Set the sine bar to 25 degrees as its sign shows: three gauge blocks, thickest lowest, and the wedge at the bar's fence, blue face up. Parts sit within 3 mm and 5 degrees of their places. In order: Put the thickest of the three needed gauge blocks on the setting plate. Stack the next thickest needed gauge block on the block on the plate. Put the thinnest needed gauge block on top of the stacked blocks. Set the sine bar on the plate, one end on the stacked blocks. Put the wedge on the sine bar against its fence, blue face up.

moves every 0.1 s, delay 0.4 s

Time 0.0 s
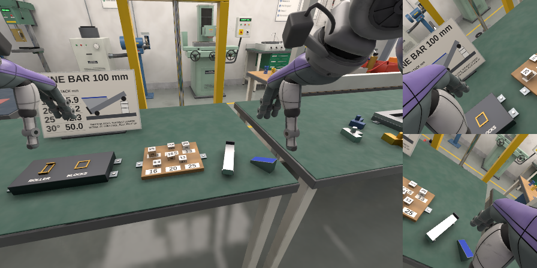C532 R536540322500600500490500599096t515488623i521606624m504606625r487607622e605521278 L425543327500600500510500400096t515512623i521394624m504394625r487393622e386534254

hold
Lm500502500
Li498500500m500519499r500511501
Li496500500m500544485r500542494
Li495500500m501555462r502564467
Lm502542456r503551448
Li498500500m502518468r502524455
Lm501504487r501503476
Lm500501494r500500492
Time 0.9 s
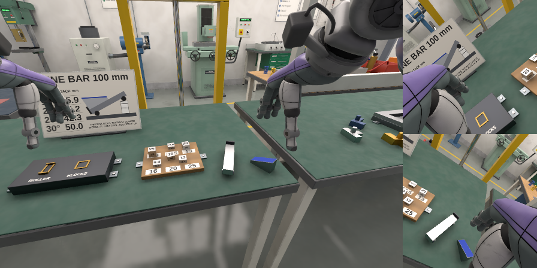C532 R536540322500600500490500599096t515488623i521606624m504606625r487607622e605521278 L425543327500600500510500400086t515512623i518395624m504427618r487422620e386534254

Li500501500m500500496r500500496
L503501502t500494501i500506501r500500498
L507503505500499500500t500489501i500511501
L514508510t500488501i500515501
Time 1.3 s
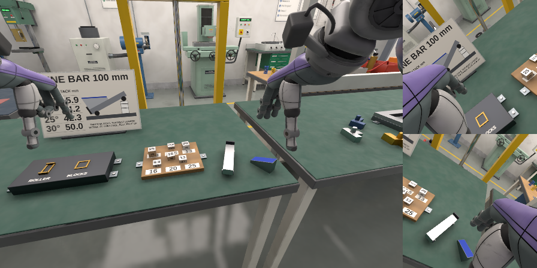C532 R536540322500600500490500599096t515488623i521606624m504606625r487607622e605521278 L425543327500600500510500400072t515512623i516395624m506456578r490460569e386534254

L523513516500498500500t500487500i500514500
L532517523500497500500t500487500i500513500
L538519527500496500500t500487500i500513500
L541521529500496500500t500487500i500513500
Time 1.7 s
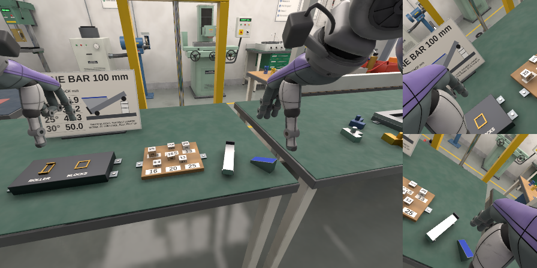C532 R536540322500600500490500599096t515488623i521606624m504606625r487607622e605521278 L427543328500600500511500401059t515504624i516404625m506456575r490460566e387535255

L540521528501496500500t500488500i500507500
L540521528501496500500t500491500i500505500e531504528
L542522529500496500500t500498500i500505500m500500499
L542521530500496500500t501486497i502520496m500500497r500500498
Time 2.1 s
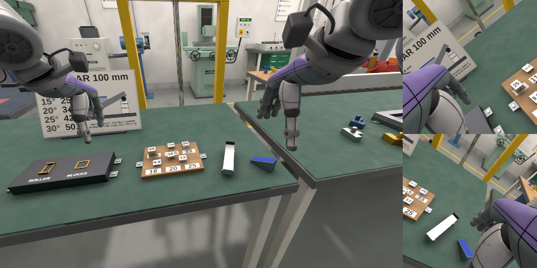C532 R536540322500600500490500599096t515488623i521606624m504606625r487607622e605521278 L440551338500600499515499401035t515489624i516421625m506456575r490460566e394537266

L541521529501496500500t500499500i499501500m500501500r500499500
L541522529501496500500t500488498i500508498m500500499r500500499
L540521528501496500500t499505501i498490502m500500501r500500501
L539520527501496500500m500500501
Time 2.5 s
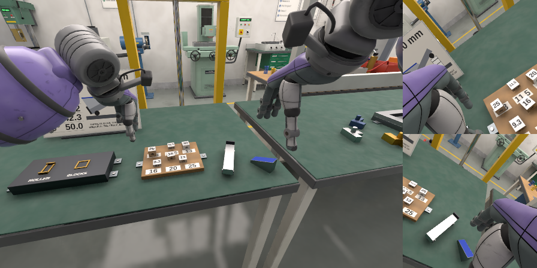C532 R536540322500600500490500599096t515488623i521606624m504606625r487607622e605521278 L457559350500600499521499402021t515479624i516429625m506456574r490460566e408539278

L534518524501497500500e539499512
L526514518501498500500
L516508512501498500500
L508505506
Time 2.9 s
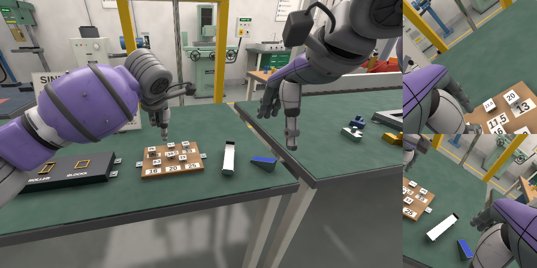C532 R536540322500600500490500599096t515488623i521606624m504606625r487607622e605521278 L474568362500600499526499404012t515473624i515434625m506456573r490460565e426541288

L503502503
hold
hold
L500500500
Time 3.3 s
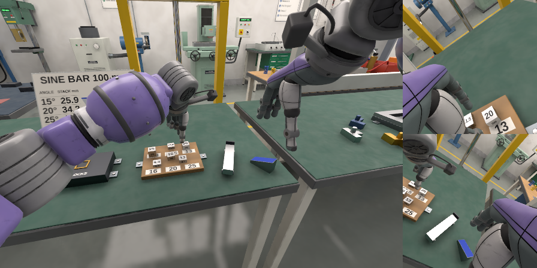C532 R536540322500600500490500599096t515488623i521606624m504606625r487607622e605521278 L484574369500600500530500405019t515477624i515429626m506457574r490460566e439541292

L502504503
L504509506
L505517508
L505522508t500498500i500502500
L504521505t501495500i501506499m500500499
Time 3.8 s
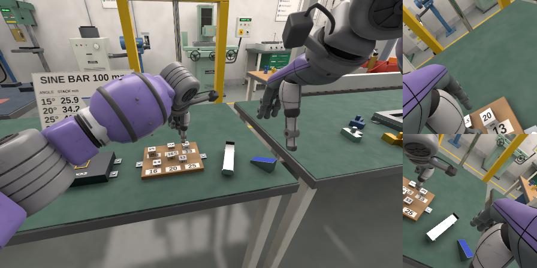C532 R536540322500600500490500599096t515488623i521606624m504606625r487607622e605521278 L484574370500600500530500405019t515477624i515429626m506457574r490460566e440541292

L502515502t500498500i500502500m500499500
L500508500t500496499i500505499m500500499
Lt500501500i500499500m500500501
Li500499500
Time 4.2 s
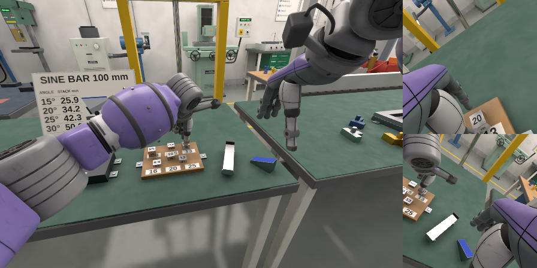C532 R536540322500600500490500599096t515488623i521606624m504606625r487607622e605521278 L486581373500600500530500405018t515477624i515430626m506457574r490460566e444544292

Lt500500501i500501501
Lt500497500i500504500
Lt500496500i500505500
Lt500495500i500506500
Lt500499500i500501500
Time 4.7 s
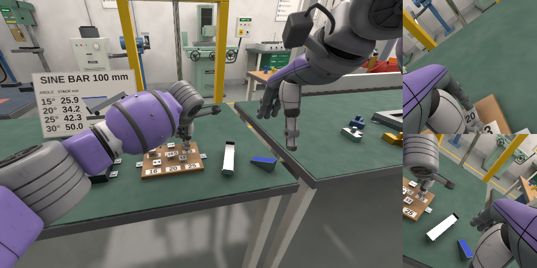C532 R536540322500600500490500599096t515488623i521606624m504606625r487607622e605521278 L487584373500600500530500405014t515474624i515432625m506457574r490460566e445546292

Lt501494499i501507498m500500499r500500499
Lt501487496i502513495m500500497r500500497
Lt501483495i502517494
Li502515495m500500497r500500497
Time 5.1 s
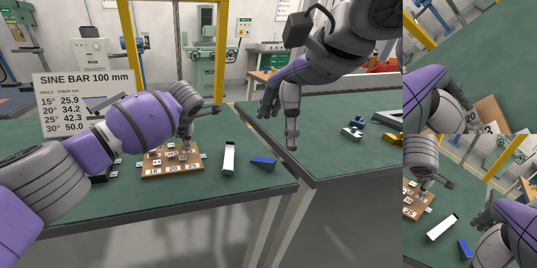C532 R536540322500600500490500599096t515488623i521606624m504606625r487607622e605521278 L487584373500600500530500405011t515472624i515435626m506457575r490460566e445546292

Lt502482495i503516495m500500497r500500497
Lm500500497
Lm500500497r500500497
hold
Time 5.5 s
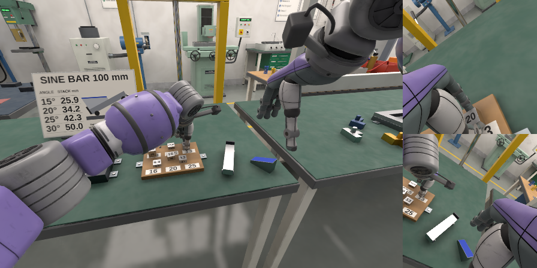C532 R536540322500600500490500599096t515488623i521606624m504606625r487607622e605521278 L487584373500600500530500405009t515471624i515437625m506457572r490460563e445546292

L500499500t502483495m500500497r500499497
L500494500
L499488500i502517494m500500497r500499498
L493480498
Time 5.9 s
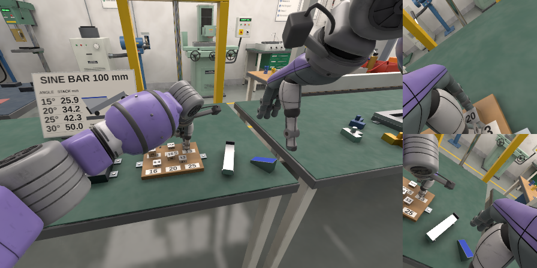C532 R536540322500600500490500599096t515488623i521606624m504606625r487607622e605521278 L487584373500600500530500405009t515470624i516437625m507456569r490460560e445546292

L485477495m500500497r500499499
L471481490
L459489485500501500500e456499490
L450493482500501499500m500499499r500499499e448501485
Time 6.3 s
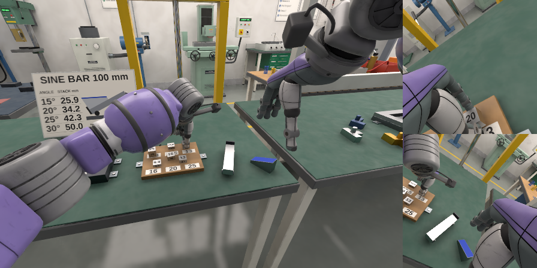C532 R536540322500600500490500599096t515488623i521606624m504606625r487607622e605521278 L487582373500600500530500405009t515470624i516437625m507456566r490459557e445545292

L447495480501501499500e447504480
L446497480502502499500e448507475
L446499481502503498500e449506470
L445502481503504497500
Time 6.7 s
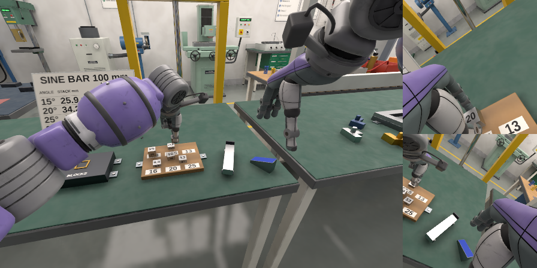C532 R536540322500600500490500599096t515488623i521606624m504606625r487607622e605521278 L476575369500600501529501404009t515470624i516437625m507456563r490458556e433543290

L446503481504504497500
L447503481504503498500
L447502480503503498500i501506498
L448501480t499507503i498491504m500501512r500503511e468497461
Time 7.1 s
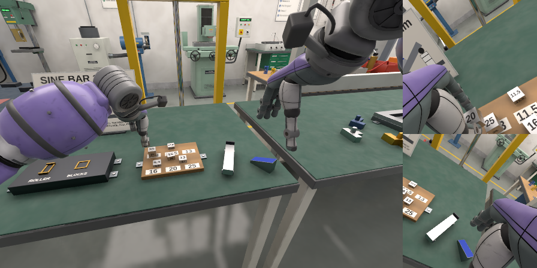C532 R536540322500600500490500599096t515488623i521606624m504606625r487607622e605521278 L454574361502600504527503404009t515470624i516437625m507455562r490457556e411546280

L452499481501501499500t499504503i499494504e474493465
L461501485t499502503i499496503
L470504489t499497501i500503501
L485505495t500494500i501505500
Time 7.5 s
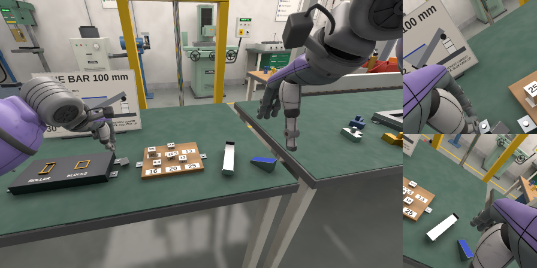C532 R536540322500600500490500599096t515488623i521606624m504606625r487607622e605521278 L431575353506599509522508403000t516459622i517448622m507455562r490457556e394548263

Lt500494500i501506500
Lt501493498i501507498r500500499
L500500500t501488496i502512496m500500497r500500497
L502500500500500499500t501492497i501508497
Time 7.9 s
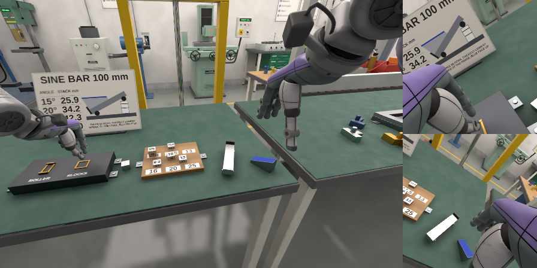C532 R536540322500600500490500599096t515488623i521606624m504606625r487607622e605521278 L415575346506599510521509403000t515463625i516443626m507456574r490460566e385546251

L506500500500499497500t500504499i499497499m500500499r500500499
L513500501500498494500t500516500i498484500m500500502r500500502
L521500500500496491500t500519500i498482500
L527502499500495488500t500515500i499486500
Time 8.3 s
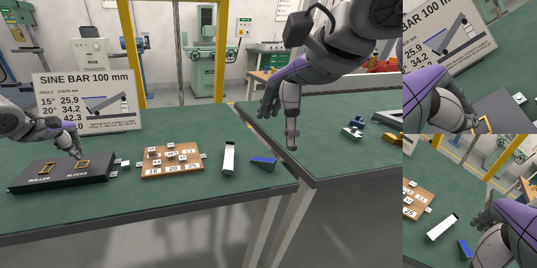C532 R536540322500600500490500599096t515488623i521606624m504606625r487607622e605521278 L413576346506599510521509403000t515458625i517447626m507456574r490460565e385546250

L530506499501494485500t500507500
L529509499501494485500
L527510499501495486500
L521508499501496488500
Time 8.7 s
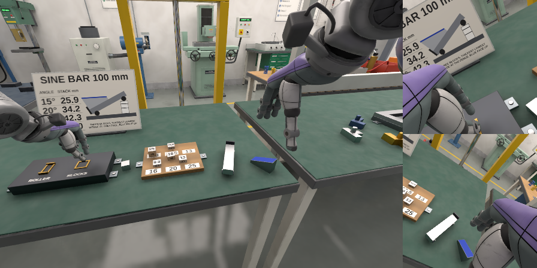C532 R536540322500600500490500599096t515488623i521606624m504606625r487607622e605521278 L419576346514598511525507403009t515470624i516436626m507456574r490460565e385547251

L514506499500497492500
L507504499500498496500
L503501500
hold
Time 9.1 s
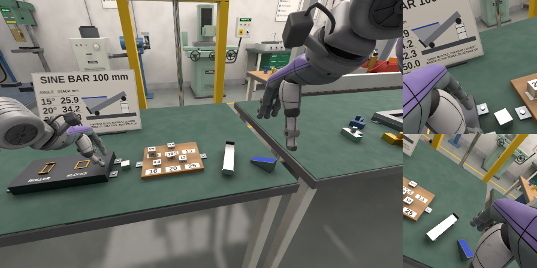C532 R536540322500600500490500599096t515488623i521606624m504606625r487607622e605521278 L431578346533594514533502406019t515477624i515430625m507456574r490460566e387551252

hold
hold
L503501502
L506503505
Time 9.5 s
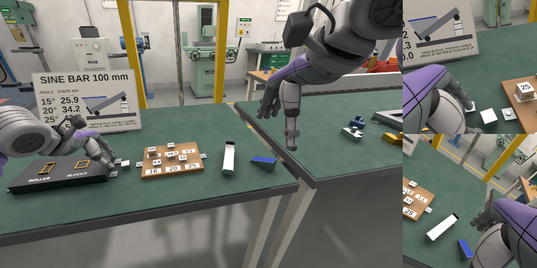C532 R536540322500600500490500599096t515488623i521606624m504606625r487607622e605521278 L435580345539591515536500407019t515477624i515430625m507456574r490460566e387553252

L511505509
L514508512
L512513510e507504509
L506516505t500497500i500502500
L501514502t500496500
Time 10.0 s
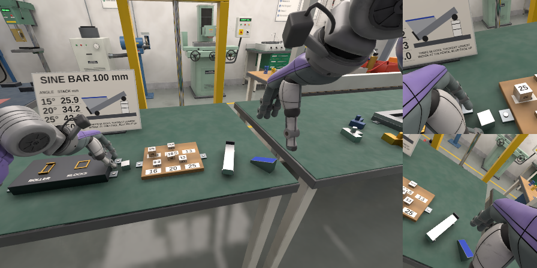C532 R536540322500600500490500599096t515488623i521606624m504606625r487607622e605521278 L437581347539591515536500407019t515477624i515430625m507456574r490460566e388554253

L500511501t501491499i501507499m500500498r500500498
L500506500t500499500i499500500m499500500r500500501
Lt500494499i500505499m500500499r500500499
Lt499503501i499498501m500500502r500500501
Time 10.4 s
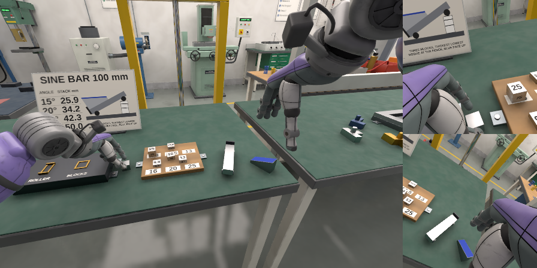C532 R536540322500600500490500599096t515488623i521606624m504606625r487607622e605521278 L441586350539591515536500407017t515476624i515431625m507456574r490460566e391556257

Lt500499500i500501500m500500501
Lt500498500i500502500
Lt501489497i502511497m500500498r500500498
Lt501483495i502516495m500500497r500500497
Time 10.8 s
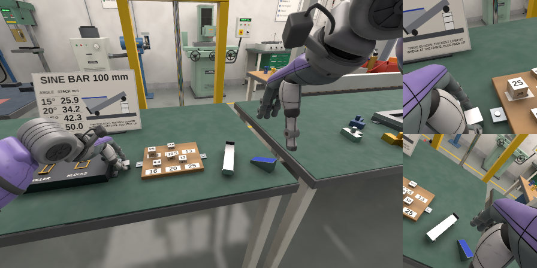C532 R536540322500600500490500599096t515488623i521606624m504606625r487607622e605521278 L441588350539591515536500407011t515471624i515434625m506456573r490460566e391557256

Li502516495m500500497
Lm500500497r500500497
Lm500500497r500500497
L501501500500500499500m500500497
Lm500500497r500500497
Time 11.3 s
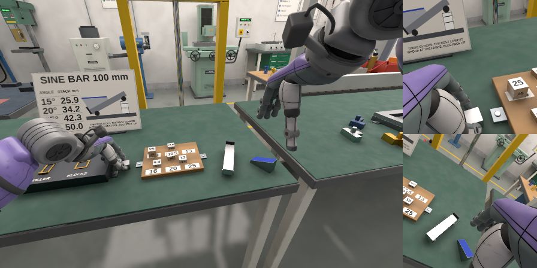C532 R536540322500600500490500599096t515488623i521606624m504606625r487607622e605521278 L441588350539591515536500407008t515469624i515435625m506456572r490460564e391557256

L500500500
L500495500m500500497r500499497
L500489500500501501500t502487496i502512497m500500497r500499497
L498480500499504507500t501492498i501507499m500500497
L496476500497507514500t501494499i501505499m500499498r500499499
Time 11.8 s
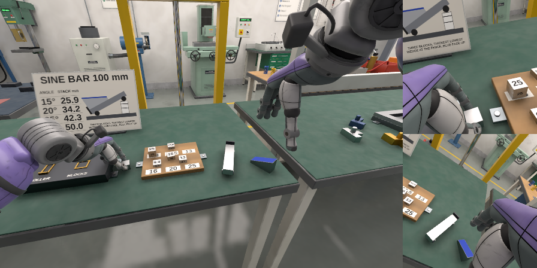C532 R536540322500600500490500599096t515488623i521606624m504606625r487607622e605521278 L441588350539591515536500407008t515469624i515436625m507456568r490460560e391557256

L495478500496510521500i501507498r500498499
L495484499496512526500t501492498i501509498
L494490499496512527500t501489497i501510497
L493493499496512527500t501487496i502512497
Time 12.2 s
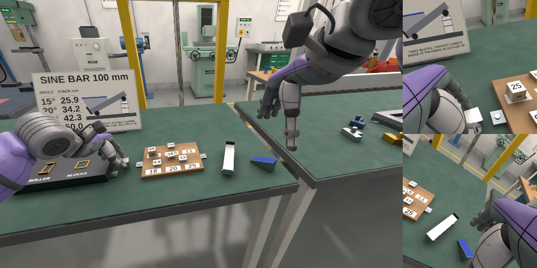C532 R536540322500600500490500599096t515488623i521606624m504606625r487607622e605521278 L441584350536592514534501406008t515469624i515435625m507456564r490459557e391555257

L493495498496513528500t501486496i502513496e508484513
L494496498497513527500t502484495i503515495
L494498498498513528500
L494501498499512528500t501484495i502516495
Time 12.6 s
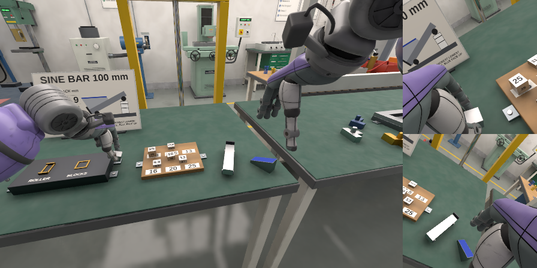C532 R536540322500600500490500599096t515488623i521606624m504606625r487607622e605521278 L437578350505600505518504402009t515470624i515435625m507455563r490457556e394549264

L494505498501513528500i502516495
L495507498503513526500
L494508496504513526500
L495508495506513527500e497502496
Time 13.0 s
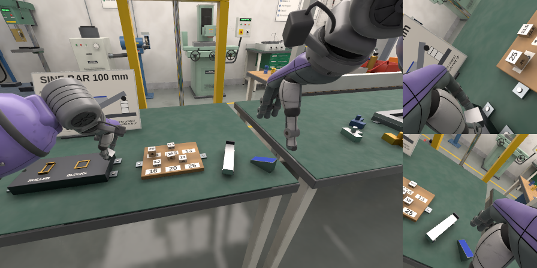C532 R536540322500600500490500599096t515488623i521606624m504606625r487607622e605521278 L433575349467594503498503400009t515469624i516436625m507455563r490457556e397543269

L495507495507512526500e496502495
L496506496507512523500e495503494
L497505496505509517500e496504495
L498503497503505511500e497502497
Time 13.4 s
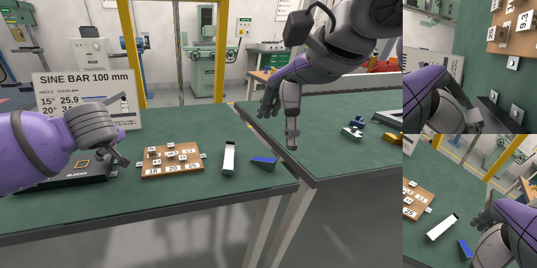C532 R536540322500600500490500599096t515488623i521606624m504606625r487607622e605521278 L429577348434574515479501402008t515469624i516436625m507455563r490457556e398544269

L499501499502502506500
hold
hold
hold
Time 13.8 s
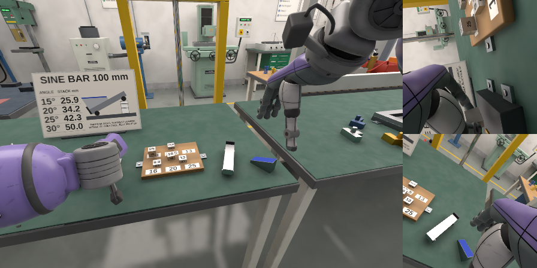C532 R536540322500600500490500599096t515488623i521606624m504606625r487607622e605521278 L427579347418547533463500407008t515469624i516436625m507455563r490457556e396545267

L500503500500500500500
L500505500501500501500
L500506500
L500505500501500501500
hold
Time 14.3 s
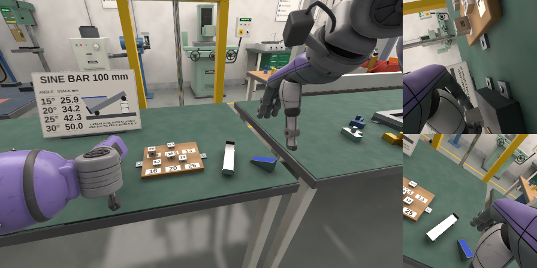C532 R536540322500600500490500599096t515488623i521606624m504606625r487607622e605521278 L426579347416542535461500408008t515469624i516436625m507455563r490457556e396545267

L501502500
hold
L500500500t502483495
Lt502487497i502512497
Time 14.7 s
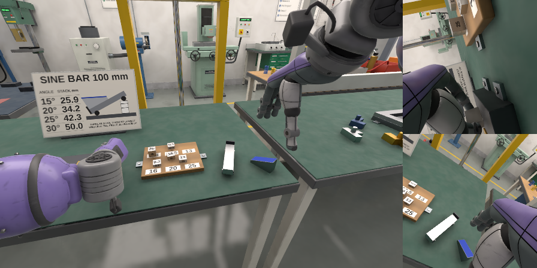C532 R536540322500600500490500599096t515488623i521606624m504606625r487607622e605521278 L426581347416541536461501408008t515469624i516436625m507455563r490457556e396546267

Lt500496499i500504499
Lt500501500i500499500
Lt500501500i500499500
Lt500502500i500499500
Lt500502500i500498500
Lt500504500i500497500
Lm500500501
Lt500503500i500499500m500501505r500502504
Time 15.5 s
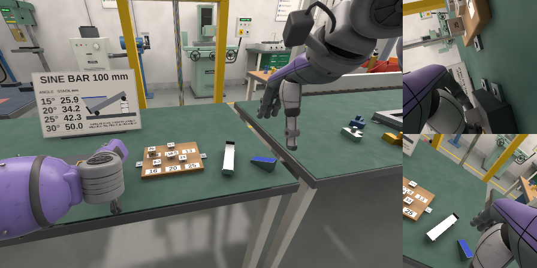C532 R536540322500600500490500599096t515488623i521606624m504606625r487607622e605521278 L426581347416540536461501408012t515471624i515433625m507455563r490457556e396547267

Lt500502500m500500506r500503506
Lm500500506r500503507
Lt500501500i500499500m500500506r500501506
Lm500501504
Lm499501503
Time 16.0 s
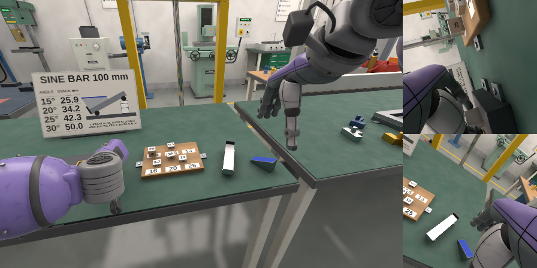C532 R536540322500600500490500599096t515488623i521606624m504606625r487607622e605521278 L426581347416540536461501408017t515475624i515431625m507456566r490458558e396547267

Lr500500501
L500500500500500499500t500503500i499497500m500500501
L500499500499500496500t500505500i499496500
L499497500496500492500i500497500
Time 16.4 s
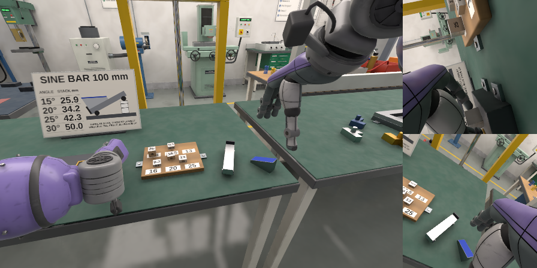C532 R536540322500600500490500599096t515488623i521606624m504606625r487607622e605521278 L426581347416540536461501408018t515476624i515430625m506457573r490460565e396547267

L498494500493500485500
L497492501491500479500
L496493502489500474500
L495494502488500472500
L494494503488500472500e490489488
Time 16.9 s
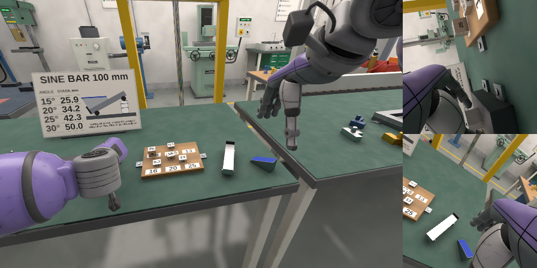C532 R536540322500600500490500599096t515488623i521606624m504606625r487607622e605521278 L426581347419548534461501408024t515480624i515426625m507457574r490460566e395546266

L494496503488500472500e492490490
L494497503488500472500
L493498503488501472500
L493498503488501472500
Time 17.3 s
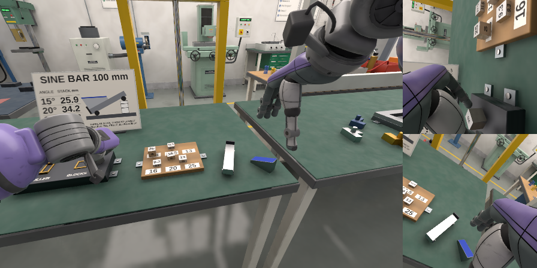C532 R536540322500600500490500599096t515488623i521606624m504606625r487607622e605521278 L426579347443579524462500408024t515481624i515426625m507457574r490460566e391542261

L494498503488500472500t500496500i499503500
L495500503488500472500t500495500i500503500
L495502503488500472500t501490499i501509499m500500498r500500498
L495502502488501472500t500498500i500503500m500500501r500500501
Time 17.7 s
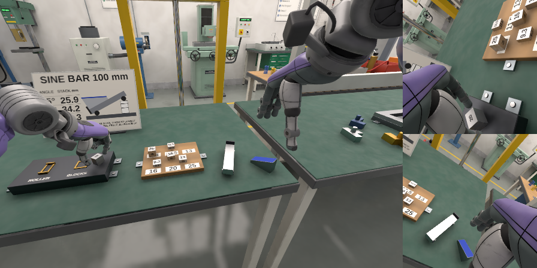C532 R536540322500600500490500599096t515488623i521606624m504606625r487607622e605521278 L424579348479597509461500408024t515481624i515426625m507457574r490460566e388540257

L495503502488501472500t500502500i500499500r500500501
L497504502488500473500
L497504502489500475500t500502500
L498503501492500481500
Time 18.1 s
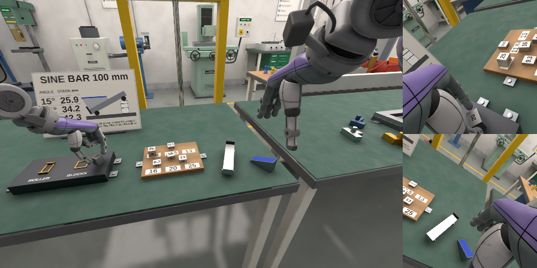C532 R536540322500600500490500599096t515488623i521606624m504606625r487607622e605521278 L423578349519598492461500408015t515474624i516432625m507457573r490460565e389542259

L498502500495500488500
L499501500497500495500
hold
hold
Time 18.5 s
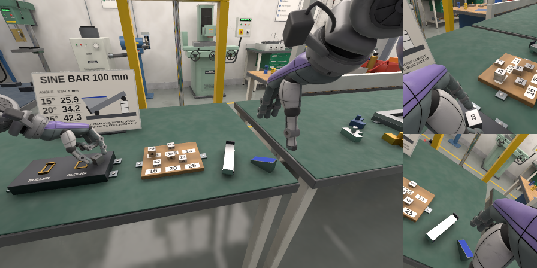C532 R536540322500600500490500599096t515488623i521606624m504606625r487607622e605521278 L423579349553582477460500408019t515477624i515429625m507457575r490460566e395547265

L500500500500500500500
Lt500498500i500502500
L499503500500499500500t500497500m500500499
L499505501t500492499i500507499m500500497r500500498
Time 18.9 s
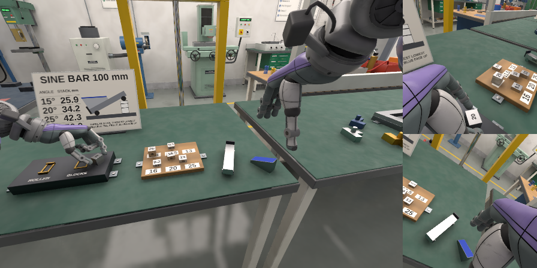C532 R536540322500600500490500599096t515488623i521606624m504606625r487607622e605521278 L423579349559577474460500408019t515477624i515429625m507457575r490460566e398548268

L499504501500499500500t500496500i500504500m499500500r501500500
Lt500497500i500504500
Lt500503501i500503501r500500501
Li500504500
Lt500497499i500503499
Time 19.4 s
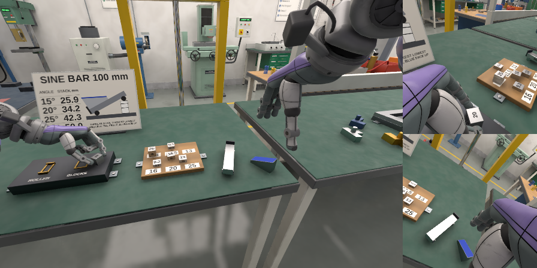C532 R536540322500600500490500599096t515488623i521606624m504606625r487607622e605521278 L423581349559577475461500408012t515472624i515433625m507457573r490460565e398549268

Lt501489497i501508497m501500498r500500498
Lt501483495i502514495m501500497r500500497
Lt501484496i502515495
Li502515495m500500497r500500497
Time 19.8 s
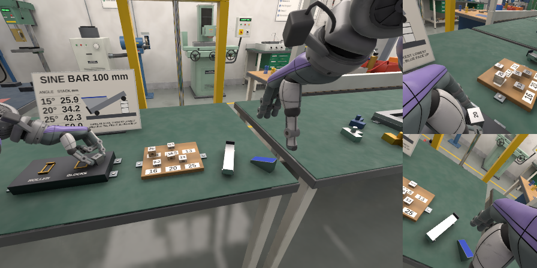C532 R536540322500600500490500599096t515488623i521606624m504606625r487607622e605521278 L423581349559577475461500408012t515474625i516436626m506457574r490460566e398549268

Lt502485496m500500497r500500497
Lm500500497
Lm500500497r500500497
L500499500
L500494500m500500497r500499497
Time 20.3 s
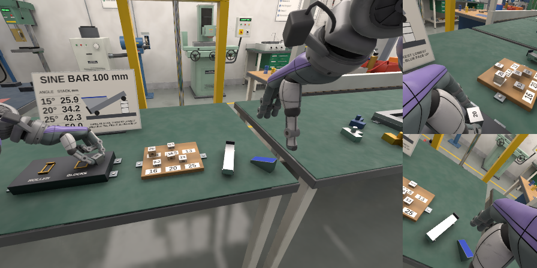C532 R536540322500600500490500599096t515488623i521606624m504606625r487607622e605521278 L423581349559577475461500408008t515470624i516437625m507457571r490460563e398549268

L500488500501501501500
L499482499503504505500m500500497r500499498
L499479499506508510500e499482501
L499485498508512515500
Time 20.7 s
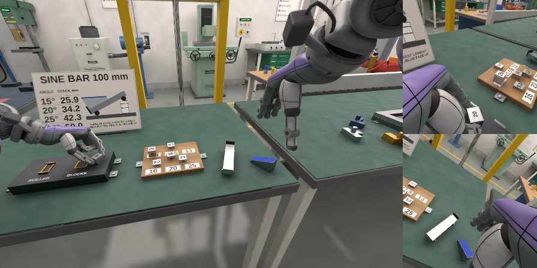C532 R536540322500600500490500599096t515488623i521606624m504606625r487607622e605521278 L423581349559577475461500408009t515470624i515437625m507457567r490460559e398549268

L499492497511515519500m500499499r500499499
L499498497512516520500
L498499497513516520500
L498499496514516519500
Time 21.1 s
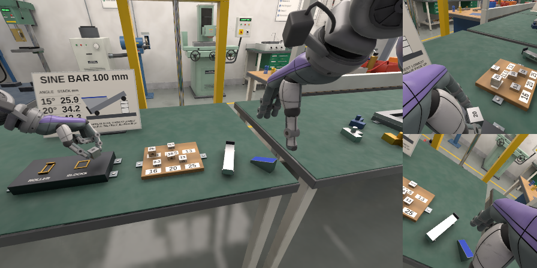C532 R536540322500600500490500599096t515488623i521606624m504606625r487607622e605521278 L422574349549583476454501411009t515470624i515437625m507457564r490459557e397545268

L498500495516516519500
L498500495517516518500
L497501494517516516500
L497501494518516515500
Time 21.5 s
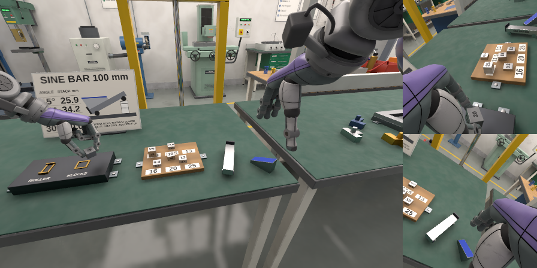C532 R536540322500600500490500599096t515488623i521606624m504606625r487607622e605521278 L420573348518597484435500424009t515470624i515437625m507456563r490458556e396541268

L497502494519516514500
L496502494520516513500e485502477
L495502494520517512500e485502474
L495503494521517511500e486504473
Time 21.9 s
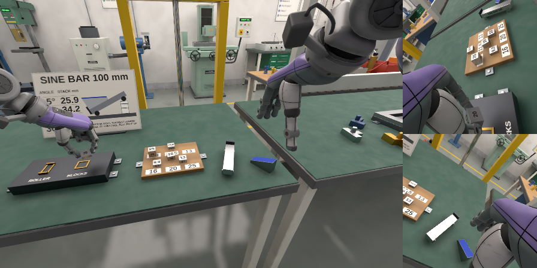C532 R536540322500600500490500599096t515488623i521606624m504606625r487607622e605521278 L418574346492599507419497441009t515471624i515437625m507456563r490458556e391541262

L496504494521516510500e487505471
L495507494521515509500
L495510495518513507500
L497512497511509504500
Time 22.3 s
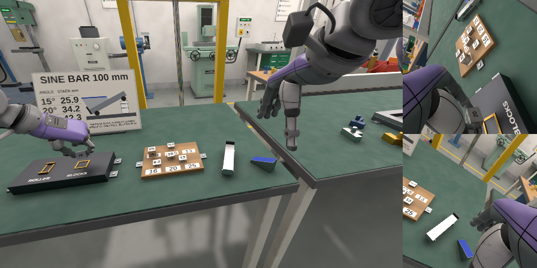C532 R536540322500600500490500599096t515488623i521606624m504606625r487607622e605521278 L416574345479590539408495461009t515471624i515437625m507456563r490458556e385542252

L499511499505504502500
L500508500
hold
L500500500500500500500
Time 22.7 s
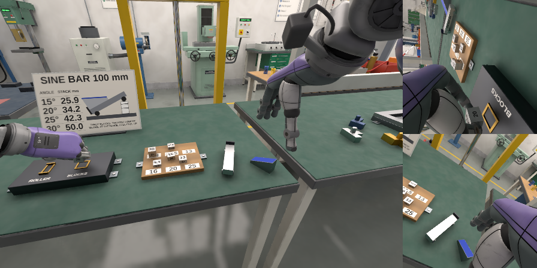C532 R536540322500600500490500599096t515488623i521606624m504606625r487607622e605521278 L414577344479572566403492478009t515471624i515437625m507456563r490458556e380544241

hold
L500500500
L499502500
L499503500
L499503500
L501502501
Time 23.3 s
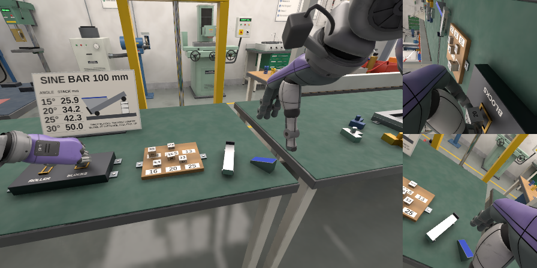C532 R536540322500600500490500599096t515488623i521606624m504606625r487607622e605521278 L414579344480570568402492480009t515471624i515437625m507456563r490458556e380545239

L501501502502500499500
L501501502504500498500
L500502500506500497500
L499503498507500496500
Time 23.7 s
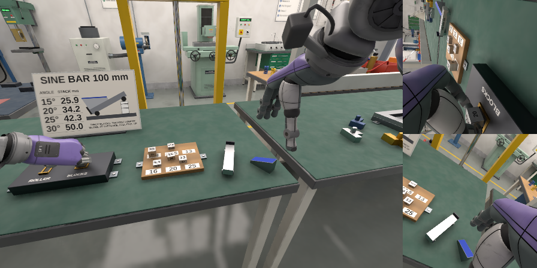C532 R536540322500600500490500599096t515488623i521606624m504606625r487607622e605521278 L414580344480571568402492480009t515471624i515437625m507456563r490458556e380546239

L499502498506500496500t500484495m500499499r500499500
L499502498
L500500499501500499500
hold
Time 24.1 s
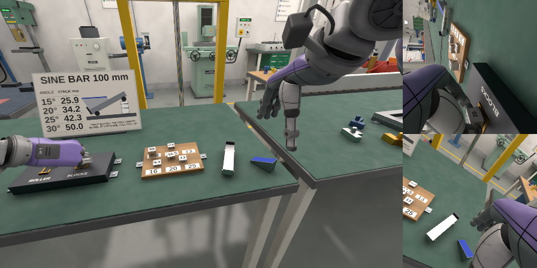C532 R536540322500600500490500599096t515488623i521606624m504606625r487607622e605521278 L414581345482568571402495479009t515471624i515437625m507456563r490458556e380546237

L500500500
hold
Lt501488497i502511497
Lt500496499i500504499
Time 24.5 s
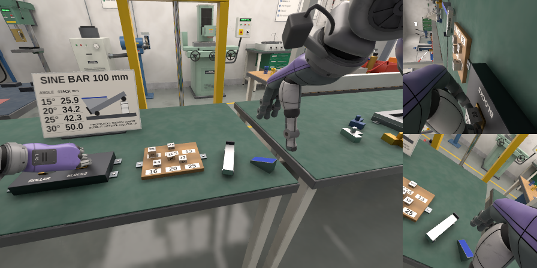C532 R536540322500600500490500599096t515488623i521606624m504606625r487607622e605521278 L414582344484564575402500479009t515471624i515437625m507455562r490457556e379547234

Lt500501500i500499500
Lt500501500i500499500
Lt500502500i500498500
Lt500502500i500498500
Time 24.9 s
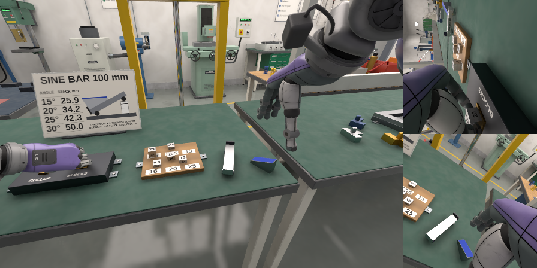C532 R536540322500600500490500599096t515488623i521606624m504606625r487607622e605521278 L414582344484564575402500479010t515471624i516437625m507455562r490457556e379547234

Lt500503500i500497500
Lt500503500m500501502r500501502
Li500498500m500501505r500501505
Li500498500m500501506r500503507
Lm499500506r500502507
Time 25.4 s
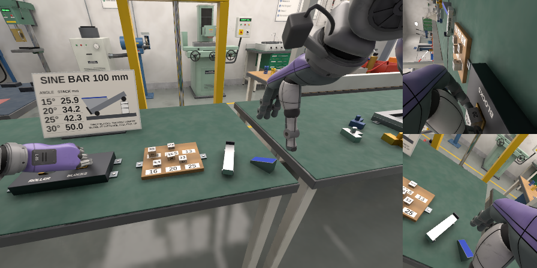C532 R536540322500600500490500599096t515488623i521606624m504606625r487607622e605521278 L414582344484564575402500479014t514474624i515434625m507455562r490457556e379547234

Lm499500506
Lm500500505r500500503
Lm500501503
Lm500500502
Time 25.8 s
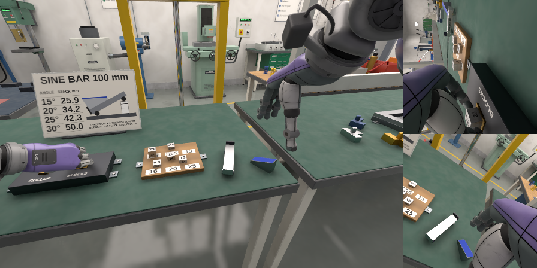C532 R536540322500600500490500599096t515488623i521606624m504606625r487607622e605521278 L414582344484564575402500479017t514476624i515431625m507456568r490459562e379547234

L500499500
L500494500
L500488500500499500500t501502500i500499500
L505482501499497499500
L512480502496493498500
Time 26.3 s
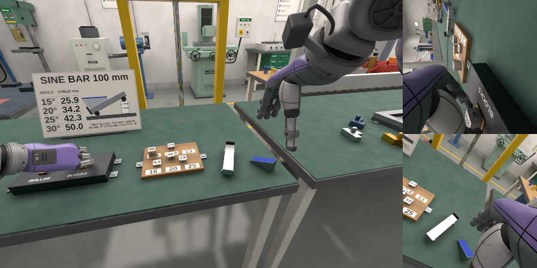C532 R536540322500600500490500599096t515488623i521606624m504606625r487607622e605521278 L414582344484564575402500479018t514476624i515430625m506457573r490460566e379547234

L524485504492487497500
L533493505489480495500
L540498507488476493500
L541499507488474492500e517502539
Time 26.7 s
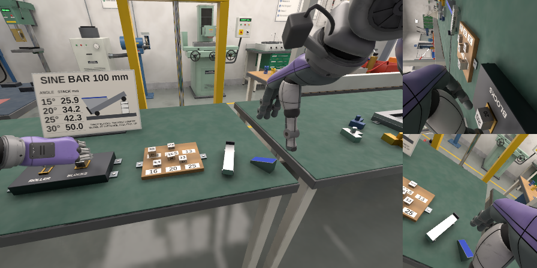C532 R536540322500600500490500599096t515488623i521606624m504606625r487607622e606521278 L415576344482565574403501476020t515478624i515429625m506456574r490460566e379546235

L542499508489473491500e523501544
L543499508489473491500
L542500507489473489500
L541500507490474488500
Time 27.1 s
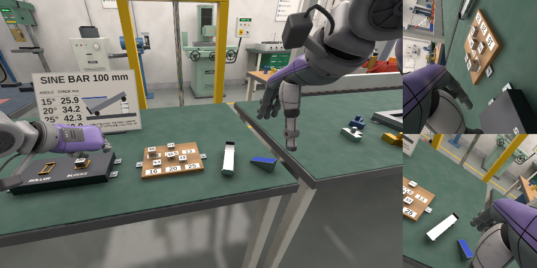C532 R536540322500600500490500599096t515488623i521606624m504606625r487607622e605521278 L428574346470577556413502450020t515478624i515429625m506456574r490460566e382546245

L541500507492474487500
L541500507493473487500
L539501506495474487500
L540501506496474486500e536501526
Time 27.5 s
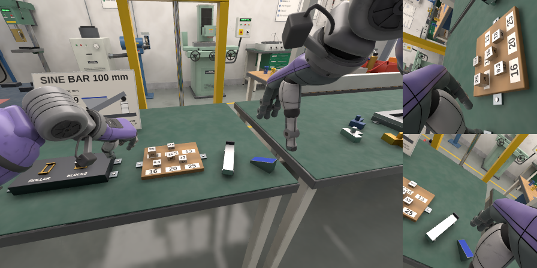C532 R536540322500600500490500599096t515488623i521606624m504606625r487607622e605521278 L445574348465589529439502421020t515478624i515429625m506456574r490460566e393547263

L539501506497474485500
L538501505498475485500
L535501504499477487500
L528501504499481490500
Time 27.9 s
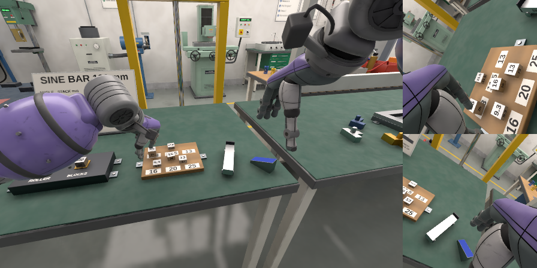C532 R536540322500600500490500599096t515488623i521606624m504606625r487607622e605521278 L463575350476597509473502404020t515478624i515429625m506456574r490460566e408548277

L520501503499486492500
L513501502500491495500
hold
L502500500500499499500
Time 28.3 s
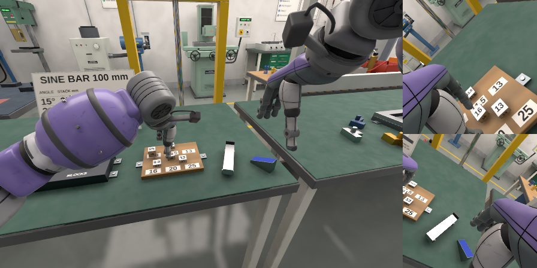C532 R536540322500600500490500599096t515488623i521606624m504606625r487607622e605521278 L478575352493600501508501400020t515478624i515429625m506456574r490460566e422549285

hold
hold
L502504503
L504510505
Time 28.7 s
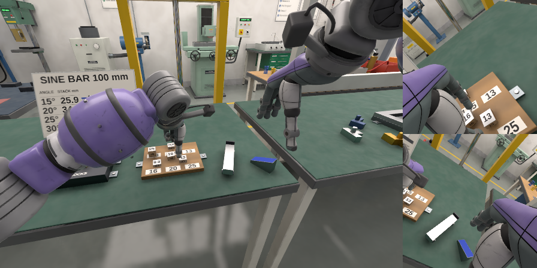C532 R536540322500600500490500599096t515488623i521606624m504606625r487607622e605521278 L483575353500600500519500402020t515478624i515429625m506456574r490460566e429550287

L505517507
L505522507t500498500i500502500
L503521504t500497500e502507499
L502516502t500491499i500508499m500500498r500500498e500504499
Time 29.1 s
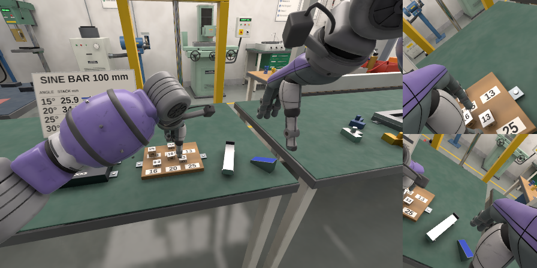C532 R536540322500600500490500599096t515488623i521606624m504606625r487607622e605521278 L484576353500600500519500402020t515478624i515429625m506456574r490460566e429551288

L500508501t500499500i499500500m500500501r500500501
Lt500494499i500506499m500500499r500500499
L500500500500499500500t500503501i500498501m500500501r500500501
Lt500500501i500501501
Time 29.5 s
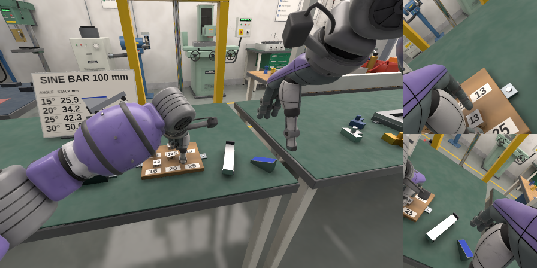C532 R536540322500600500490500599096t515488623i521606624m504606625r487607622e605521278 L486584356500600500519500402017t515476624i516430625m506456574r490460566e431554287

Lt500498501i500498501m500500501
Lt500495500
Lt500494500
Lt500494500
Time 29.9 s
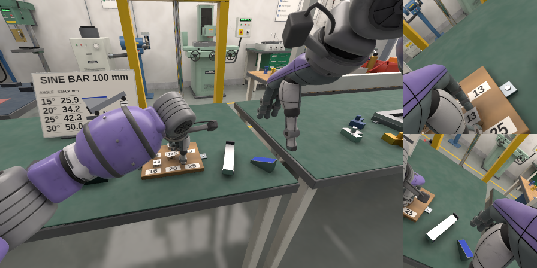C532 R536540322500600500490500599096t515488623i521606624m504606625r487607622e605521278 L486586356500600500519500402013t515473624i515433625m506456573r490460565e431554287

Lt500497499i500505499
Lt501492497i501512497m500500498r500500498
Lt501486495i502519495m500500497r500500497
Lt501483494i502518494m500500497
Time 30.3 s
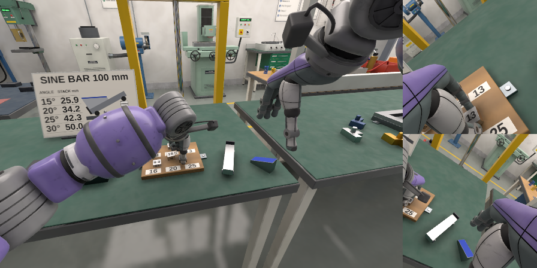C532 R536540322500600500490500599096t515488623i521606624m504606625r487607622e605521278 L486586356500600500519500402010t515469625i515432626m506456574r490460566e431554287

Lm500500497r500500497
Li503517495m500500497r500500497
Lm500500497
Lm500500497r500500497
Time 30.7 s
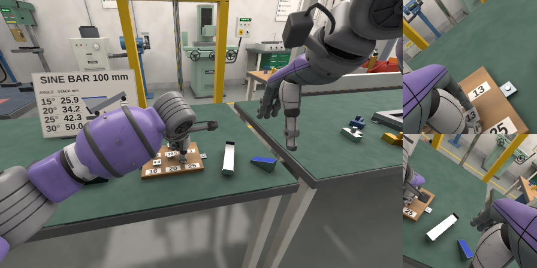C532 R536540322500600500490500599096t515488623i521606624m504606625r487607622e605521278 L486586356500600500519500402008t515469624i515435625m506456572r490460564e431554287

L500499500
L500495500m500500497r500499497
L499489500
L494481499m500500497r500499498
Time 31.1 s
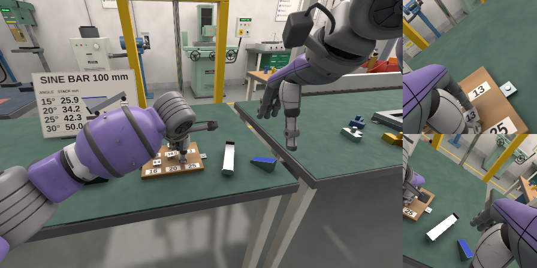C532 R536540322500600500490500599096t515488623i521606624m504606625r487607622e605521278 L486586356500600500520500402008t515468624i515435625m507456568r490460560e431554287

L487477498
L474483496
L461489495m500499499r500498499
L451494493
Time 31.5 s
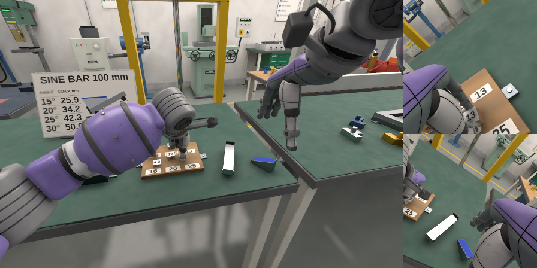C532 R536540322500600500490500599096t515488623i521606624m504606625r487607622e605521278 L485583356500600500519500402007t515468624i516435626m507456565r490459557e431554287

L447495493e460498480
L447495493e461496478
L447494493e465497477
L447495492500499500500e467497475
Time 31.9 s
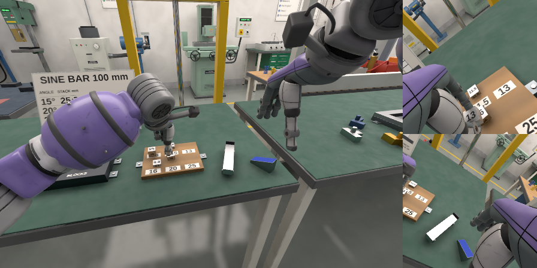C532 R536540322500600500490500599096t515488623i521606624m504606625r487607622e605521278 L473576354500600500519500402008t515468624i515435626m507456563r490457556e423551285

L446494492
L447494492
L448495493
L449495493
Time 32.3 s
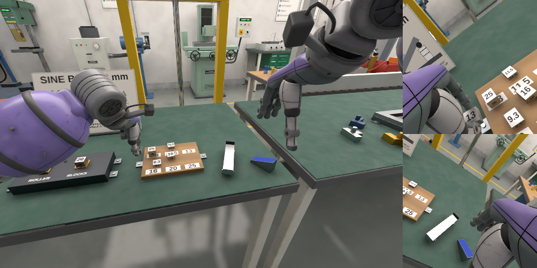C532 R536540322500600500490500599096t515488623i521606624m504606625r487607622e605521278 L451574351500600500520500402008t515468624i515435626m507455563r490456555e407551276

L453496494
L462499495
L472504496
L485508498
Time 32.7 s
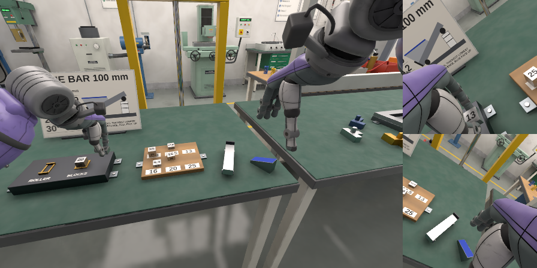C532 R536540322500600500490500599096t515488623i521606624m504606625r487607622e605521278 L428572348500600500520500402008t515468624i515435626m507455563r490456555e395549265

L495511499e497500496
hold
L501502500
L501500500
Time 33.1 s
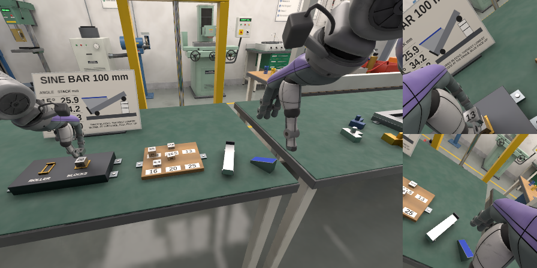C532 R536540322500600500490500599096t515488623i521606624m504606625r487607622e605521278 L414572345500600500520500402008t515468624i515435626m507455563r490456555e389549257

hold
hold
L500502499501499500500
L500504499502498500500
L500505499502498500500t502484495
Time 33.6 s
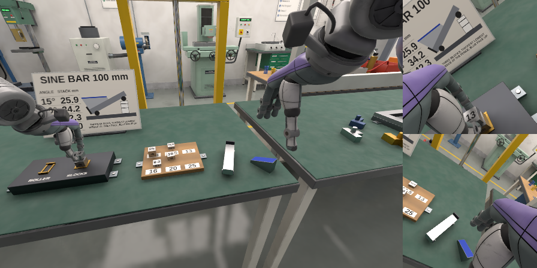C532 R536540322500600500490500599096t515488623i521606624m504606625r487607622e605521278 L413575345500600500520500402008t515468624i515435626m507455563r490456555e388549256

L500505500
hold
hold
hold
Lt501492498i501509498
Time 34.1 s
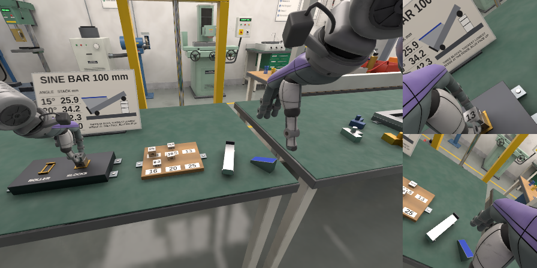C532 R536540322500600500490500599096t515488623i521606624m504606625r487607622e605521278 L414576345500600502522502403008t515468624i515435626m507455563r490456555e388549254

Lt499500500i500501500
Lt500501500i500499500
Lt500502500i500499500
Lt500502500i500498500
Lt500502500i500497500
Lt500505500i500496500m500501504r500502504
Li500498500m500502507r500503506
Lt500504500m500501509r500502507
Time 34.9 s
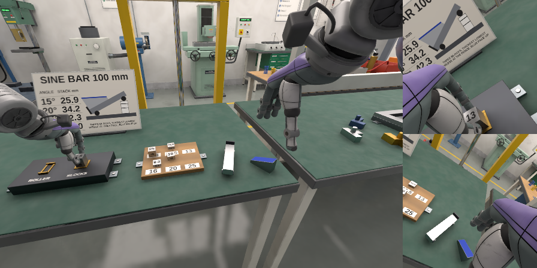C532 R536540322500600500490500599096t515488623i521606624m504606625r487607622e605521278 L414577345500600502522502403011t515471624i515433626m507455563r490456555e388550254

Lr500501506
Lr500501504
Lm500500502r500501503
hold
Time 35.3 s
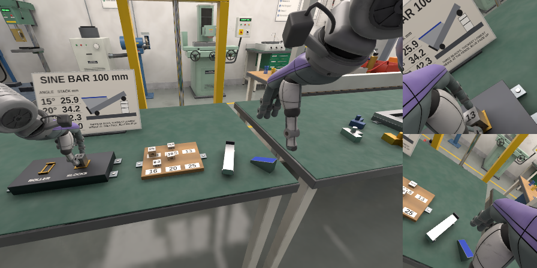C532 R536540322500600500490500599096t515488623i521606624m504606625r487607622e605521278 L414577345500600502522502403017t515475624i515429626m507457568r490459560e388550254

Lm500500502r500500501
hold
L500498500
L500492500
L502486500500502500500t501501500i500499499
L506480501500506500500
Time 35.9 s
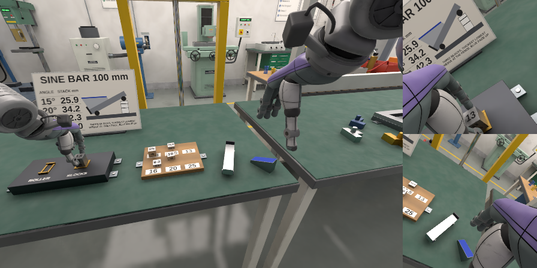C532 R536540322500600500490500599096t515488623i521606624m504606625r487607622e605521278 L414577345500600502522502403018t515476624i515429626m507457574r490460566e388550254

L514482502500512500500t500501500
L523491504500520500500
L529501505500526500500
L531504505499528500500
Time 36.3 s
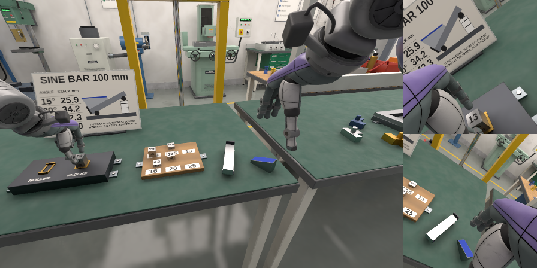C532 R536540322500600500490500599096t515488623i521606624m504606625r487607622e605521278 L414574345500600502522502402018t515476624i515429626m507457574r490460566e388549255

L533505505499529500500
L533504505500530500500
L532505505500529500500e512500515
L532505505500529500500e515500518
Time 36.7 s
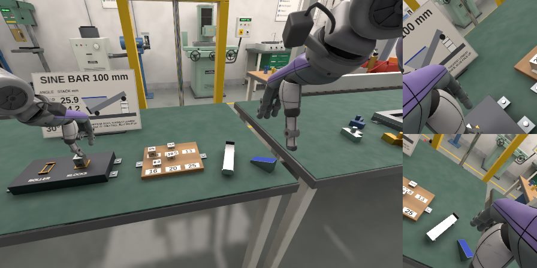C532 R536540322500600500490500599096t515488623i521606624m504606625r487607622e605521278 L422570346500600502496502400020t515477624i515428625m507457574r490460566e390548258

L533504505500529500500
L533505505500530500500
L533504505500530500500
L533505505500529501500
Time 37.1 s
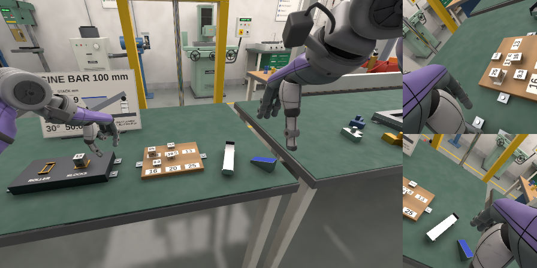C532 R536540322500600500490500599096t515488623i521606624m504606625r487607622e605521278 L436572349501600501455501411020t515477624i515428625m507457574r490460566e395549264

L532505505500528501500
L529504504500526500500
L522503503500520500500
L514502502500513500500
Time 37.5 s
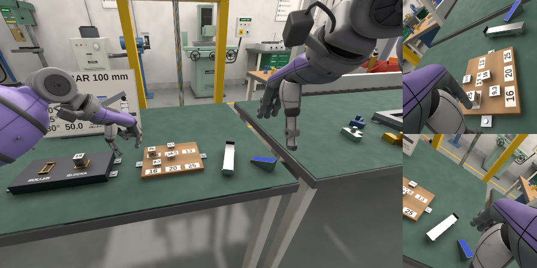C532 R536540322500600500490500599096t515488623i521606624m504606625r487607622e605521278 L449573351501600500422501437020t515477624i515428625m507457574r490460566e403550273

L508501501500508500500
hold
hold
hold
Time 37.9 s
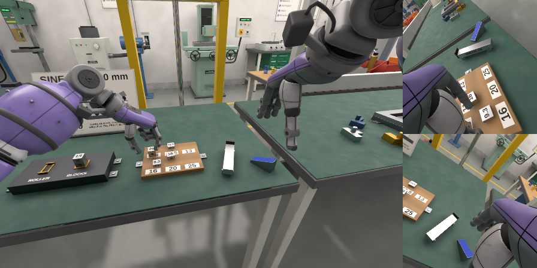C532 R536540322500600500490500599096t515488623i521606624m504606625r487607622e605521278 L461575352500600500405500469020t515477624i515428625m507457574r490460566e415549282

hold
L503504498
L506509496
L508517495
L508522495t500498500i500501500
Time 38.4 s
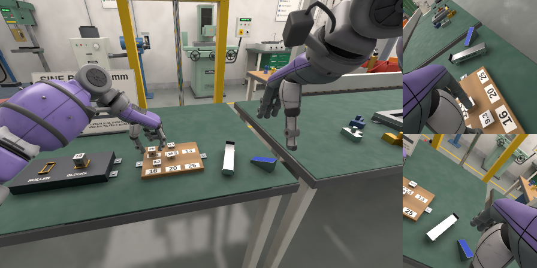C532 R536540322500600500490500599096t515488623i521606624m504606625r487607622e605521278 L463575353500600500403500476020t515477624i515428625m507457574r490460566e418548283

L505521496
L502515498t501492499i501506500m500500498r500500499
L500509500t500499500i500502500m499500500r500499500
Lt500495499i500504499m500500499r500500499
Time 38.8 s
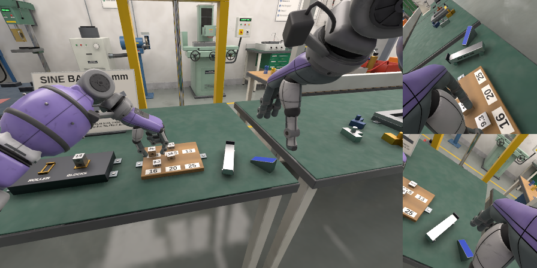C532 R536540322500600500490500599096t515488623i521606624m504606625r487607622e605521278 L465579351500600500403500476020t515477624i515428625m507457574r490460566e418551283

Lt499503500i499499500m500500501r500500501
Lt499500501i499500501
Lt499498501i499501501
Li500503500
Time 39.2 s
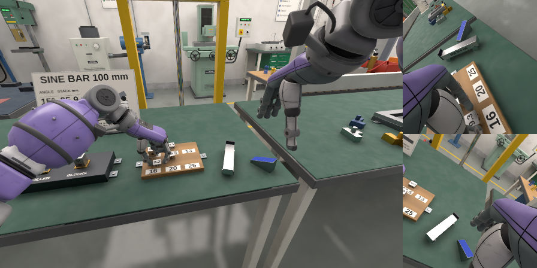C532 R536540322500600500490500599096t515488623i521606624m504606625r487607622e605521278 L467586350500600500403500476013t516472624i516432625m506457573r490460565e417555281

Lt500495500i500505500
Lt500494500i501505500
Lt500498499i500501500
L500502500t500492497i501506498m500500499r500500499
Lt501485495i502512496m500500497r500500497
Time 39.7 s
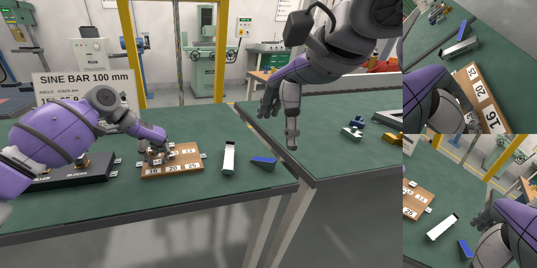C532 R536540322500600500490500599096t515488623i521606624m504606625r487607622e605521278 L467586350500600500403500476012t515472625i515433625m507457574r490460566e417555281

Lt501481494i502516494
Li502516495m500500497r500500497
Lm500500497r500500497
Lt502483495m500500497r500500497
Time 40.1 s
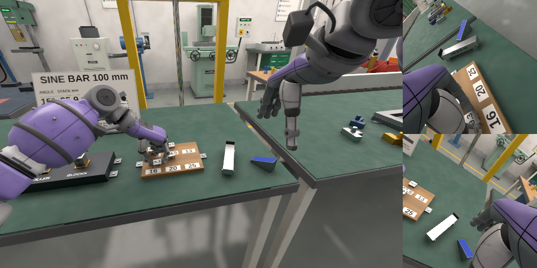C532 R536540322500600500490500599096t515488623i521606624m504606625r487607622e605521278 L467586350500600500403500476009t515470624i515435625m507457574r490460566e417555281

Lm500500497r500500497
L500500500
L500495500m500500497r500499497
L499488500e498491501
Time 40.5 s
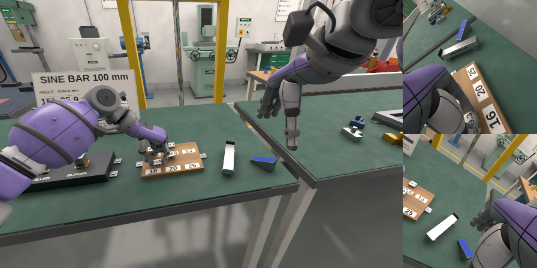C532 R536540322500600500490500599096t515488623i521606624m504606625r487607622e605521278 L467586350500600500403500476008t515469624i515436625m507457570r490460562e417555281

L493480500m500500497r500499498
L484476499
L470480497m500499498r500499499
L456484496500501500500
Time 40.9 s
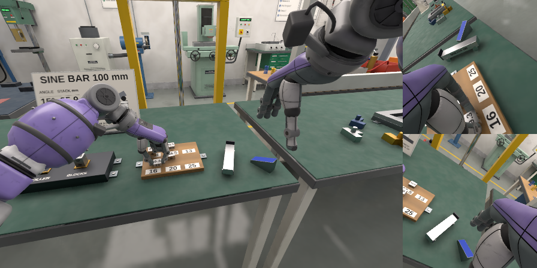C532 R536540322500600500490500599096t515488623i521606624m504606625r487607622e605521278 L467585350500600500403500476008t515469624i515435625m507456566r490459558e417554281

L448489494
L445489494t502484495m500499499r500499499
L446489494500501501500
L445488495500502501500
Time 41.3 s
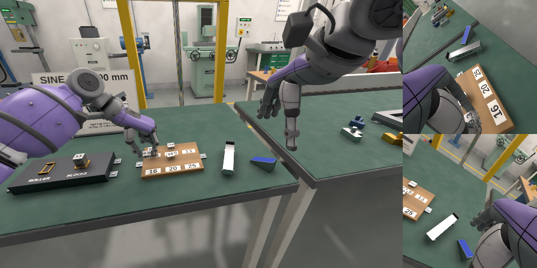C532 R536540322500600500490500599096t515488623i521606624m504606625r487607622e605521278 L458576349500600500403500476008t515469624i515435625m507456564r490458557e414550281

L446488495e490482495
L449490495e492480497
L459495496e497487500
L472501497500501500500e500493501
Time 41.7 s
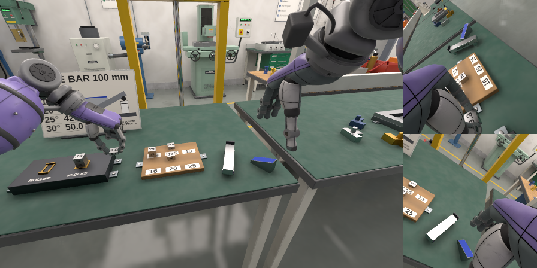C532 R536540322500600500490500599096t515488623i521606624m504606625r487607622e605521278 L435572347500600500403500477009t515469624i515435625m507455563r490457556e407546276

L486507499
L494510499
L498508500
L500503500500500501500
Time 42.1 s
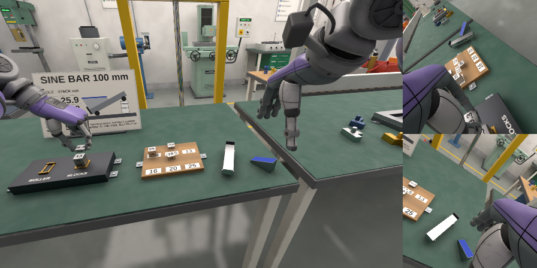C532 R536540322500600500490500599096t515488623i521606624m504606625r487607622e605521278 L416569345500600500402500478009t515469624i515435625m507455563r490457556e404540275

hold
hold
L499502500501501499500
L498505500
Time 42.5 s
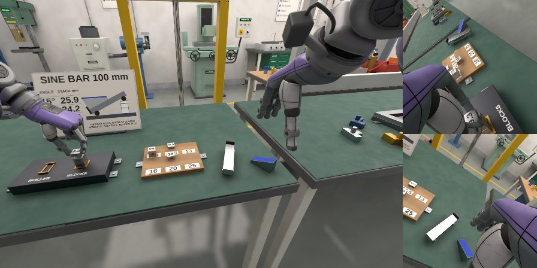C532 R536540322500600500490500599096t515488623i521606624m504606625r487607622e605521278 L413572345500600500402500479009t515469624i515435625m507455563r490457556e403540275

L498506500501501499500
L500505500
hold
L500501500
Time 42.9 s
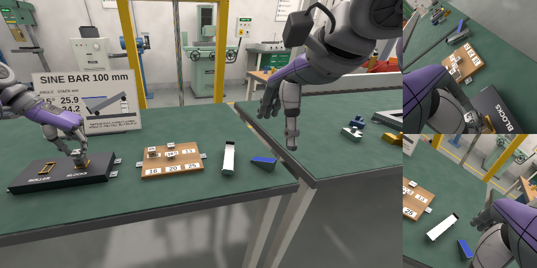C532 R536540322500600500490500599096t515488623i521606624m504606625r487607622e605521278 L413572345500600501402501480009t515469624i515435625m507455563r490457556e403540274

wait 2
Lt501488496i502513496
Lt500496499i501504499
Lt500501500i500499500
Lt500501500i500499500
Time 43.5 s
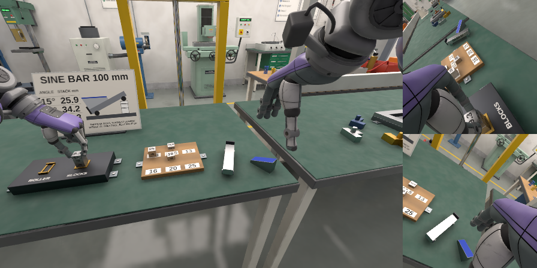C532 R536540322500600500490500599096t515488623i521606624m504606625r487607622e605521278 L413574345501600502402501481009t515469624i515435625m507455563r490457556e403542274

Lt500502500i500498500
Lt500502500i500498500
Lt500504500i500496500
Lt500504500i500497500m500501502r500501502
Lt500504500i500499500m500501505r500501505
Lm500501506r500503506
Lm499500506r500502506
Lm499500506r500501505
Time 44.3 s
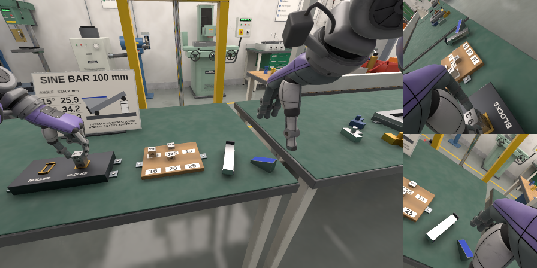C532 R536540322500600500490500599096t515488623i521606624m504606625r487607622e605521278 L413574345501600501402501481015t515473624i515431625m507455563r490457556e403542274

Lm500500505r500500504
Lm500501503
Lm500500502
hold
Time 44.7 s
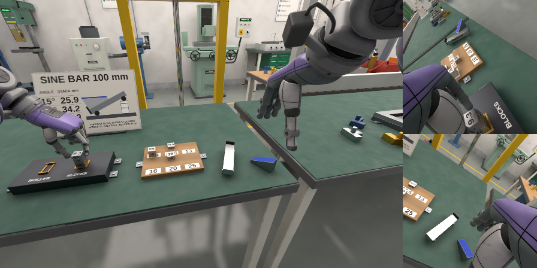C532 R536540322500600500490500599096t515488623i521606624m504606625r487607622e605521278 L413574345501600502402501481018t515476624i515430625m506456570r490460563e403542274

L500496500
L500492500
L500485500
L500480500
L501482500
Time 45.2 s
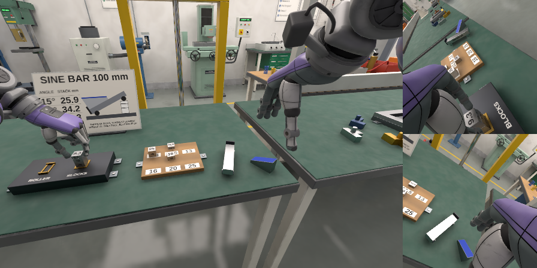C532 R536540322500600500490500599096t515488623i521606624m504606625r487607622e605521278 L413574345501600501402501481018t515476624i515430625m506456574r490460566e403542274

L501488500
hold
hold
L500500500
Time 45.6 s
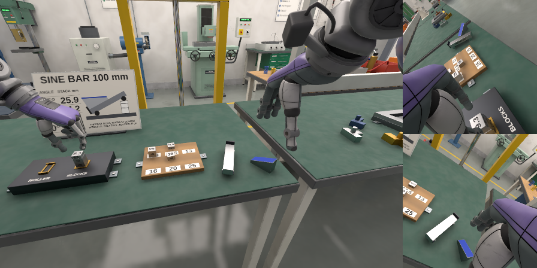C532 R536540322500600500490500599096t515488623i521606624m504606625r487607622e605521278 L413567345501600502402501481018t515476624i515430625m506456574r490460566e404539275

hold
Li500499500
Lt500504501i500494501m500500504
Lt500515502i502484502m499496521
Lt500527501i505475501m498475543
Lt500530498i505473498m499452545
Lt500522497i506480497m501443528
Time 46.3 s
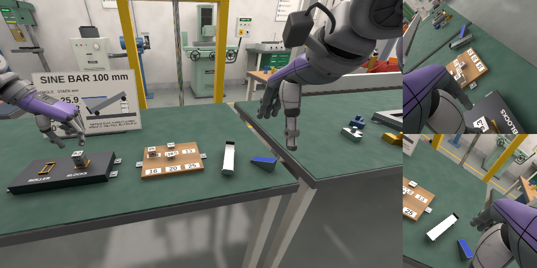C532 R536540322500600500490500599096t515488623i521606624m504606625r487607622e605521278 L413565345501600501402501481018t515476624i515429625m506456574r490460566e404537275

Lm502464508
Li503496499m502480500
hold
R501500500 L501500501t500498501i501503501m500504500
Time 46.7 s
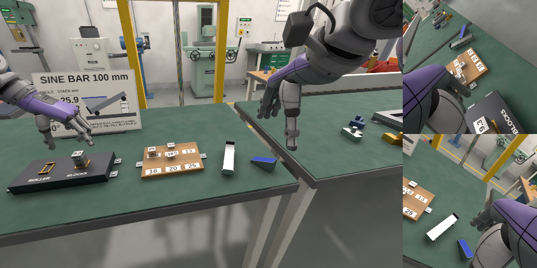C532 R536540322500600500490500599096t515488623i521606624m504606625r487607622e605521278 L413565345501600502402501481078t515505625i520401626m504424622r490460566e404537275

R506502500 L506500501500501500500t500492501i500508501m500512500
R513506499 L513501502501502500500t500487501i500511501m500512500
R526511498 L526502502503503500500t500487501i500512500m500512500
R537515497 L538503503504504500500i500511500m500512500
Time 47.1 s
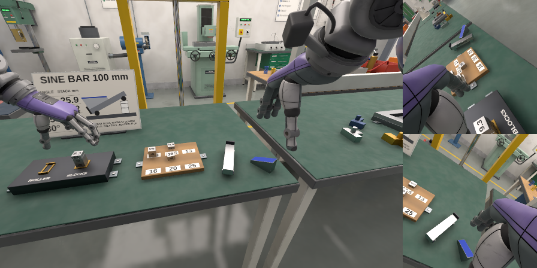C532 R536540322500600500490500599096t515488623i521606624m504606625r487607622e605521278 L413565345501600502402501481096t515512623i524394624m507394625r490460566e404537275

R541517496 L548503505504504501500i500512500m500512500e503511501
R540516496 L554504506504505501500t500498498i500512500m500511500
R531512497 L555505506505506500500t500493499i500511500m500505500
R520508498 L557505506505506500500t500490500i500505500m500504500
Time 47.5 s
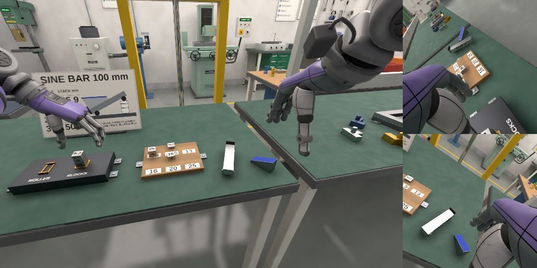C532 R544543322500600500490500599096t515488623i521606624m504606625r487607622e610524273 L421566346501600504401502484074t515498627i524408625m506410625r490460566e404539275

R509504500 L556504506505505500500t500489500i500503500
L556504506505506500500t500498500i500502500m500503500
L555504506506506500500t501494499i500506499m500505499r500500498e521503513
L556504506506506500500t500497500i500501500m499500500r500500501e523502512
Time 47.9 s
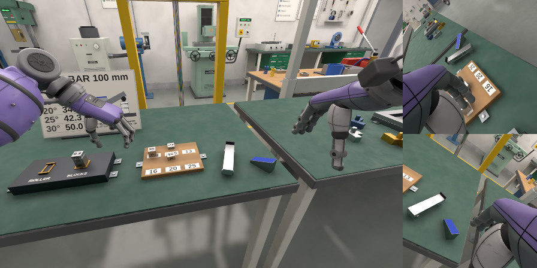C532 R558549320500600500490500599096t515488623i521606624m504606625r487607622e620529259 L443568349500599511400501492055t515492624i524422626m506422625r490460566e407544277

L557504506505506500500t500494500i500502500m500501500r499500500e527501513
L557504506505505499500t500499500i500497500m500497500r500500501
L557505506505505499500i500498500
L556505506506506499500
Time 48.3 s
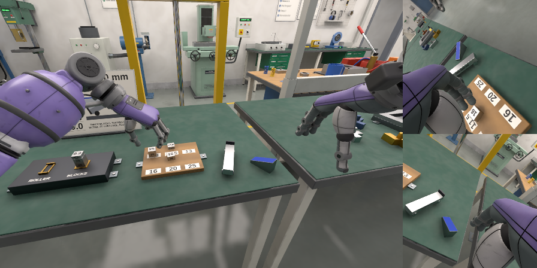C532 R560550320500600500490500599096t515488623i521606624m504606625r487607622e621530257 L466569351500598518400500500043t515484624i523426625m506426625r490460565e416547282

L555504507506506500500
L555504506505506500500
L550504505505505499500
L543503504505504499500
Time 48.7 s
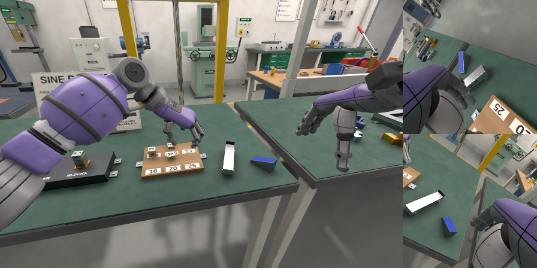C532 R559550320500600500490500599096t515488623i521606624m504606625r487607622e621530257 L490571354503597525400501508043t515482624i524424625m506424625r490460566e428547288

L531502503
L519501502502502500500e515494502
L509501502
L502500501
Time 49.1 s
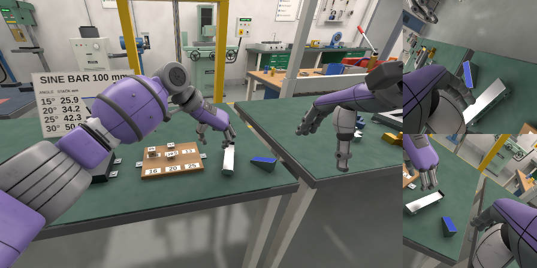C532 R559550320500600500490500599096t515488623i521606624m504606625r487607622e620530257 L512573357505595531401500516044t515482624i524424625m506423625r490460566e444547292

hold
hold
L501503499
L503508498
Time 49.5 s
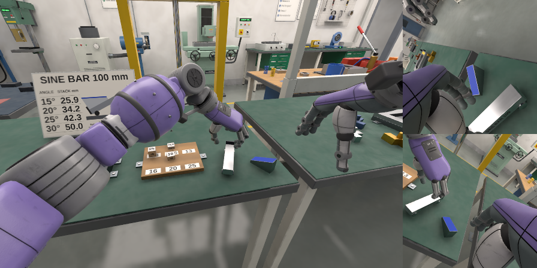C532 R559550320500600500490500599096t515488623i521606624m504606625r487607622e621530257 L520573358506594533402500519044t515482624i524424625m506423625r490460566e452545293

L505515497
L506519496
L505521497
L503521499t500498500i500502500m500502500
L501517501t500497500m500501500
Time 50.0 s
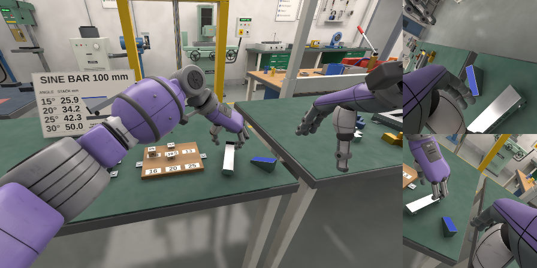C532 R559550320500600500490500599096t515488623i521606624m504606625r487607622e621530257 L520574358506594533402500518044t515482624i524424625m506423625r490460566e452546292

L501512501t501489498i500505499m500504499r500500498
Lt500499500i500501500m500500501r500500501
Lt500493499i500504500m500504500r500500499
Lt499505501i500499501m500500501r500500501
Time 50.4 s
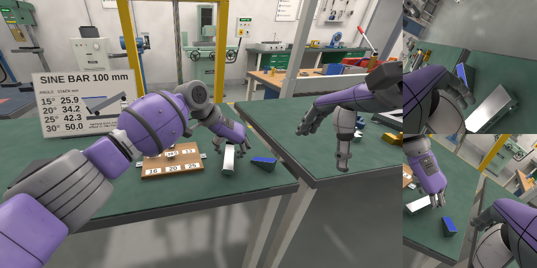C532 R559550320500600500490500599096t515488623i521606624m504606625r487607622e621530257 L522583357506594534402500518043t515482624i524424625m506423625r490460566e452551292

Lt499498501i500504500m500504500
Lt500503501i500505500m500505500
hold
Lt500502500i500505500m500505500
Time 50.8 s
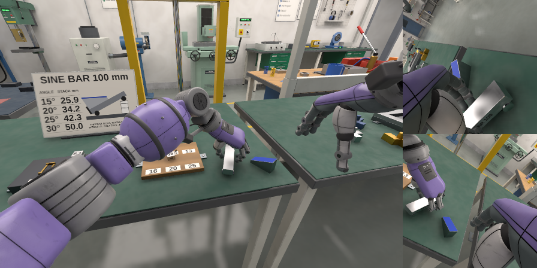C532 R559550320500600500490500599096t515488623i521606624m504606625r487607622e621530257 L522586357506594533402500518033t515476624i524428625m506427625r490460565e453552291

Li501500500m500505500
Li500499500m500505500
Lt500493499i499503499m500502499
Lt501485497i499508498m500505497r500500497
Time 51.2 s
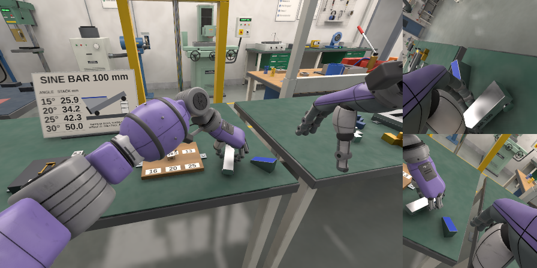C532 R559550320500600500490500599096t515488623i521606624m504606625r487607622e621530257 L523586357506594533402500518031t515478625i524433626m506432625r490460566e453552291

Lt502477494i499512497m500509496
Lt502478493i499512496m499511495r500500497
Lt502478493i498513496m499512495r500500497
Lm499512496r500500497
L500500500t502478493m500511496r500500497
Lr500500497
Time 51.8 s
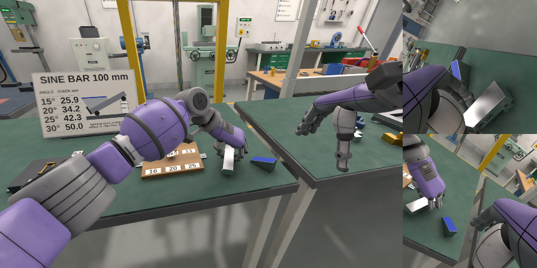C532 R559550320500600500490500599096t515488623i521606624m504606625r487607622e621530257 L522586357506594534402500518025t515474624i524434625m506434625r490460564e453552291

hold
L500497500r500499498
L499492500
L495484499500498499500
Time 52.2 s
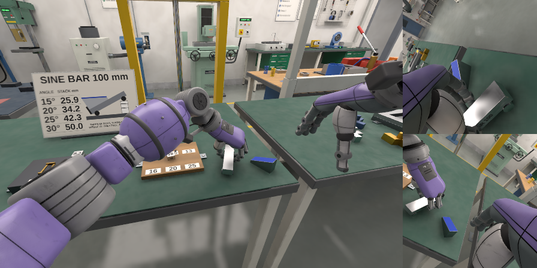C532 R559550320500600500490500599096t515488623i521606624m504606625r487607622e621530257 L522586357506594533402500518024t515474624i524434625m506434625r490460560e453552291

L486477498499494499500r500499499
L473475496498489499500
L459480495497484499500e457498495
L450484494496481498500r500499499e451501491
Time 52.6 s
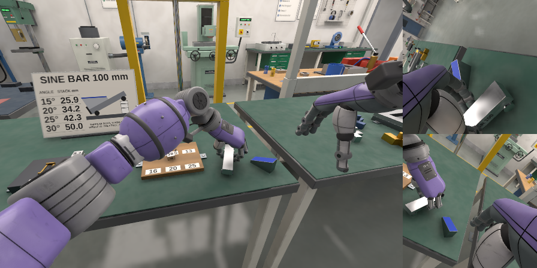C532 R559550320500600500490500599096t515488623i521606624m504606625r487607622e621530257 L522585357506594533402500518024t516474624i524434625m507434625r490459558e453552291

L447486494495479497500e452501488
L447486494495478497500e454500485
L447485494495478497500e458499484
L447484494495477497500e461497482
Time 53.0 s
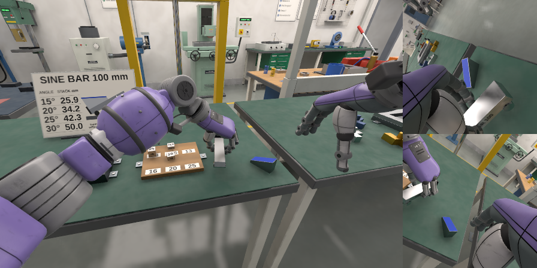C532 R559550320500600500490500599096t515488623i521606624m504606625r487607622e621530257 L512577355503595532400501504024t516474624i524434625m507434625r490458557e441551290

L448483495495476496500e464496481
L447482495496475496500e465493480
L447482495496476496500
L445480496497474495500
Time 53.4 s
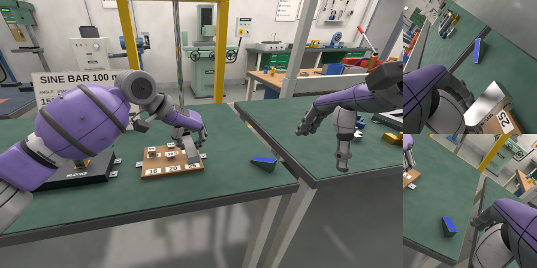C532 R559550320500600500490500599096t515488623i521606624m504606625r487607622e621530257 L489572353498597525404505472024t516474624i524434625m507434625r490457556e422551284

L447480496497474494500
L448482496497474494500
L446484496497473494500
L445489495498472494500
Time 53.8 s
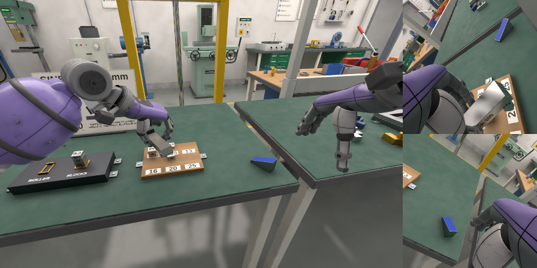C532 R559550320500600500490500599096t515488623i521606624m504606625r487607622e621530257 L467565350496598518420508441024t516474624i524434625m507434625r490457556e407549276

L444494494499472494500e477494473
L443500493499472494500
L446505493500473494500
L447509493501473494500
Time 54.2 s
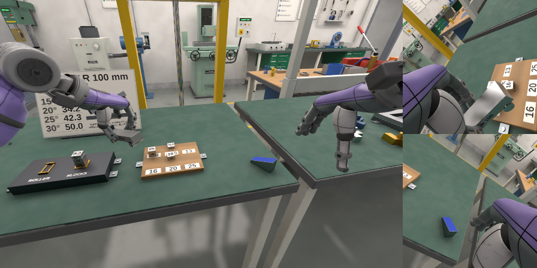C532 R559550320500600500490500599096t515488623i521606624m504606625r487607622e621530257 L444559348499599513449511415024t516474624i524434625m507434625r490457556e396547266

L448512492501473494500
L454514492501477495500
L464515494501482496500
L478514496501488497500
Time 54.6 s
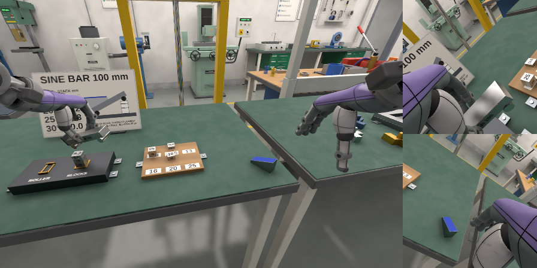C532 R559550320500600500490500599096t515488623i521606624m504606625r487607622e621530257 L421559346503599512488513402024t515474624i524434625m507434625r490457556e388546255

L489513498
L497509499500498500500
hold
hold
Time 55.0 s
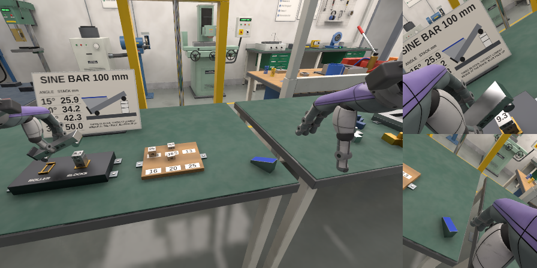C532 R560550320500600500490500599096t515488623i521606624m504606625r487607622e621530257 L402565343507599516522514403024t515474624i524435625m507434625r490457556e383548245

hold
hold
L500499499
L500501499501500499500
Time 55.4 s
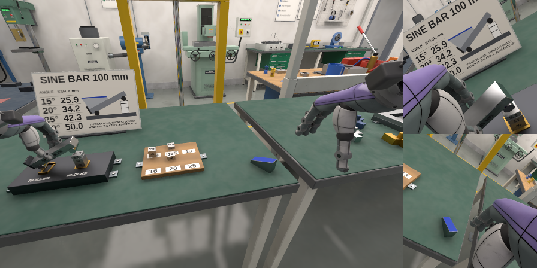C532 R560550320500600500490500599096t515488623i521606624m504606625r487607622e621530257 L399570343507598516527514405024t515474624i524435625m507434625r490457556e382549242

L500502499
L500502499
L500501498
L501500497500501500500
L501499498497502499500
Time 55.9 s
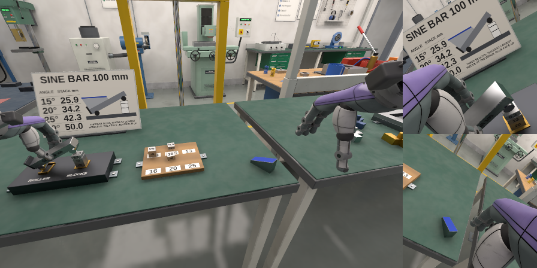C532 R559550320500600500490500599096t515488623i521606624m504606625r487607622e621530257 L400570343507598517527514405024t515474624i524435625m507434625r490457556e382549242

L501499501493503499500
L500499503491504499500
L500500503492504499500
L500500503494503500500
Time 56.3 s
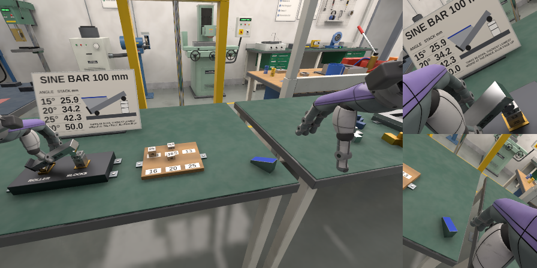C532 R559550320500600500490500599096t515488623i521606624m504606625r487607622e621530257 L399572342508598517527514405024t515474624i524435625m507434625r490457556e381549241

L501501502
L501499501499501501500
Le499496499
hold
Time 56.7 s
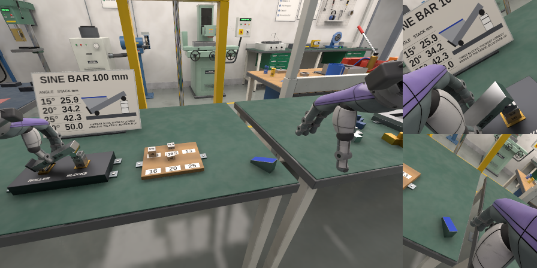C532 R559550320500600500490500599096t515488623i521606624m504606625r487607622e621530257 L400573342510599506522504403024t515474624i524435625m507434625r490457556e383549246

hold
L500500500t501483495i499509497m499508497
Lt500494499i500503499m500503499
Lt500501500i500499500m500499500
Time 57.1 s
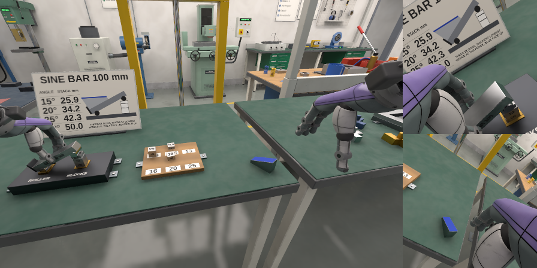C532 R559550320500600500490500599096t515488623i521606624m504606625r487607622e621530257 L400573343509600503520501402024t515474624i524435625m507434625r490457556e384549248

Lt500501500i500499500m500499500
Lt500502500i500498500m500498500
Lt500502500i500498500m500498500
Lt500505500i500495500m500494500r500501502
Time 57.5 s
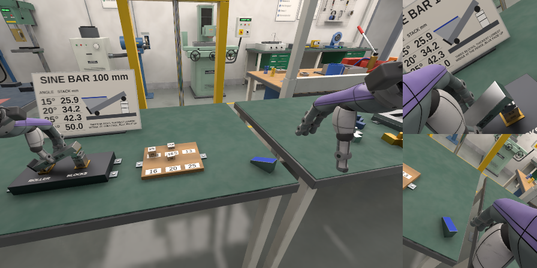C532 R559550320500600500490500599096t515488623i521606624m504606625r487607622e621530257 L400573343509600503521501402026t515475624i524434625m506434625r490457556e384548248

Li500495500r500501505
Li500496500r500501505
Li500498500r500501506
Li500499500m500499500r500501505
Lr500501504
hold
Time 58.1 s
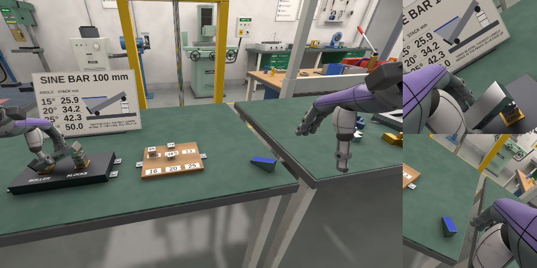C532 R559550320500600500490500599096t515488623i521606624m504606625r487607622e621530257 L400573343509600503521501402037t515480624i524428625m507427625r490458558e384548248

hold
R504500499 L499494500r500500501
R510500498 L497487499
R520500496 L497476499
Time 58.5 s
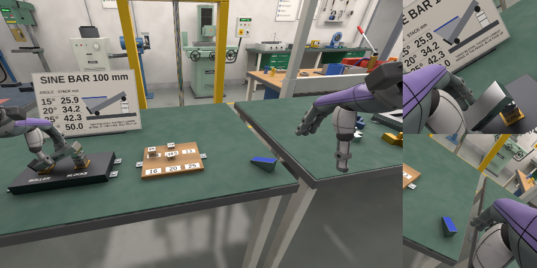C532 R559550320500600500490500599096t515488623i521606624m504606625r487607622e621530257 L400573343509600503521501402040t515481624i524426625m507426625r490459565e384548248

R528500494 L499470499i500499500m500499500
R532500493 L511473499
R531500494 L525483500499501500500i500499500
R524500496 L540490502499502501500
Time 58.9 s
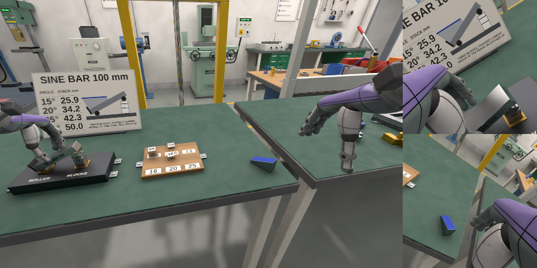C532 R562550320500600500490500599096t515488623i521606624m504606625r487607622e621530255 L399570343509600503521501402040t515481624i524426625m507426625r490460566e384548248

R515500497 L552493503
R507500499 L558495502500503501500
L558497502500503501500e516499523
L557499502499503501500e519498525
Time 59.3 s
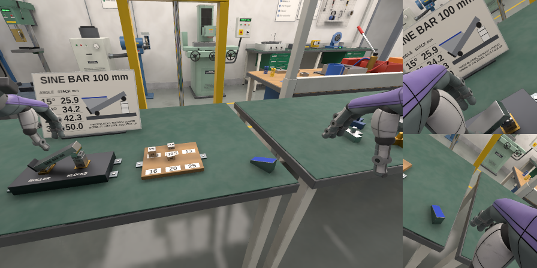C532 R575550317500600500490500599096t515488623i521606624m504606625r487607622e625531244 L405560343509600502520500402041t515481624i524425625m507425625r490460566e385545252

L558500503500504501500e522499527
L559504502500505502500e525501527
L557506502500505502500
L557508502500506502500
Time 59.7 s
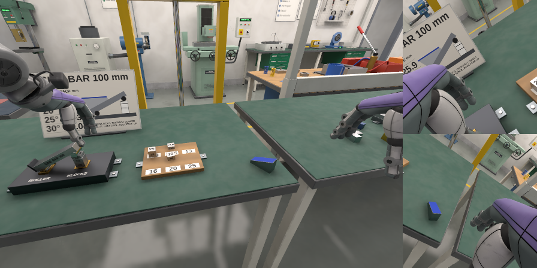C532 R577550317500600500490500599096t515488623i521606624m504606625r487607622e626532241 L429558344507600502516501401041t515481624i524425625m507425625r490460566e391545261

L557511502500507503500
L558511503500509504500
L557510503501510504500
L558510503502513505500e535498520
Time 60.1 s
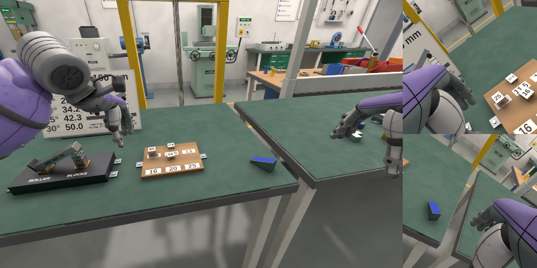C532 R577550317500600500490500599096t515488623i521606624m504606625r487607622e626532241 L453560345505600501509501400041t515481624i524425625m507425625r490460566e401545272

L558509503503515506500e536496518
L557509503503516506500e538497516
L559508503503518507500e540497514
L559509503503519507500e541496512
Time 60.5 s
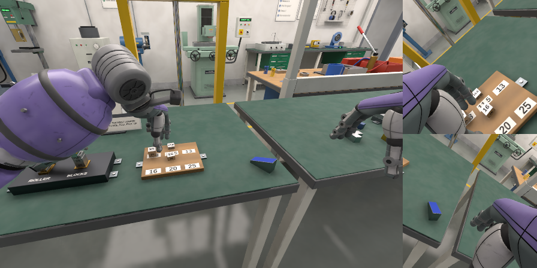C532 R577550317500600500490500599096t515488623i521606624m504606625r487607622e626532241 L477565346499600502496502400041t515481624i524425625m507425625r490460566e416547282

L558508503504519507500
L558508503504519507500
L558508503504519508500
L557508503503519508500e544488502
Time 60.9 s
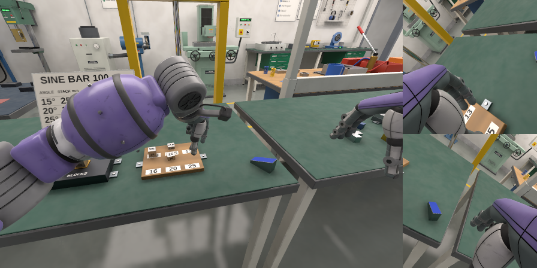C532 R577550317500600500490500599096t515488623i521606624m504606625r487607622e626532241 L501568348490599507472503404041t515481624i524425625m507425625r490460566e432545289

L558508502503519507500e544478500
L552507502503517506500e540475497
L543506502503514505500e537479495
L529504502502510503500e526488495
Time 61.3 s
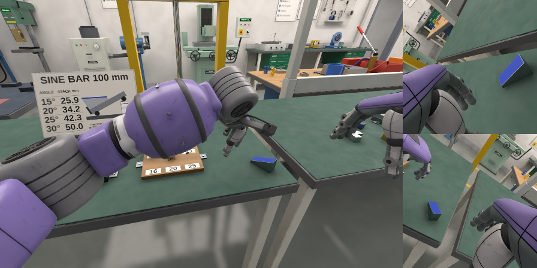C532 R577550317500600500490500599096t515488623i521606624m504606625r487607622e626532241 L524572349481597515447503415041t515481624i524425625m507425625r490460566e450543293

L517502502502506501500
L508501501
L502501501500501500500
hold
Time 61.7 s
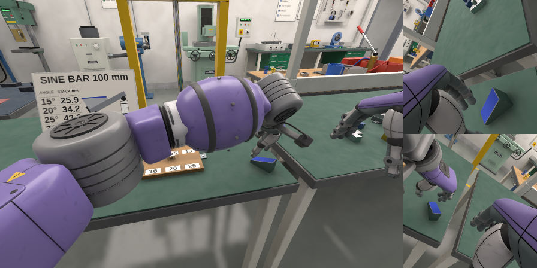C532 R577550317500600500490500599096t515488623i521606624m504606625r487607622e626532241 L544574350477594523429500430041t515481624i524425625m507425625r490460566e468534292

L500500500500500500500
hold
L501503500
L503508501
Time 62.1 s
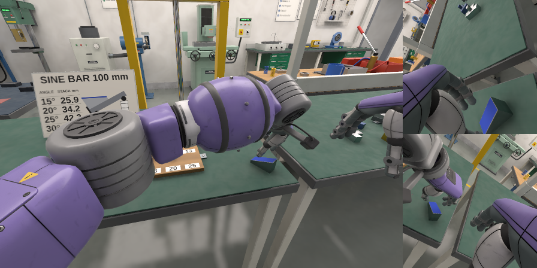C532 R577550317500600500490500599096t515488623i521606624m504606625r487607622e626532241 L547575351477594525426500433041t515481624i524425625m507425625r490460566e473533291

L506515502
L507519503
L505521503
L503521502t500498500i500502500m500503500
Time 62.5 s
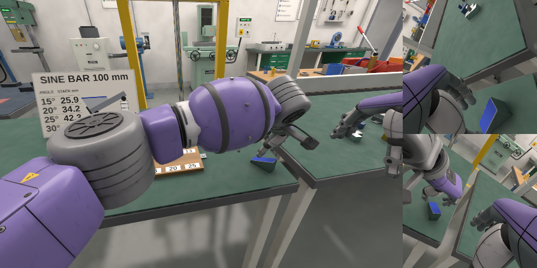C532 R577550317500600500490500599096t515488623i521606624m504606625r487607622e626532241 L548575351477594525426500433041t515481624i524425625m507425625r490460566e473533291

L500516502t501495500r500500499
L500511501t500498500m500502500r500501500
L500505500t500495499i500502500m500503499r500500499
L500502500t500501500i500501500m499500500r500500501
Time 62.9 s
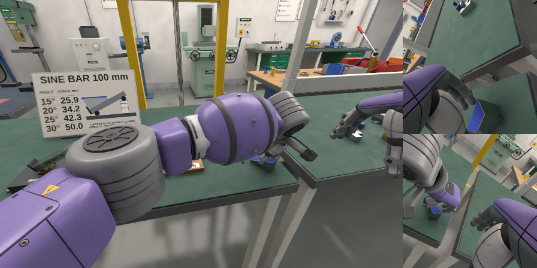C532 R577550317500600500490500599096t515488623i521606624m504606625r487607622e626532241 L550583352477594525426500433041t515481624i524425625m507425625r490460566e476538290

Lm500499500
Lt500500501i500502500m500502500
Lt500496500i500504500m500505500
Li500504500
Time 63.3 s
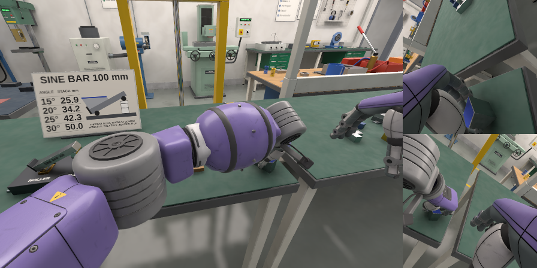C532 R577550317500600500490500599096t515488623i521606624m504606625r487607622e626532241 L550587352477594525426500432034t515477624i524428625m506428625r490460566e477540290

Lt500495500i500504500m500505500
Lt500501500i500504500m500505500
Li500504500m500505500
Li500504500m500499500
Lt500499500i499500500m500501500
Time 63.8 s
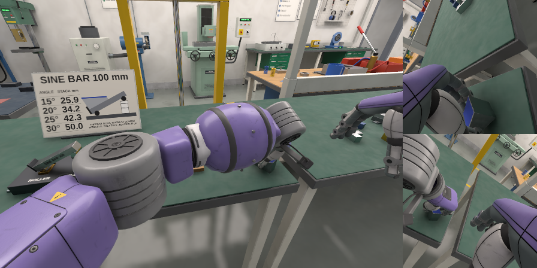C532 R577550317500600500490500599096t515488623i521606624m504606625r487607622e626532241 L550587352477594525426500432029t515476624i524431625m506432625r490460567e477541290

Lt501490498i499502499m500504498r500500498
Lt501481496i499506498m500508497r500500497
Lt502477494i499510497m500510496
Lt501479494r500500497
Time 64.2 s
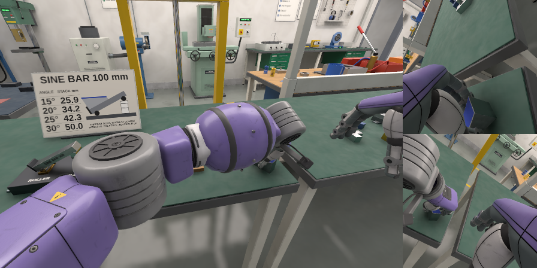C532 R577550317500600500490500599096t515488623i521606624m504606625r487607622e626532241 L550587352477594525426500432027t515477624i524436625m506435625r490460567e477541290

Li499511497m499511496r500500497
Lr500500497
Lr500500497
L500499500t502479494r500500497
L500494500
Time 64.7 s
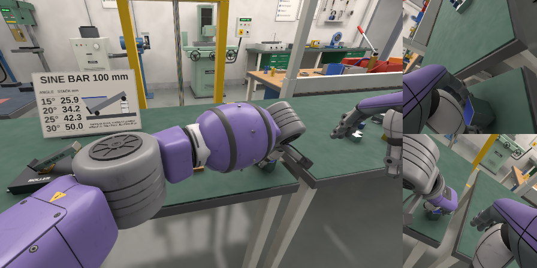C532 R577550317500600500490500599096t515488623i521606624m504606625r487607622e626532241 L550587352477594525426500432023t515473624i524436625m507436625r490460563e477541290

L498488499500501500500i498510497r500499497
L492481494501505500500
L483479488502511501500e464488508
L471480481504518501500r500499499e446490510
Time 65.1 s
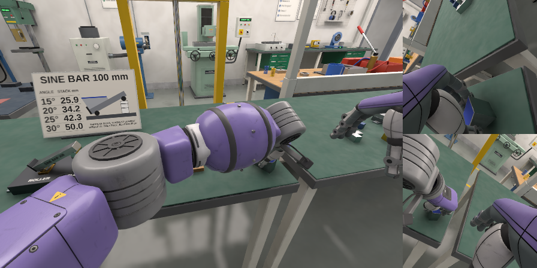C532 R577550317500600500490500599096t515488623i521606624m504606625r487607622e626532241 L550587352477594525426500432023t515474624i524436625m506436625r490460559e477540290

L462485474504524502500e432495506
L455488470505528502500e428499501
L453488468505530502500e428499494
L453488468505530502500e430499487
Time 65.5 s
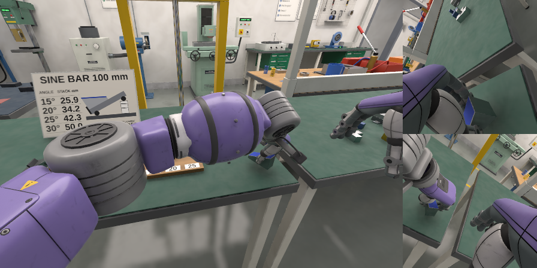C532 R577550317500600500490500599096t515488623i521606624m504606625r487607622e626532241 L545580349479593530419501441023t516474624i523436625m506436625r490459557e469538292

L453488468505531501500e435499482
L452488469505531500500e439501477
L452488469505531500500e441503472
L453488470505530499500t500479494r500499500e449506470
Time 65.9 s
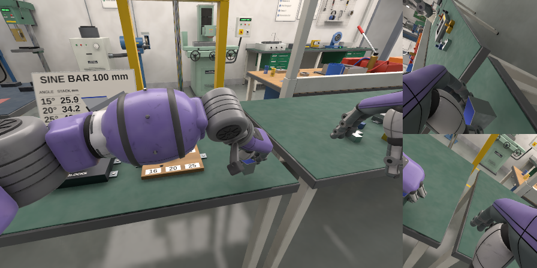C532 R577550317500600500490500599096t515488623i521606624m504606625r487607622e626532241 L528575337491590543403502477023t516474624i523436625m506436625r490458556e441536292

L452488470505530498500e453509467
L452488471505530498500
L452488471505531497500
L453489471504531497500
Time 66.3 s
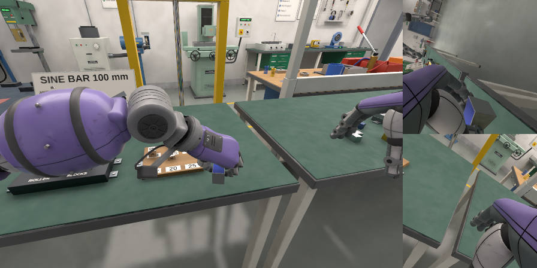C532 R577550317500600500490500599096t515488623i521606624m504606625r487607622e626532241 L509571325512586550402501521023t516474624i523436625m506436625r490458556e415537283

L453488472504531496500
L453488472503530495500e481504475
L453488472503530495500e484500478
L453488473503530495500e489499484
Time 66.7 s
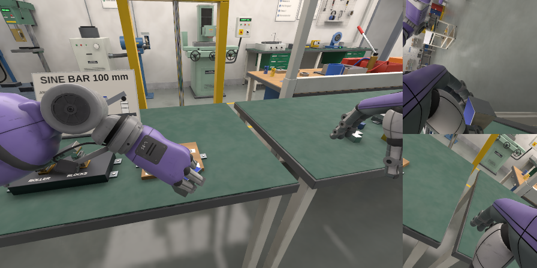C532 R577550317500600500490500599096t515488623i521606624m504606625r487607622e626532241 L490566312536581546420501560022t516474624i523436625m506436625r490457556e398542269

L456489475502529495500e492498488
L460490478502526496500t499479493
L469492482502521497500
L479494487501515498500
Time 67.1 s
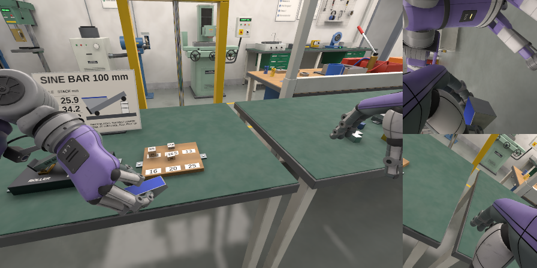C532 R577550317500600500490500599096t515488623i521606624m504606625r487607622e626531241 L472561300558576531452501588022t516474624i523436625m506436625r490457556e389544258

L487496492500510498500
L493498497
hold
L500499500
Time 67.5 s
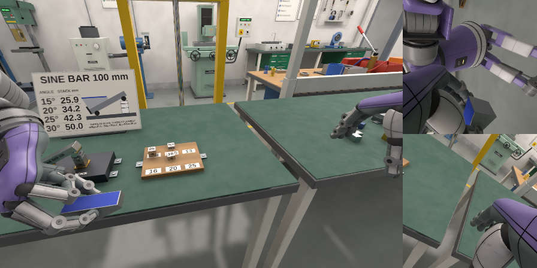C532 R577550317500600500490500599096t515488623i521606624m504606625r487607622e626532241 L457558290569571511484500599022t515474624i523436625m506436625r490457556e386543253

hold
hold
hold
B502501500
B508505502
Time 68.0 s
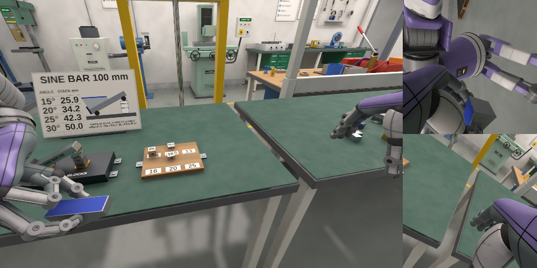C532 R577550317500600500490500599096t515488623i521606624m504606625r487607622e626532241 L455557289571571507490500599022t515474624i523436625m506436625r490457556e386544252

B516511504
B524518507
B532524509
B539528510
B544532511
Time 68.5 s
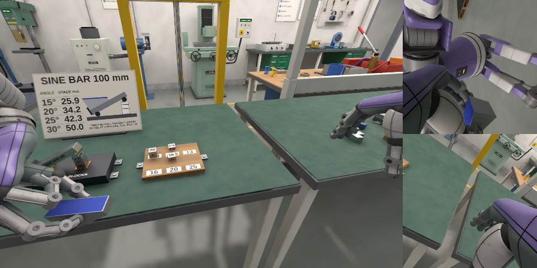C532 R577550317500600500490500599096t515488623i521606624m504606625r487607622e626532241 L455557289570571507490500599022t515474624i523436625m506436625r490457556e386544253

B549535513
B551537514
B553538514
B551537513
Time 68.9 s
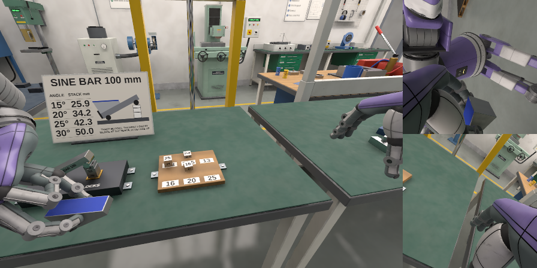C532 R577550317500600500490500599096t515488623i521606624m504606625r487607622e628532239 L455557289570571507490500599022t515474624i523436625m506436625r490457556e388544251

B550536513
B547534513
B541530511
B535525509
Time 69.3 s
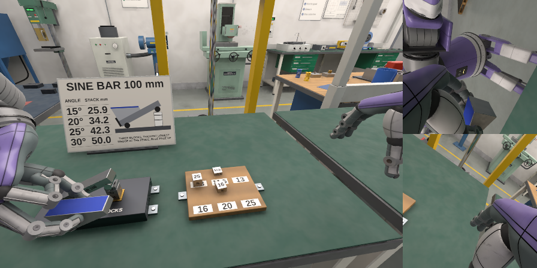C532 R577550317500600500490500599096t515488623i521606624m504606625r487607622e629531238 L455557289571571507490500599022t515474624i523436625m506436625r490457556e388544250

B528520507
B520514506
B512509503
hold
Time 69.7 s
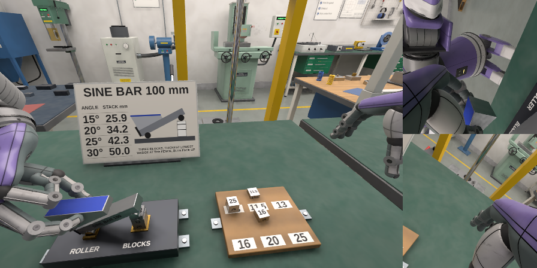C532 R577550317500600500490500599096t515488623i521606624m504606625r487607622e628531239 L455557289571570507490500599022t515474624i523436625m506436625r490457556e388544251

hold
hold
hold
hold
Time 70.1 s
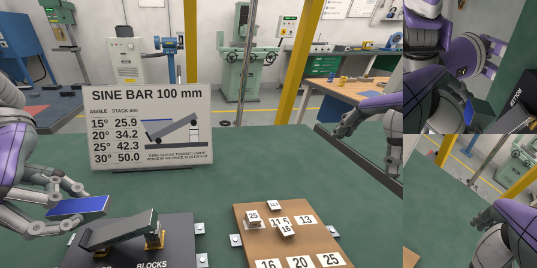C532 R577550317500600500490500599096t515488623i521606624m504606625r487607622e627531241 L455557289571570507490500599022t515474624i523436625m506436625r490457556e386544252

hold
Lt499480494i499510497
hold
hold
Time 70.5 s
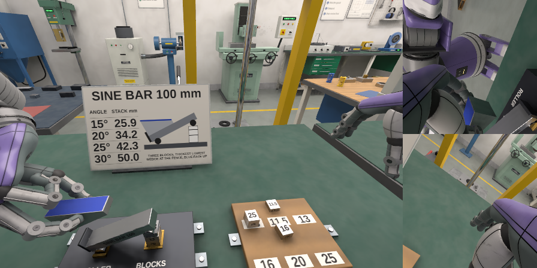C532 R577550317500600500490500599096t515488623i521606624m504606625r487607622e626532241 L455557289571571507490500599022t515474624i523436625m506436625r490457556e386544253

L500505501
L500511502
L501520503
L501526503
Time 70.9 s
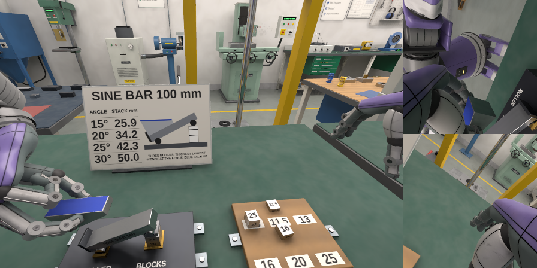C532 R577550317500600500490500599096t515488623i521606624m504606625r487607622e626532241 L455557289571571507490500599022t515474624i524436625m506436625r490457556e386544253

L500525502
L500517500
L500508499
hold
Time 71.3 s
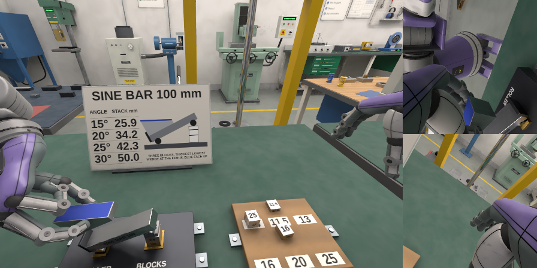C532 R577550317500600500490500599096t515488623i521606624m504606625r487607622e626532241 L455563290571571507490500599022t515474624i524436625m506436625r490457556e386546252

hold
hold
L499501501500501501500
L499503501
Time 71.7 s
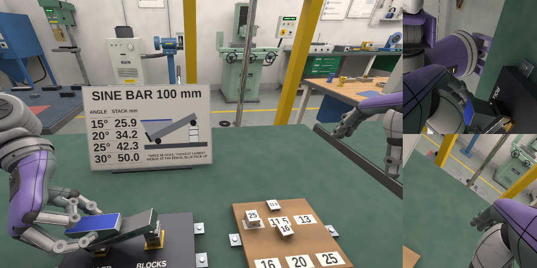C532 R577550317500600500490500599096t515488623i521606624m504606625r487607622e626532241 L455570290571570507490500599022t515474624i524436625m506436625r490457556e386549251

L500505501500501501500
L500504500
L499502500
hold
hold
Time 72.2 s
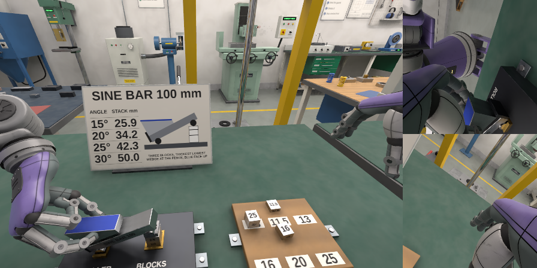C532 R577550317500600500490500599096t515488623i521606624m504606625r487607622e626532241 L455571290570571506491500600022t515474624i524436625m506436625r490457556e386549252

hold
L500500500t500489498i499505499m500506498
Lt501500500i500501500m500501500
Lt500501500i500499500m500499500
Lt500501500i500498500m500498500
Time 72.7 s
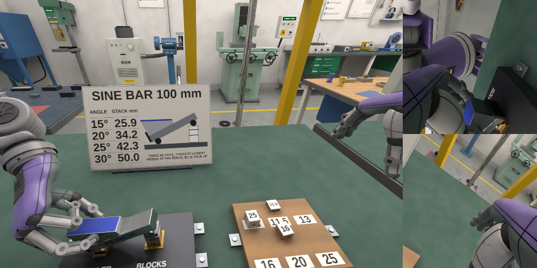C532 R577550317500600500490500599096t515488623i521606624m504606625r487607622e626532241 L455572290570571506491500600022t515474624i524436625m506436625r490457556e386550252

Lt500501500i500497500m500497500
Lt500502500i500497500m500497500
Lt500506500i500493500m500492500r500502504
Lt500504500r500501505
Lt500502500r500501505
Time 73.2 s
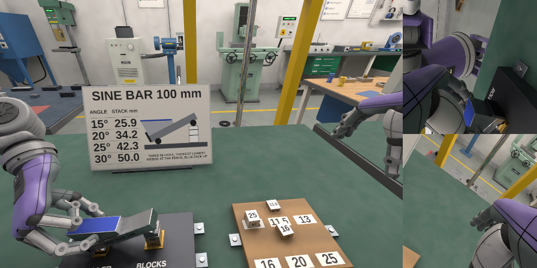C532 R577550317500600500490500599096t515488623i521606624m504606625r487607622e626532241 L455572290570571506491500600027t515476625i523434625m506434626r490457556e386550252

Lm500499500r500501505
Lr500501505
Lr500501504
hold
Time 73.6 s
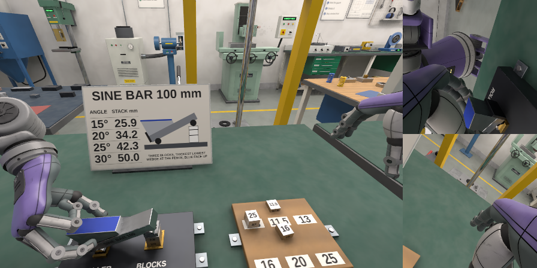C532 R577550317500600500490500599096t515488623i521606624m504606625r487607622e626532241 L455572290570571506491500600038t515481625i523428625m506427626r490458560e386550252

hold
L499495499
L497488499e499492501
L494476500e499488502
L490468502e500486504
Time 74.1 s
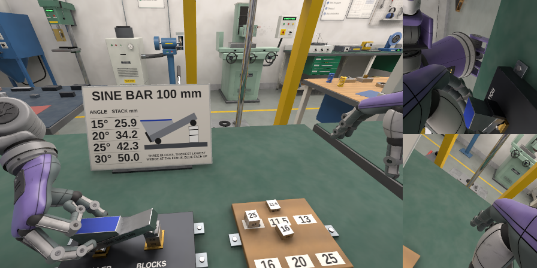C532 R577550317500600500490500599096t515488623i521606624m504606625r487607622e626532241 L455572290570571506491500600039t515480625i523427625m506426626r490460566e386550252

L480464506
L471467511
L470474512e501485505
L475481511500501500500e499471502
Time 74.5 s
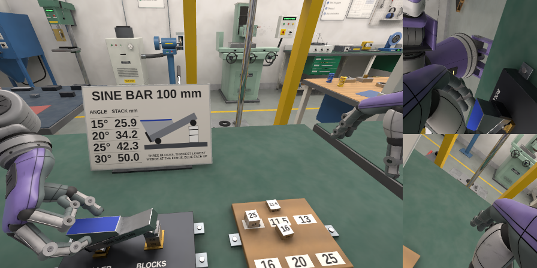C532 R577550317500600500490500599096t515488623i521606624m504606625r487607622e626532241 L454567290570572506491500600039t515480625i523427625m506426626r490460566e386547252

L480486510e497462496
L484489507e498465496
Re500500500 L489493505e500476496
L495497502e500489498
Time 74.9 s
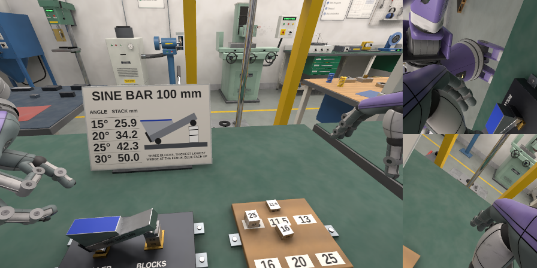C532 R577550317500600500490500599096t515488623i521606624m504606625r487607622e626532241 L443554294570571506491500600039t515480625i523427625m506426626r490460566e386541253

Le500496498
hold
L500500500
hold
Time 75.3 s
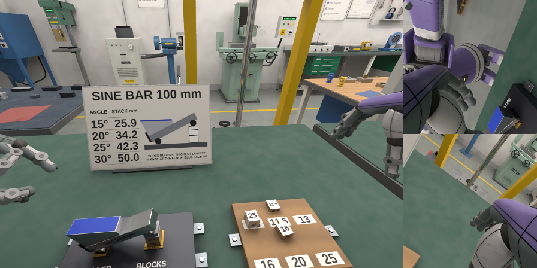C532 R577550317500600500490500599096t515488623i521606624m504606625r487607622e626532241 L436549297570571506492500600039t515480625i523427625m506426626r490460566e385528252

hold
hold
hold
hold
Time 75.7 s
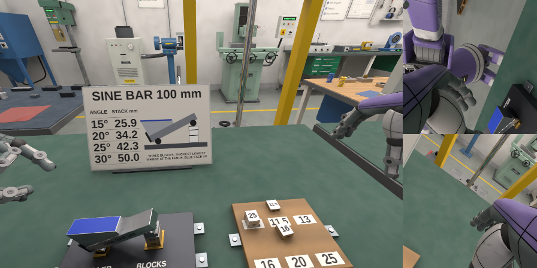C532 R577550317500600500490500599096t515488623i521606624m504606625r487607622e626532241 L436549297570571506492500600039t515480625i523427625m506426626r490460566e385527252

hold
hold
hold
hold
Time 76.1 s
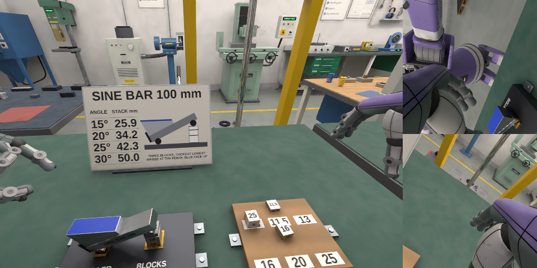C532 R577550317500600500490500599096t515488623i521606624m504606625r487607622e626532241 L436549297570571506492500600039t515480625i523427625m506426626r490460566e385527252

hold
hold
hold
hold
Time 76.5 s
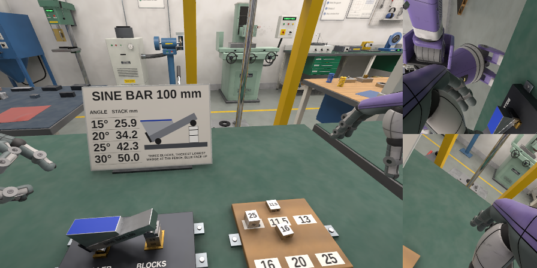C532 R577550317500600500490500599096t515488623i521606624m504606625r487607622e626532241 L436549297570571506492500600039t515480625i523427625m506426626r490460566e385527252

done
